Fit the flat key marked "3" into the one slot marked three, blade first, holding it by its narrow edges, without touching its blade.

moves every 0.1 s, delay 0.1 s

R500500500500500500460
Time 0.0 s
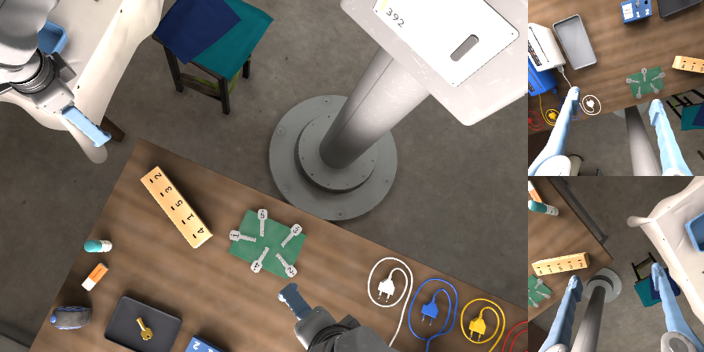C579 R417681317500600500438500579124e442634395 L522666223500600500438500579124e603615207

R503501498500497504460
R507503496500493510460
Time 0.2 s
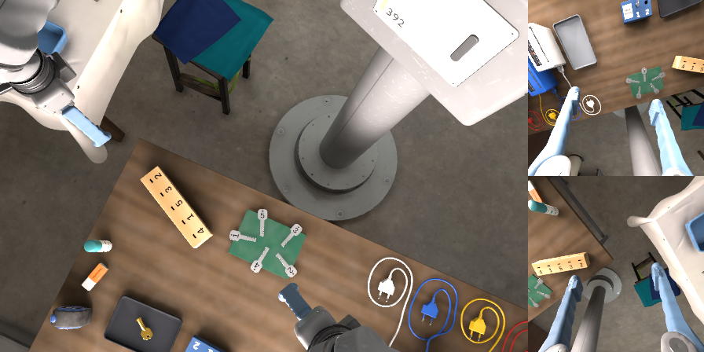C579 R417681317500600500438500579124e442634395 L522666223500600500438500579124e603615207

R513504493499490516500
R516505490498489518500
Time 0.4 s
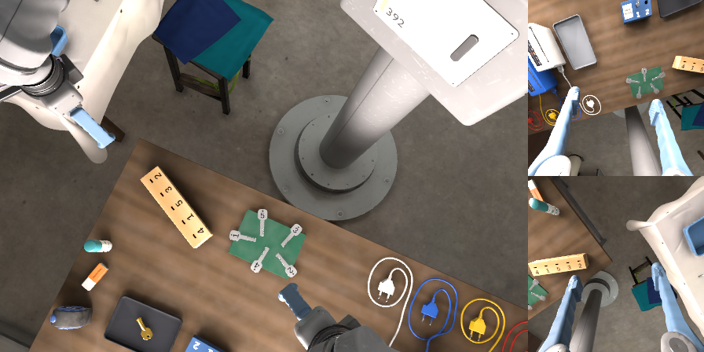C579 R419682316492600500434495575122e442635395 L522666223500600500438500579124e603615207

R519506488497488518460
R522507486496488517460
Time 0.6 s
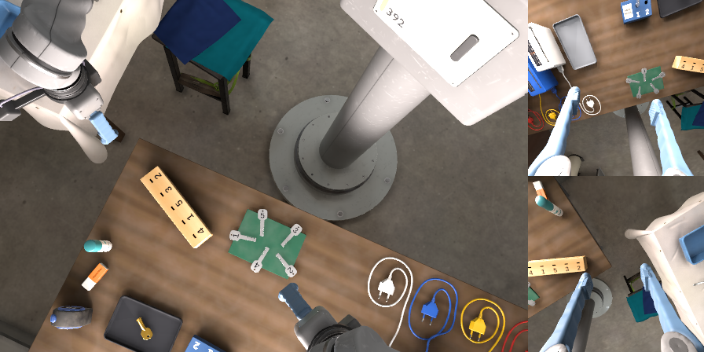C579 R422683314481598498430488571084e442637396 L522666223500600500438500579124e603615207

R527508484494487516460
R531509482493487516460
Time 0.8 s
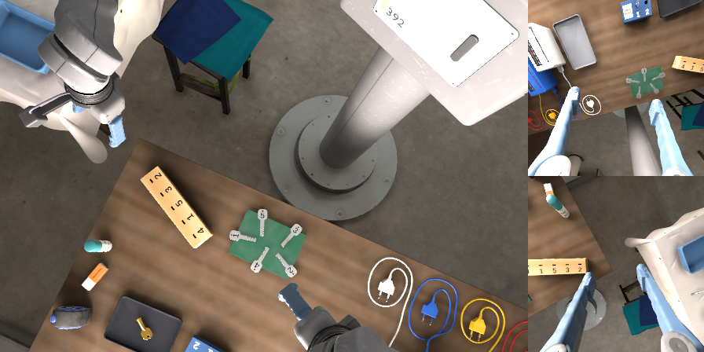C579 R426684311470595493427482565063e443639397 L522666223500600500438500579124e603615207

R536510479491487515464
R541512476490487514500e510529497
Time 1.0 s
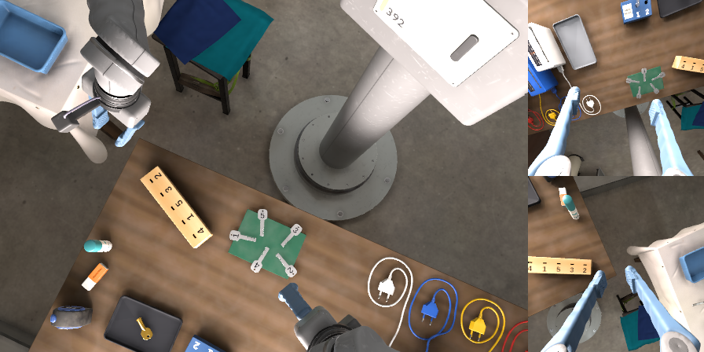C579 R432686308461591486424477560030e444642397 L522666223500600500438500579124e603615207

R546514473488487511500
R550516471486488509500
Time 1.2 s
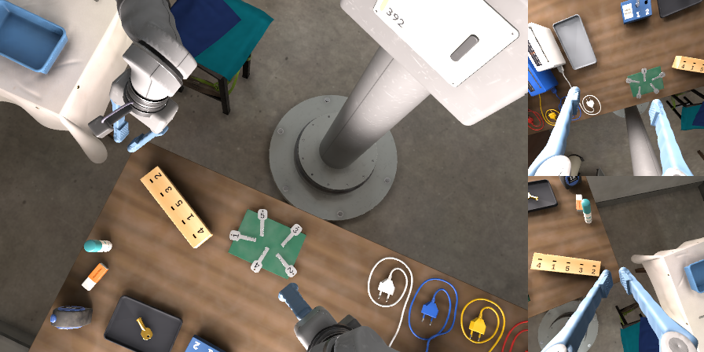C579 R439688303455586477421473555013e445647397 L522666223500600500438500579124e603615207

R552517471485490507500
R554517470485491504500
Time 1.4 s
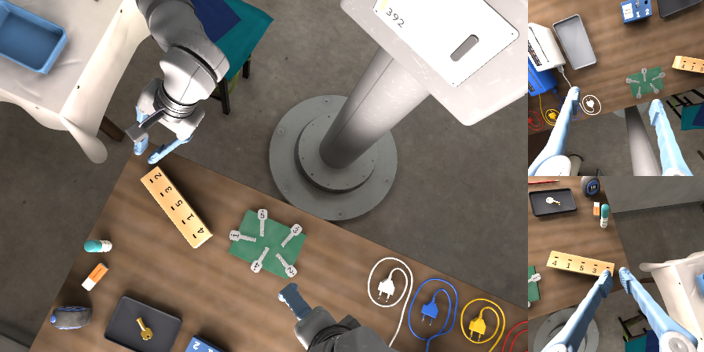C579 R448691298453582467419474552013e448653395 L522666223500600500438500579124e603615207

R554517470485493502500
R554518471485495500500
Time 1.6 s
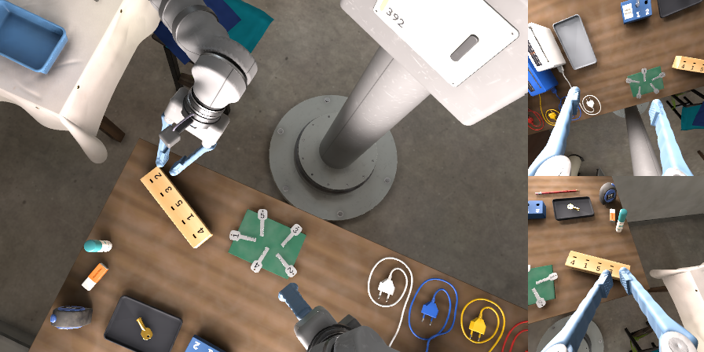C579 R458694292452577457417476550013e451660393 L522666223500600500438500579124e603615207

R554519471485497499500
R554519471486498497500e525534481
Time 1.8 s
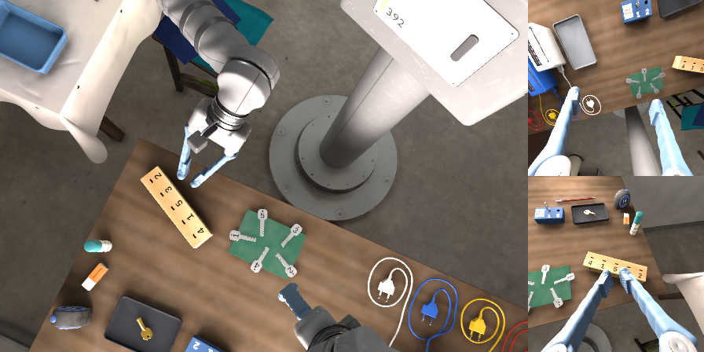C579 R468697287454572449415481550013e455667390 L522666223500600500438500579124e603615207

R554519471486499497500e527533479
R554519472487501496500e530533478
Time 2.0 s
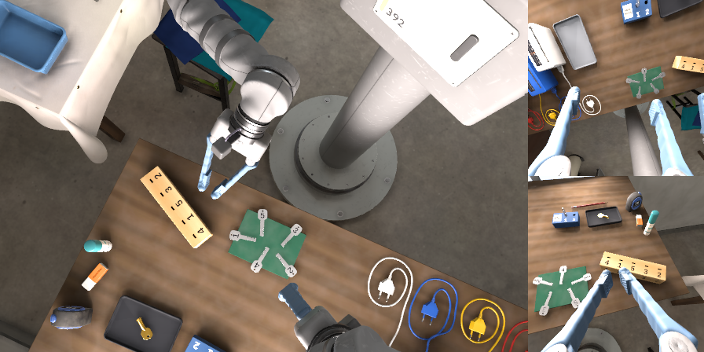C579 R477701281455568442415486550013e459673387 L522666223500600500438500579124e603615207

R554520473487503496500e536534476
R553520473488504497500e540533474
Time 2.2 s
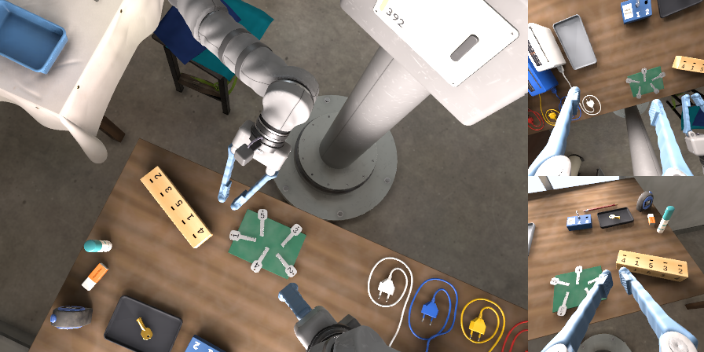C579 R487704276456564437415493552013e465680382 L522666223500600500438500579124e603615207

R552521473489505499500e545533473
R551521473489507500500e550531471
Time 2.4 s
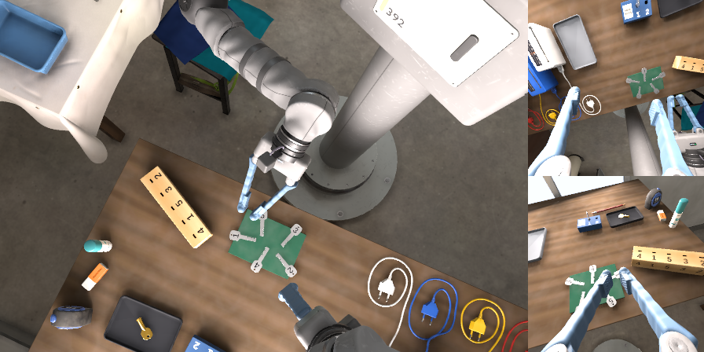C579 R497708271455561434417498555013e472686377 L522666223500600500438500579124e603615207

R550523474490509503500e556529469
R548524475491511507500e562526467
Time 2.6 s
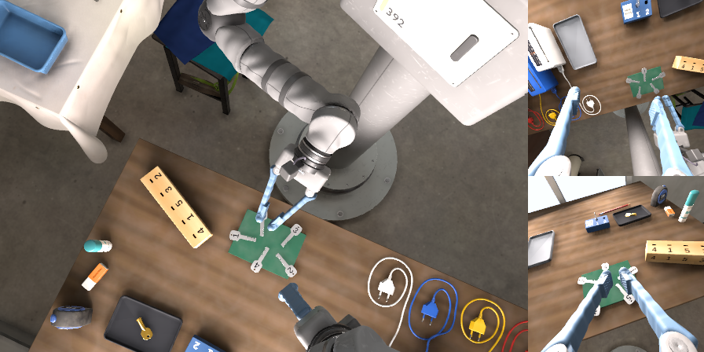C579 R506712265452556433419501559013e481692372 L522666223500600500438500579124e603615207

R537524481493510508500e551518475
R521523490e529509487
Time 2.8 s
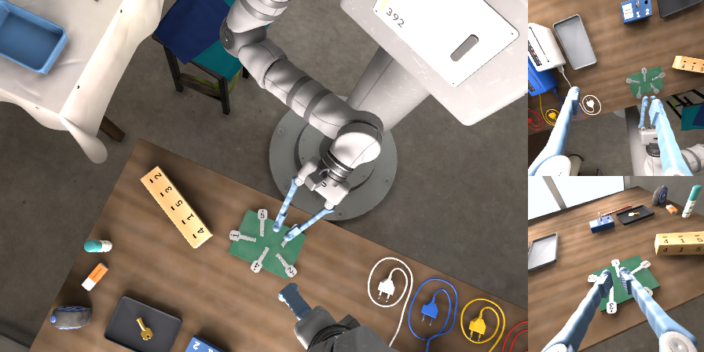C579 R514717261444550434424501565013e492697366 L522666223500600500438500579124e603615207

R506518498
R500511500
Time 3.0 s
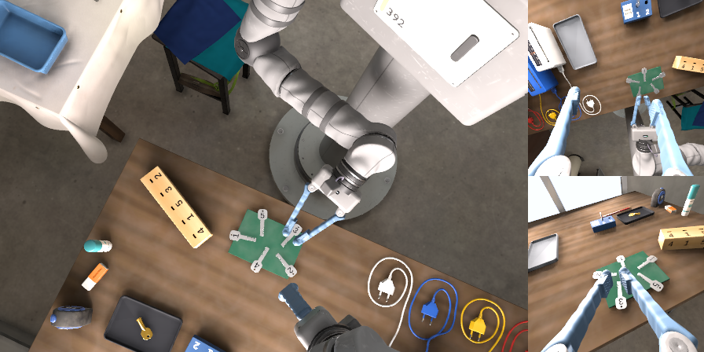C579 R518721259440547435426500567013e499699362 L522666223500600500438500579124e603615207

hold
hold
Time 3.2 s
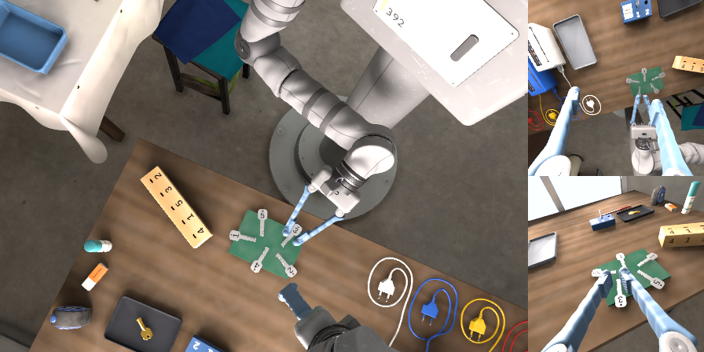C579 R518722259440547435426500567013e499699362 L522666223500600500438500579124e603615207

hold
R500502500
R500510500
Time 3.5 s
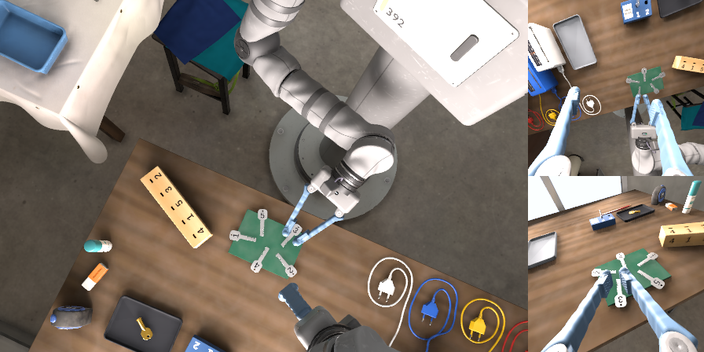C579 R518722259441547435426500567013e499699362 L522666223500600500438500579124e603615207

R500518500
R500520501
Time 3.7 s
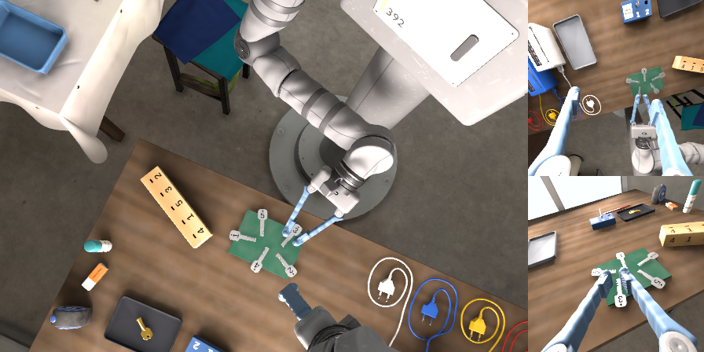C579 R518724259441547435426500567013e499699363 L522666223500600500438500579124e603615207

R500518501
R500512501e498499499
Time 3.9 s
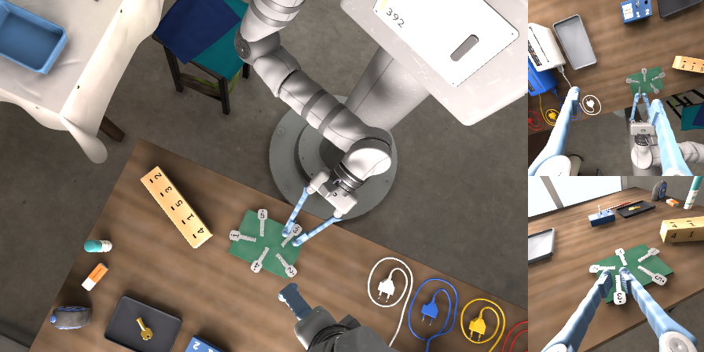C579 R518727259441547435426500567013e499699363 L522666223500600500438500579124e603615207

R501508501
R501504501
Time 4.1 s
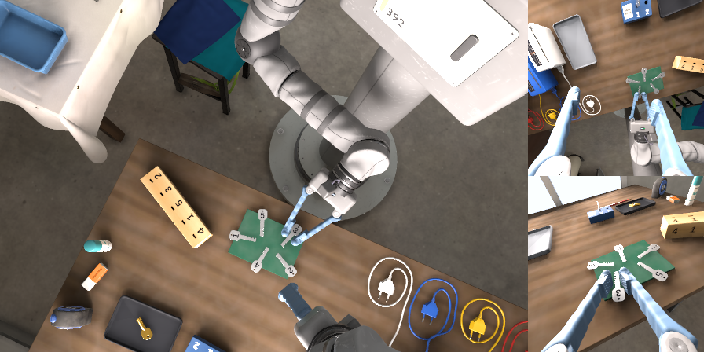C579 R518730259441547435426500567013e499699363 L522666223500600500438500579124e603615207

R502502502
R502502503
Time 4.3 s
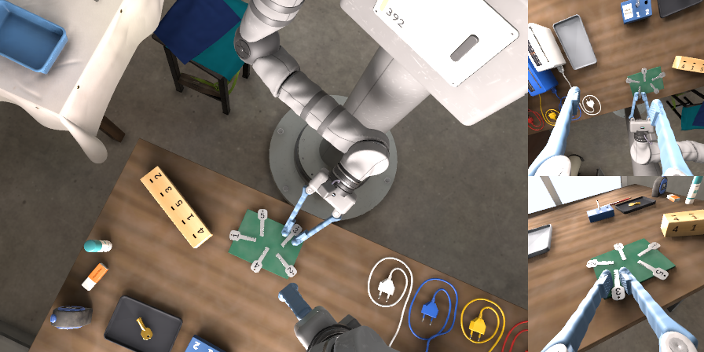C579 R518731259440547434426500567013e499699363 L522666223500600500438500579124e603615207

R504502504
R504502505
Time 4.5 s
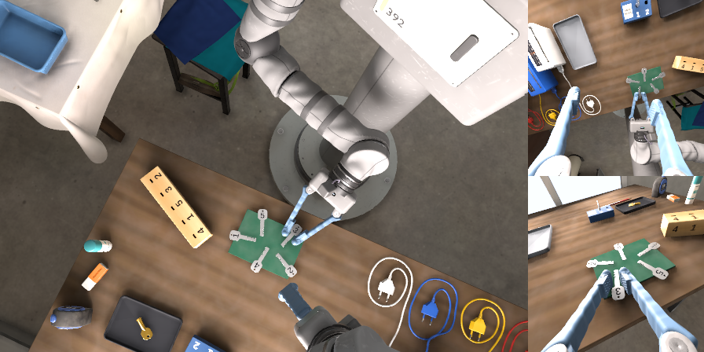C579 R518731260440546434426500567014e499699363 L522666223500600500438500579124e603615207

R505502505
hold
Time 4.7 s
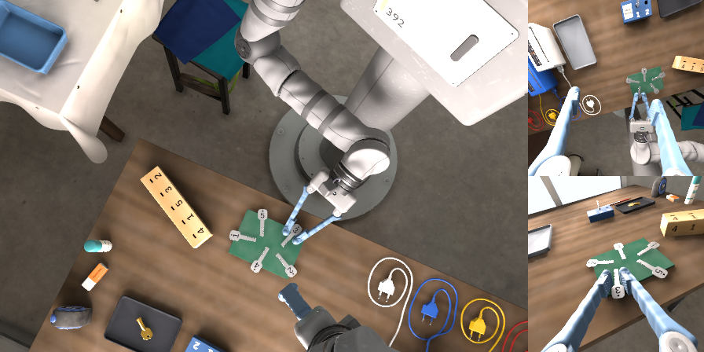C579 R518731260440546434426500567014e500700363 L522666223500600500438500579124e603615207

hold
hold
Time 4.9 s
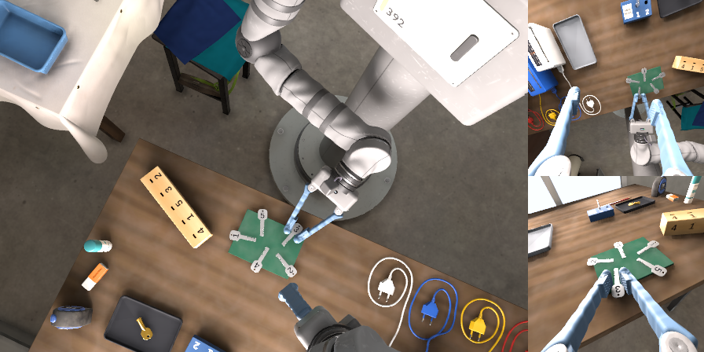C579 R519731261440546434426500567014e500700364 L522666223500600500438500579124e603615207

R502497501501494500521
R502493502501489500500
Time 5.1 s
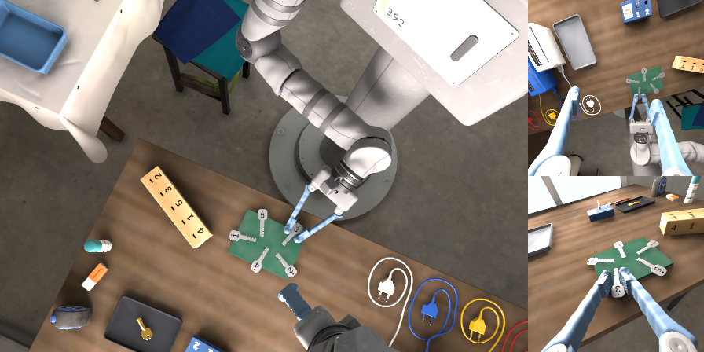C579 R519731261440546434426500567013e500700364 L522666223500600500438500579124e603615207

R502492503500486500500
R504495504500485500500e464483505
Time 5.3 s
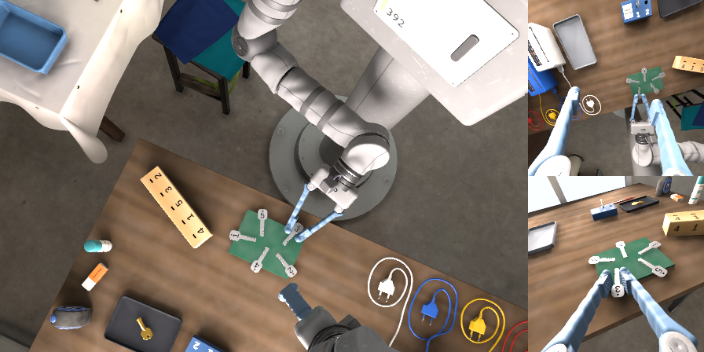C579 R520730261445547431422499563013e496699365 L522666223500600500438500579124e603615207

R505500506500485500500e464482505
R505505507500485500500e467482505
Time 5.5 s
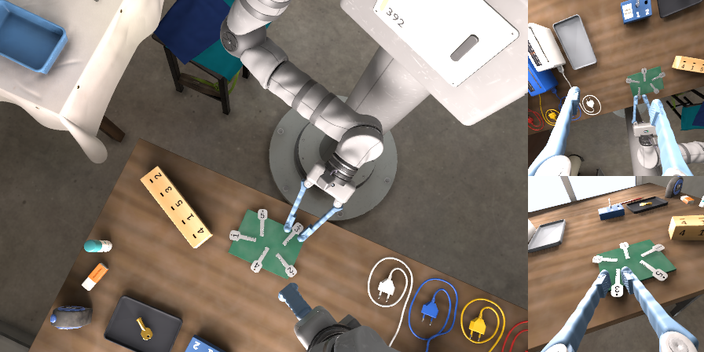C579 R520729262451547426417500555031e490696366 L522666223500600500438500579124e603615207

R504508506500490499500e478488505
R501508503
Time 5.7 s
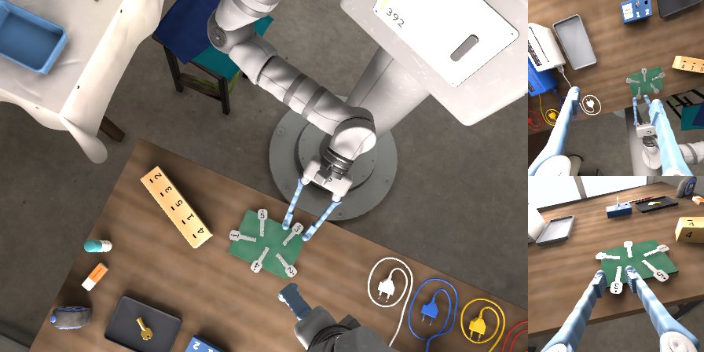C579 R521729263458547422412499547035e484693367 L522666223500600500438500579124e603615207

R499507501
R497506502
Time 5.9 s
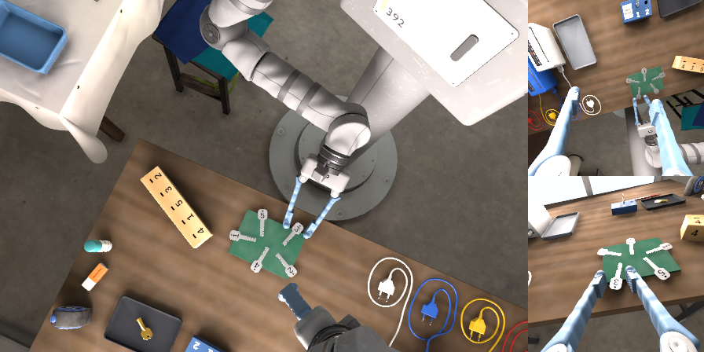C579 R522731264462547420410500543035e482691368 L522666223500600500438500579124e603615207

hold
hold
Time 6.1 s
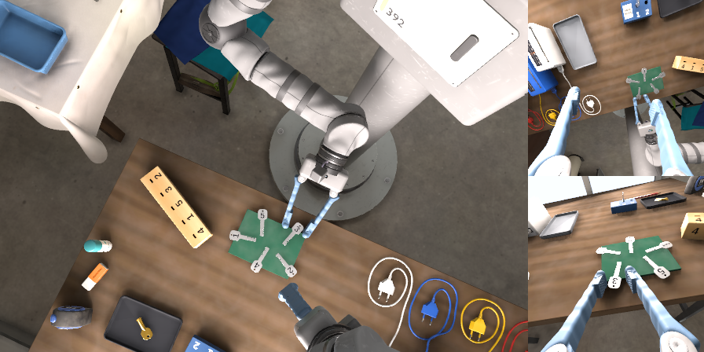C579 R521732264462547420410500543035e481691368 L522666223500600500438500579124e603615207

hold
R499501501500500500490
R499501501500500500490
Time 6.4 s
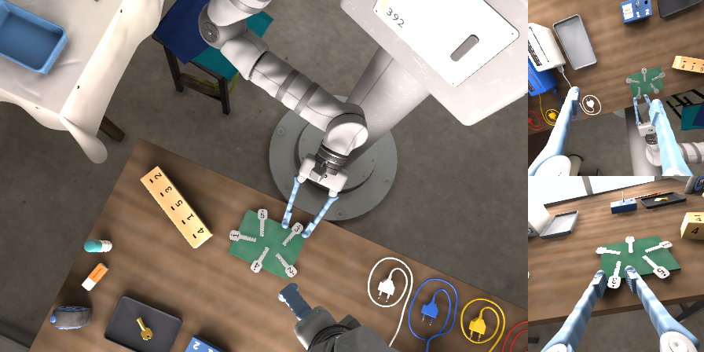C579 R521732264462547420410500543034e481691368 L522666223500600500438500579124e603615207

R499501501500500500479
hold
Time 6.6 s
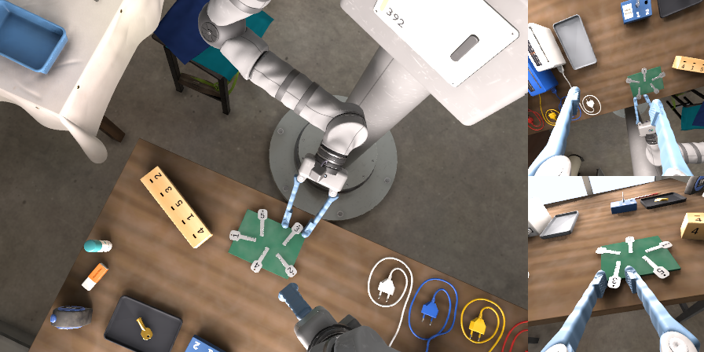C579 R521732264462547420410500543028e481691368 L522666223500600500438500579124e603615207

hold
hold
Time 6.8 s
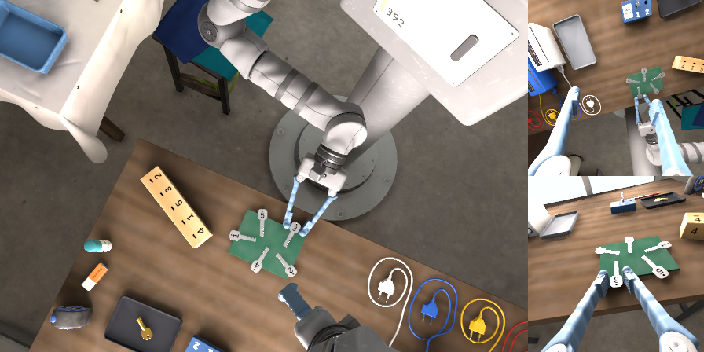C579 R521732264462547420410500543024e481691369 L522666223500600500438500579124e603615207

hold
hold
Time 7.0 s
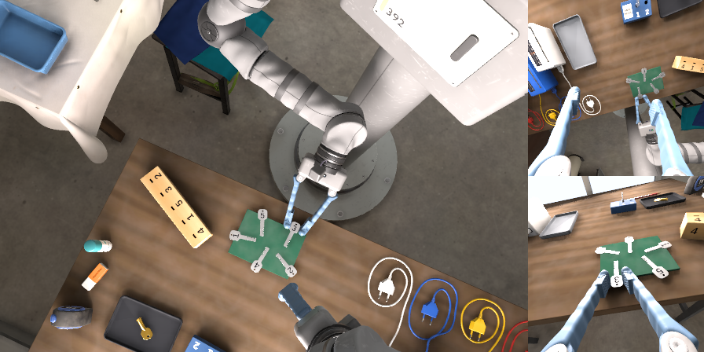C579 R521732264462547420410500543021e481691369 L522666223500600500438500579124e603615207

hold
R501499500501500500490
R501497500
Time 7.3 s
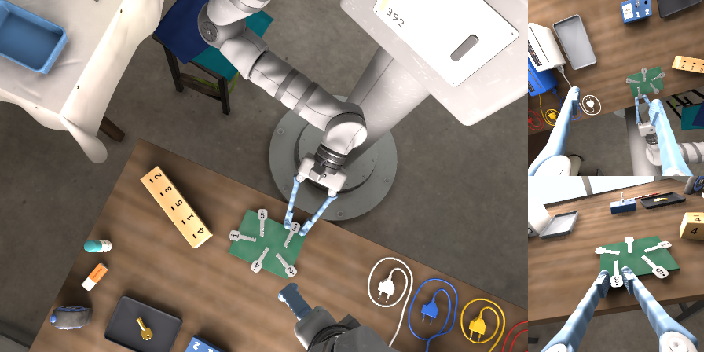C579 R521732264462547420410500543021e481691369 L522666223500600500438500579124e603615207

R500492499
R500486499
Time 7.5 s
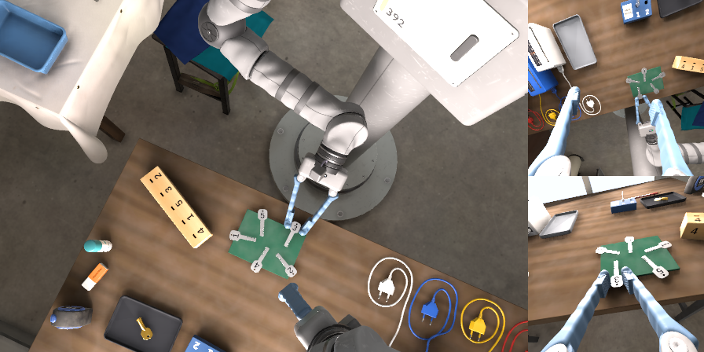C579 R521731265462547421410500543021e481691368 L522666223500600500438500579124e603615207

R500481500e497498499
R500479500e497498498
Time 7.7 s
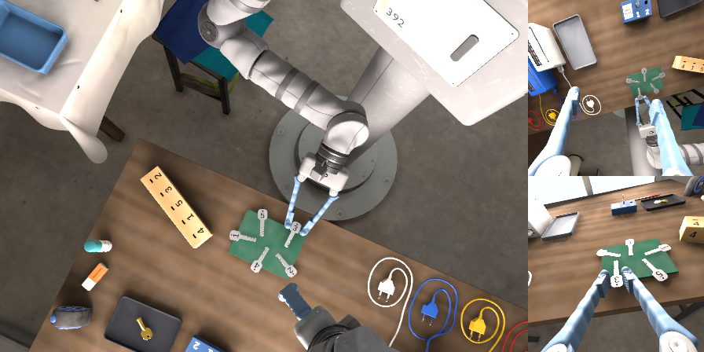C579 R521729264462548421410500543021e481691368 L522666223500600500438500579124e603615207

R499481500e498498498
R499487500
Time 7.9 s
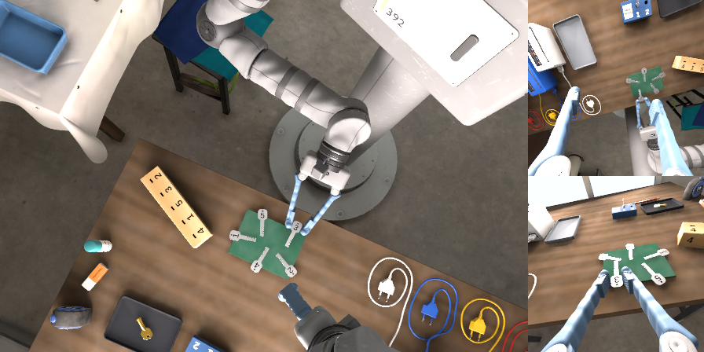C579 R521725264462547420410500543021e480691368 L522666223500600500438500579124e603615207

R500493500
hold
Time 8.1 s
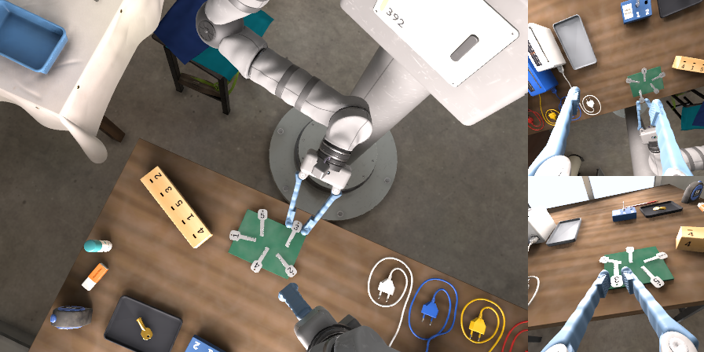C579 R521723265462547421410500543021e480690368 L522666223500600500438500579124e603615207

hold
hold
R492495501505500494500
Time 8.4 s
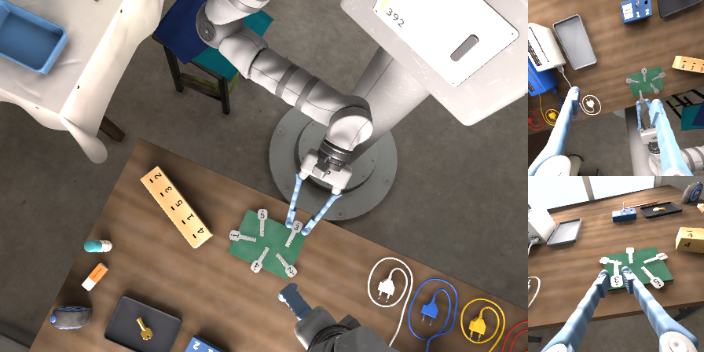C579 R521722264462547420410500543021e480690368 L522666223500600500438500579124e603615207

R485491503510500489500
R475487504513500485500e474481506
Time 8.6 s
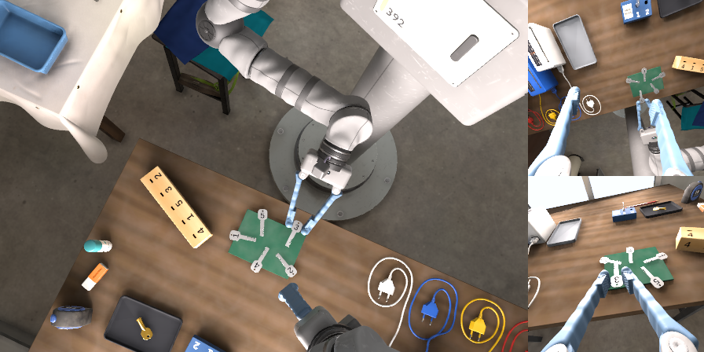C579 R520722265463549421410501543020e479690368 L522666223500600500438500579124e603615207

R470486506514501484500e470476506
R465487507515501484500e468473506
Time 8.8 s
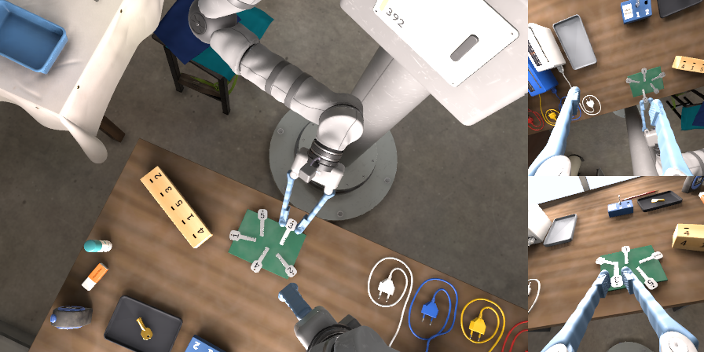C579 R516720265468558425410506543020e475687370 L522666223500600500438500579124e603615207

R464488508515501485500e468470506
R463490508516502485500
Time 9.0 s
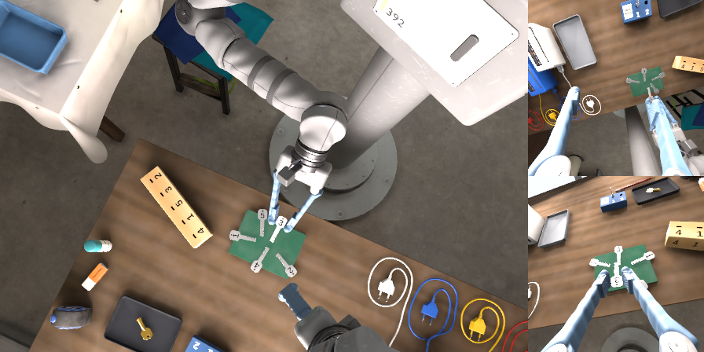C579 R510717267474568431411511545020e469682371 L522666223500600500438500579124e603615207

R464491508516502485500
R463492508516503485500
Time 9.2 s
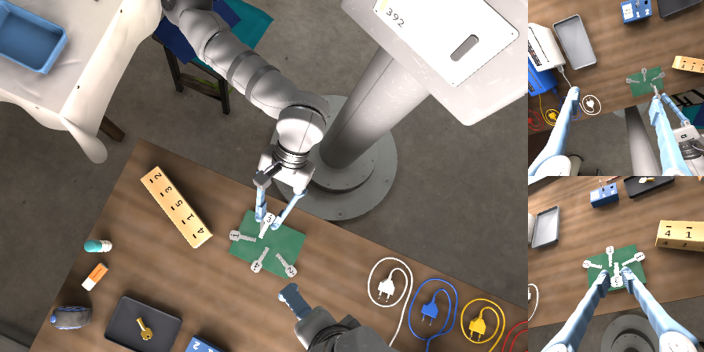C579 R503715268480576438413515547020e463677372 L522666223500600500438500579124e603615207

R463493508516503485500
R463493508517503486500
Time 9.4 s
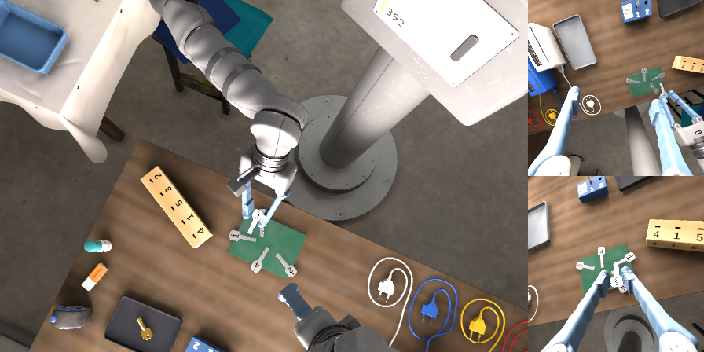C579 R497714270486583446415518550020e459671373 L522666223500600500438500579124e603615207

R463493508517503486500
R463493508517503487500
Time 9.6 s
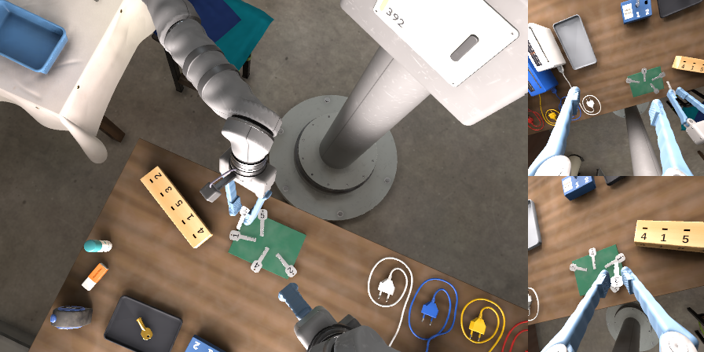C579 R490713271493589455418521553020e455665374 L522666223500600500438500579124e603615207

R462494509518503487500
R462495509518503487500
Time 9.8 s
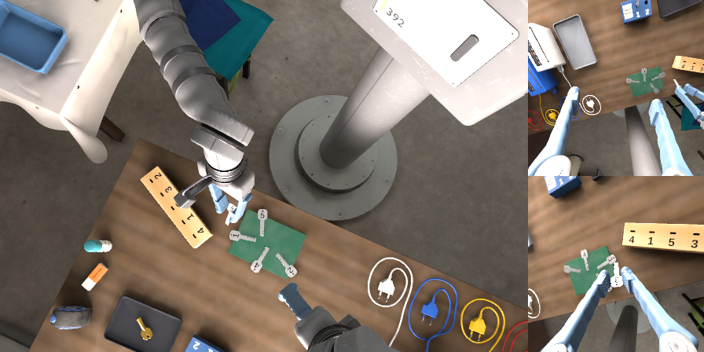C579 R483711273500594465421522557020e452660373 L522666223500600500438500579124e603615207

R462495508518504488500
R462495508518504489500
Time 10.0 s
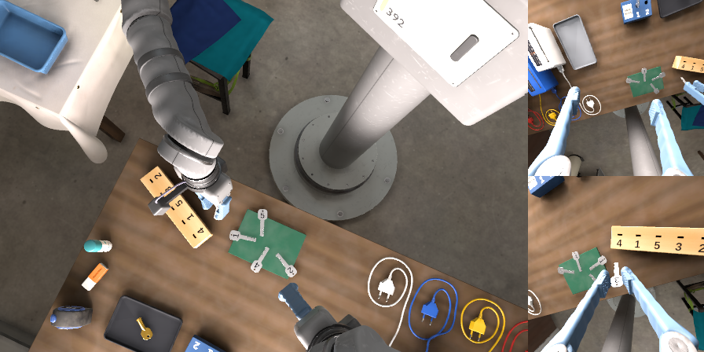C579 R476711275508597475424522561020e449655371 L522666223500600500438500579124e603615207

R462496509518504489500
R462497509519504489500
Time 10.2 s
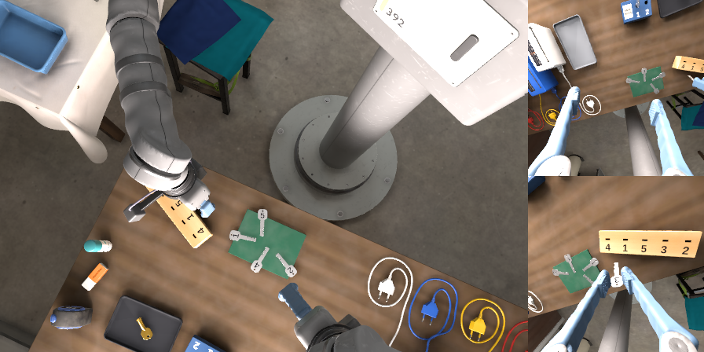C579 R469710276515598486427520565020e448651368 L522666223500600500438500579124e603615207

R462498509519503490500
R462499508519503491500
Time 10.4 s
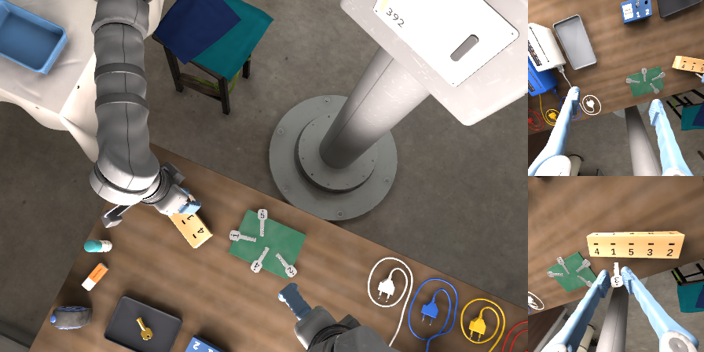C579 R462709278522597497430518569020e448647364 L522666223500600500438500579124e603615207

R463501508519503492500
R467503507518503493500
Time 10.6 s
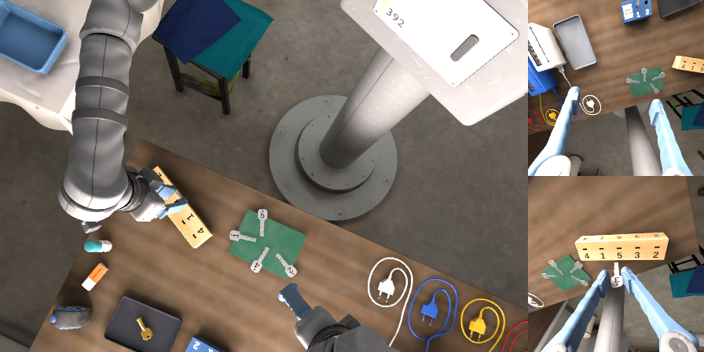C579 R455709280529595508432514572020e449643357 L522666223500600500438500579124e603615207

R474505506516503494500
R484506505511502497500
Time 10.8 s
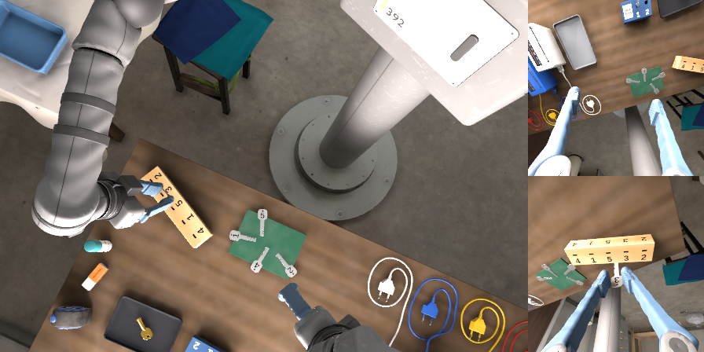C579 R449709281535592518435510575020e451641349 L522666223500600500438500579124e603615207

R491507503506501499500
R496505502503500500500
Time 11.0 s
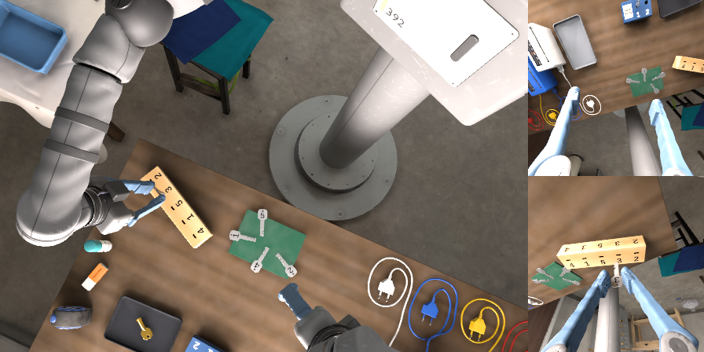C579 R445710282538589525436506577020e455640341 L522666223500600500438500579124e603615207

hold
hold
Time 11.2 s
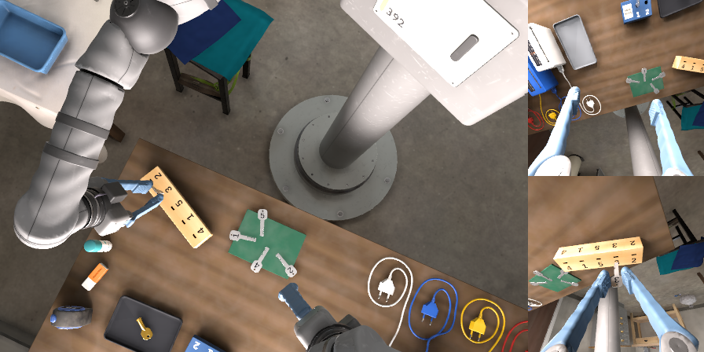C579 R444711282539588527436504577020e457640338 L522666223500600500438500579124e603615207

hold
R500501499497502505500
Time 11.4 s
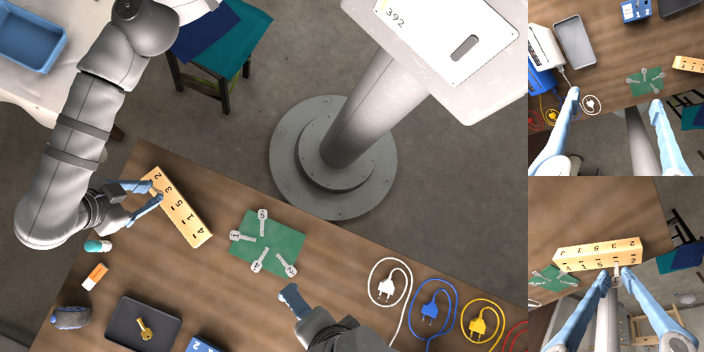C579 R444712283538588527436504577020e457640338 L522666223500600500438500579124e603615207

R499501499494503508500
R500501500494503507500
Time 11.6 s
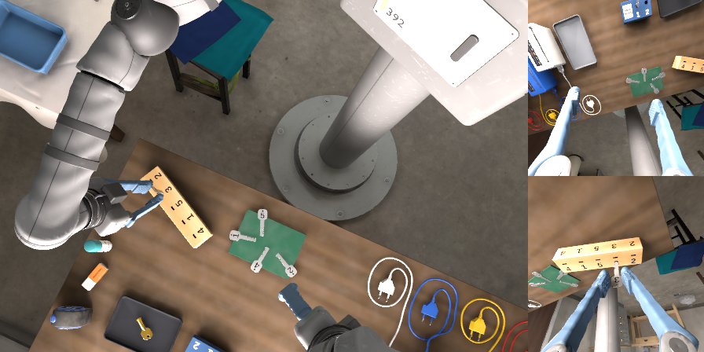C579 R444712282537589526437503577020e456640339 L522666223500600500438500579124e603615207

hold
hold
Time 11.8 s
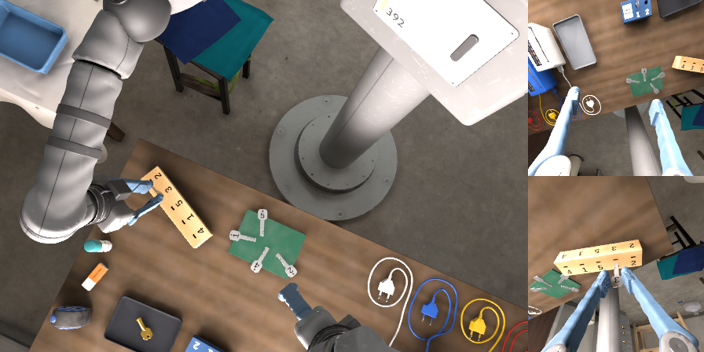C579 R444712282532592522438503578020e453640345 L522666223500600500438500579124e603615207

R500500499
hold
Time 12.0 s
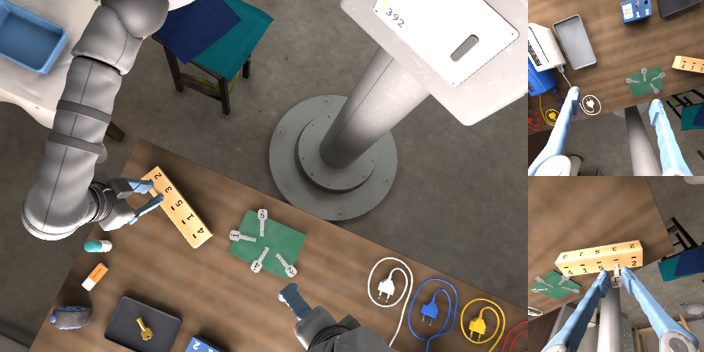C579 R444712282532592521438503579020e452640346 L522666223500600500438500579124e603615207

hold
R500501500
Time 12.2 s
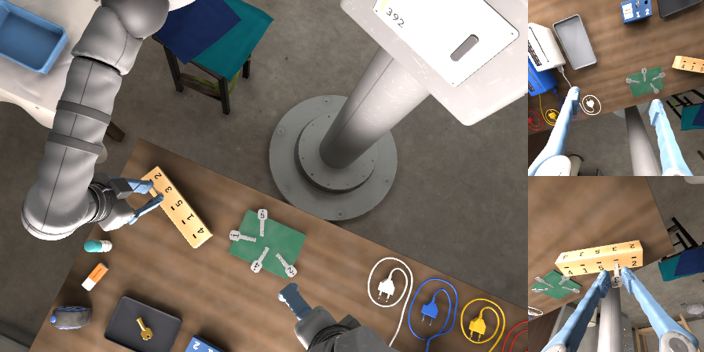C579 R444712282532592521438504579020e452640346 L522666223500600500438500579124e603615207

R500503500
R500505500
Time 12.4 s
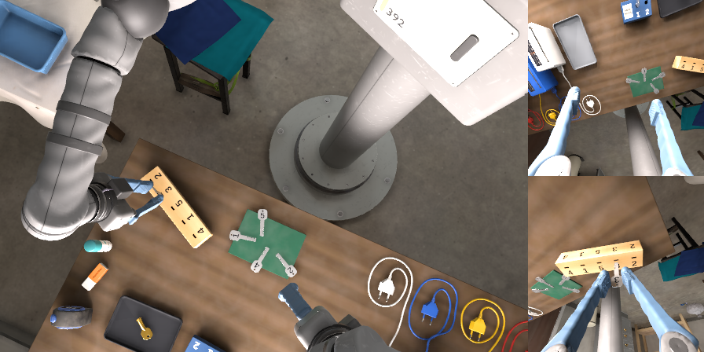C579 R444712282532592521438504579020e452640346 L522666223500600500438500579124e603615207

R500505500
hold
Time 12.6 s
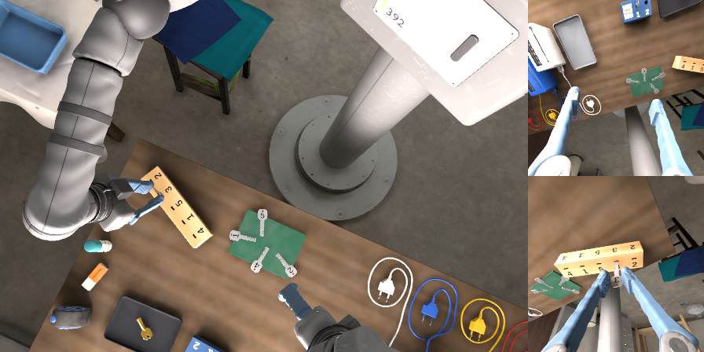C579 R444713282532592521438504579020e453641346 L522666223500600500438500579124e603615207

R500502500
R500502500
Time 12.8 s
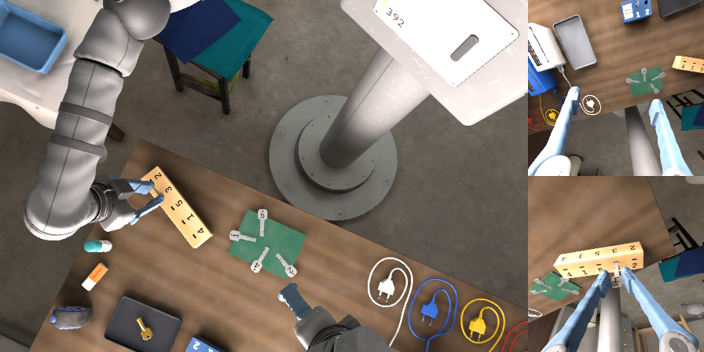C579 R444714282532592521438504579020e453641346 L522666223500600500438500579124e603615207

R500503500
R500503500500499500500
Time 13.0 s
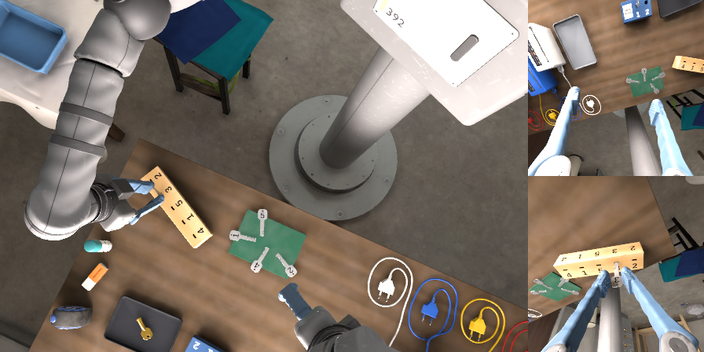C579 R444714282532592521438504579020e453641346 L522666223500600500438500579124e603615207

R500503500
hold
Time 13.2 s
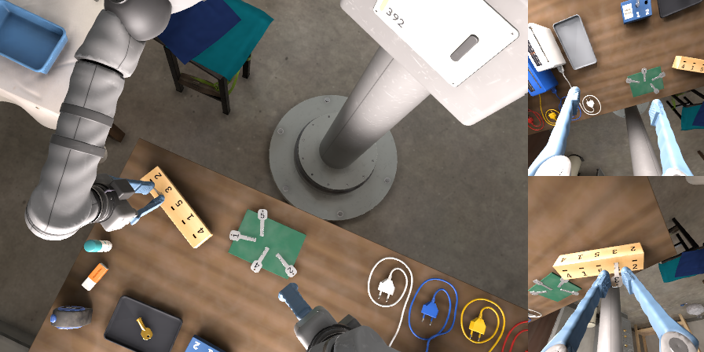C579 R444715282532592521438504578020e453642346 L522666223500600500438500579124e603615207

hold
hold
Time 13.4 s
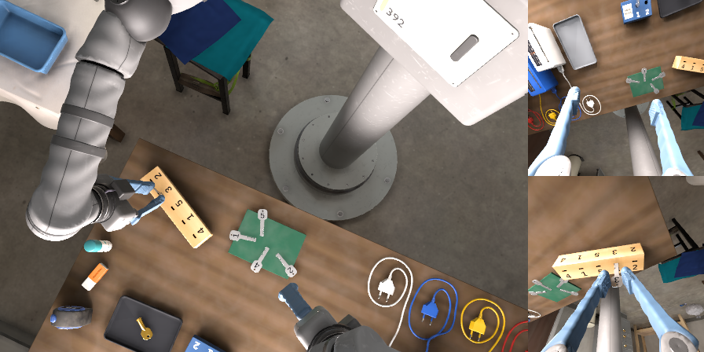C579 R444715282532592521438504578020e453642345 L522666223500600500438500579124e603615207

R500504500
R500508500
R500511500
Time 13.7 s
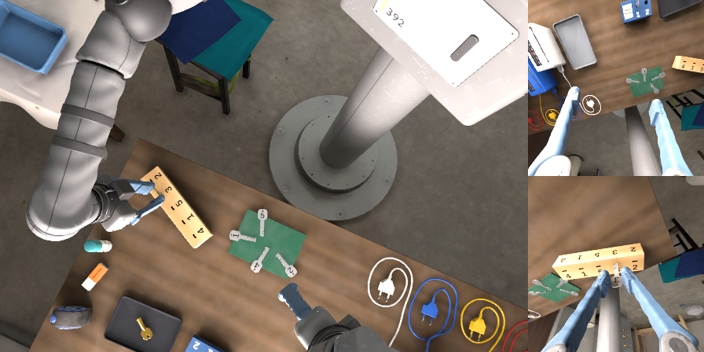C579 R444715282532592521438504578020e453642345 L522666223500600500438500579124e603615207

R499512500
R499512500
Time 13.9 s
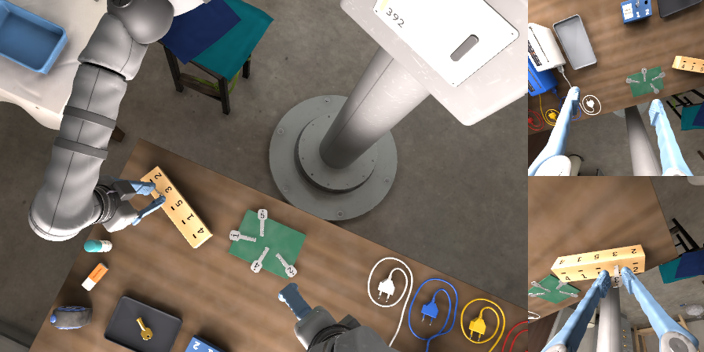C579 R444717282532592521438504578020e454643345 L522666223500600500438500579124e603615207

R500511500
R500508500
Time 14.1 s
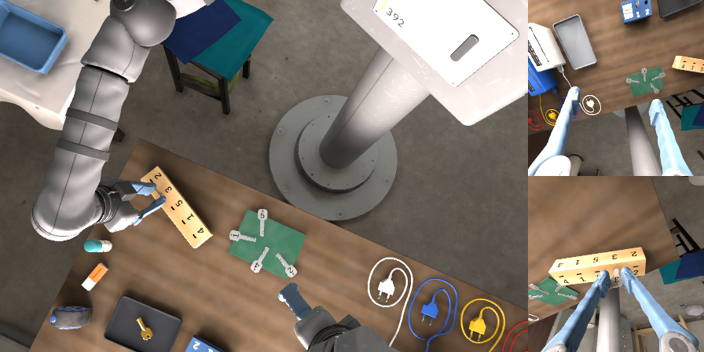C579 R444720282532592521438504578020e455644344 L522666223500600500438500579124e603615207

R500506500
hold
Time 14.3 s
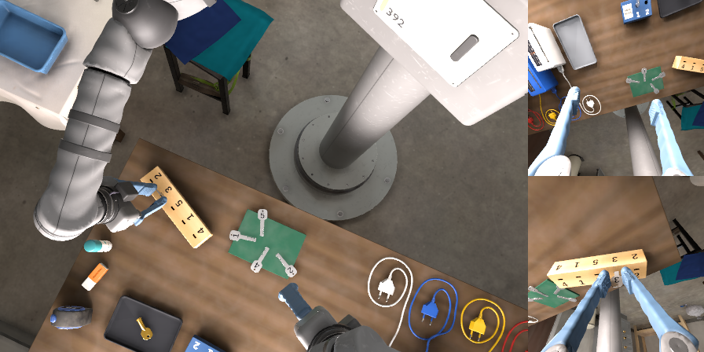C579 R444721282532592521438504578020e455645344 L522666223500600500438500579124e603615207

hold
R501502500500500501524
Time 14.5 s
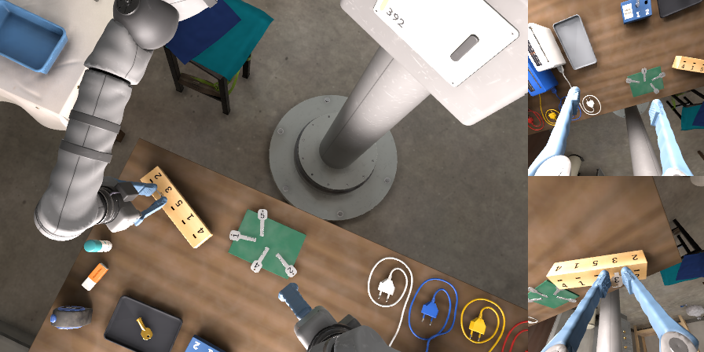C579 R444722282532592521438504578020e455645344 L522666223500600500438500579124e603615207

hold
hold
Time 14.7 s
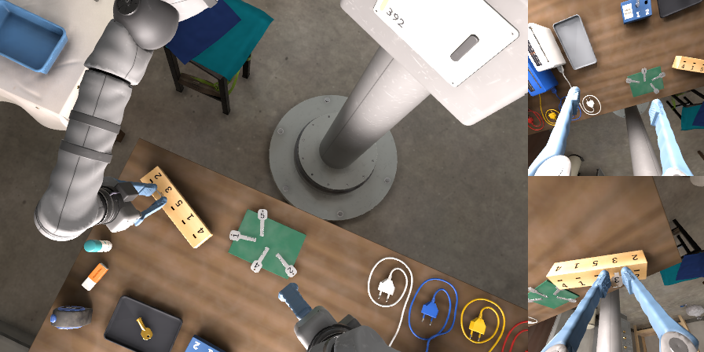C579 R444722282532592521438503578020e455645344 L522666223500600500438500579124e603615207

hold
hold
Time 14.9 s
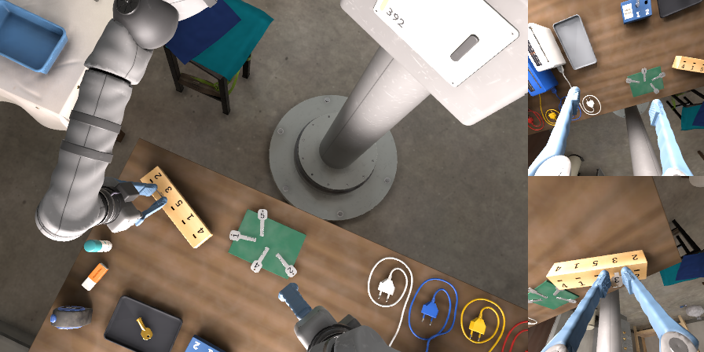C579 R444722282531593522438503578020e455645344 L522666223500600500438500579124e603615207

hold
hold
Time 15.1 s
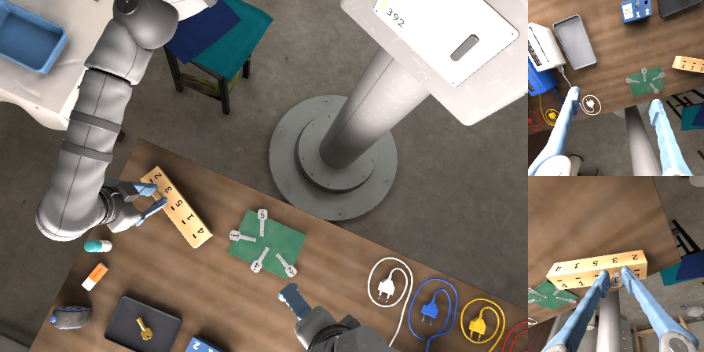C579 R444722282531593522438503578027e455645344 L522666223500600500438500579124e603615207

hold
hold
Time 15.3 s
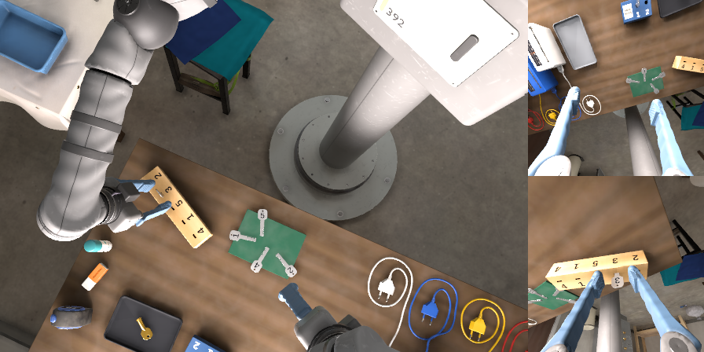C579 R444722282531593521438503578045e455645344 L522666223500600500438500579124e603615207

R499497500
R499492500
R499483499
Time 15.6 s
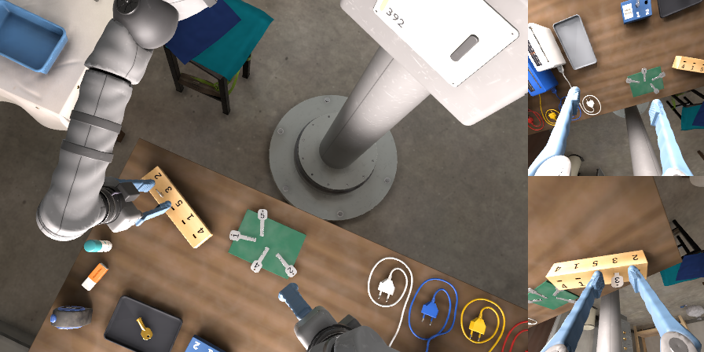C579 R444722282531593521438503578045e455645344 L522666223500600500438500579124e603615207

R498475498
R496465497
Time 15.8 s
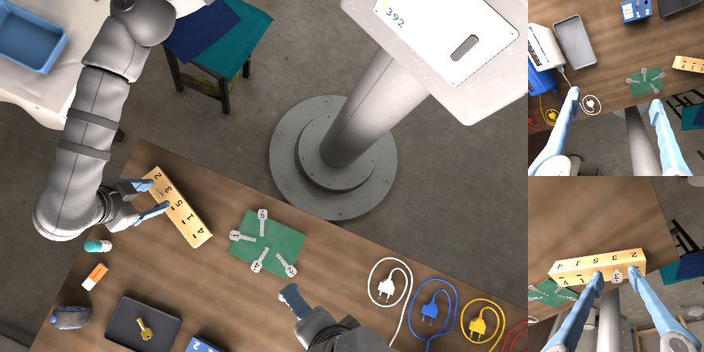C579 R444718282531593521438503578045e454644345 L522666223500600500438500579124e603615207

R494457496
R493454496
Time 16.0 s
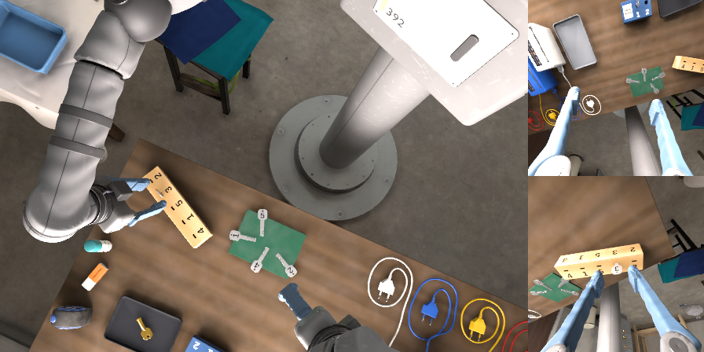C579 R443712281531593521438503578045e453641345 L522666223500600500438500579124e603615207

R493456496
R495464497500500499500
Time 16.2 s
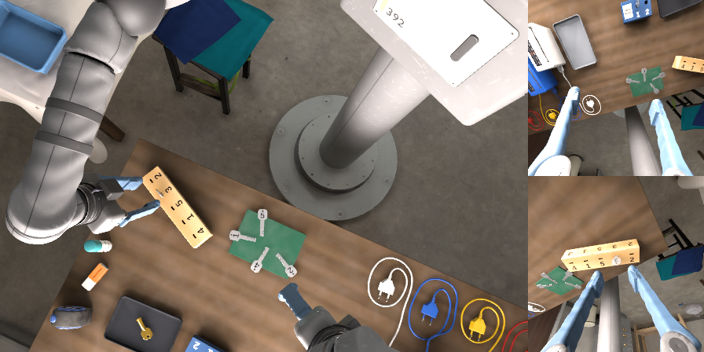C579 R442703281531593521438503578045e452636345 L522666223500600500438500579124e603615207

R496474497
R498485498
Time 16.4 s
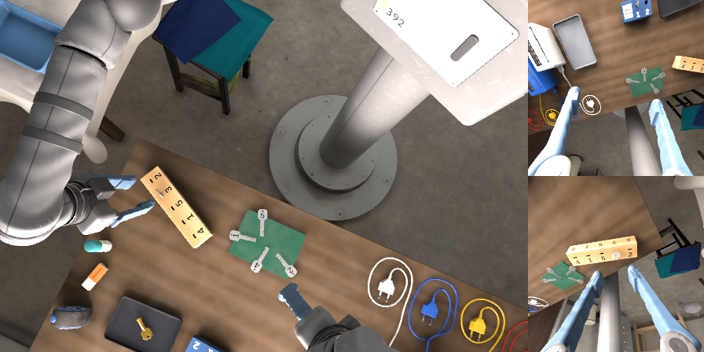C579 R441697280531593521438503578045e451632344 L522666223500600500438500579124e603615207

hold
hold
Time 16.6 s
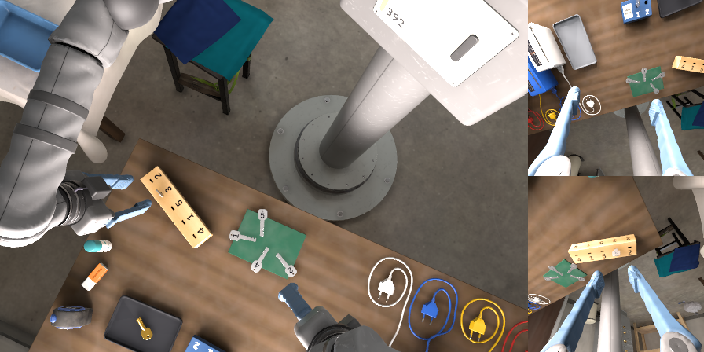C579 R440694280532593521438504578045e451630344 L522666223500600500438500579124e603615207

hold
hold
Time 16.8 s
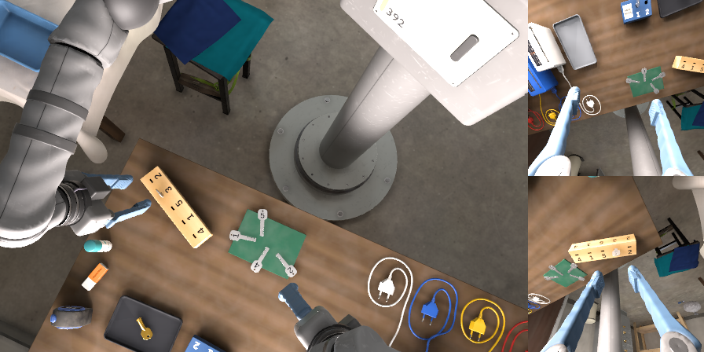C579 R440694280532593521438504578045e451630343 L522666223500600500438500579124e603615207

hold
hold
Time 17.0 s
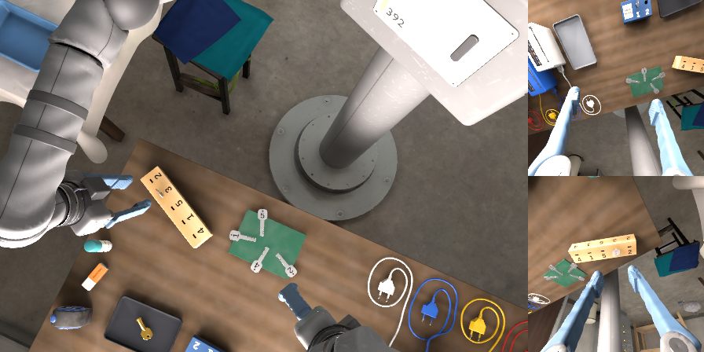C579 R440694280532593521438504578045e451630343 L522666223500600500438500579124e603615207

hold
hold
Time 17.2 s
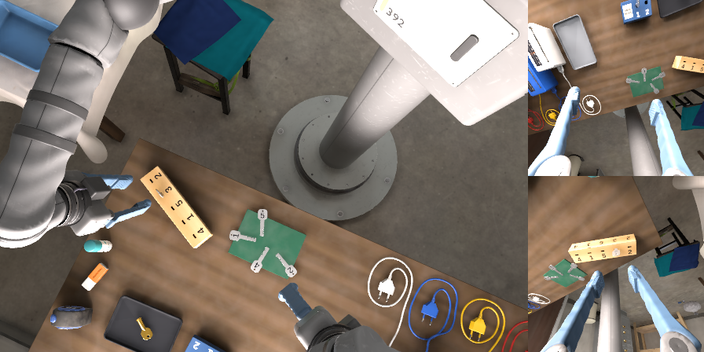C579 R440694280532593521438504578045e451630343 L522666223500600500438500579124e603615207

hold
hold
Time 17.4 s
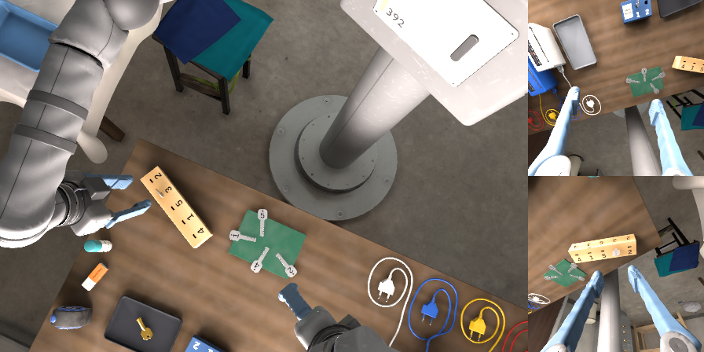C579 R440694280532593521438504578045e451630343 L522666223500600500438500579124e603615207

done
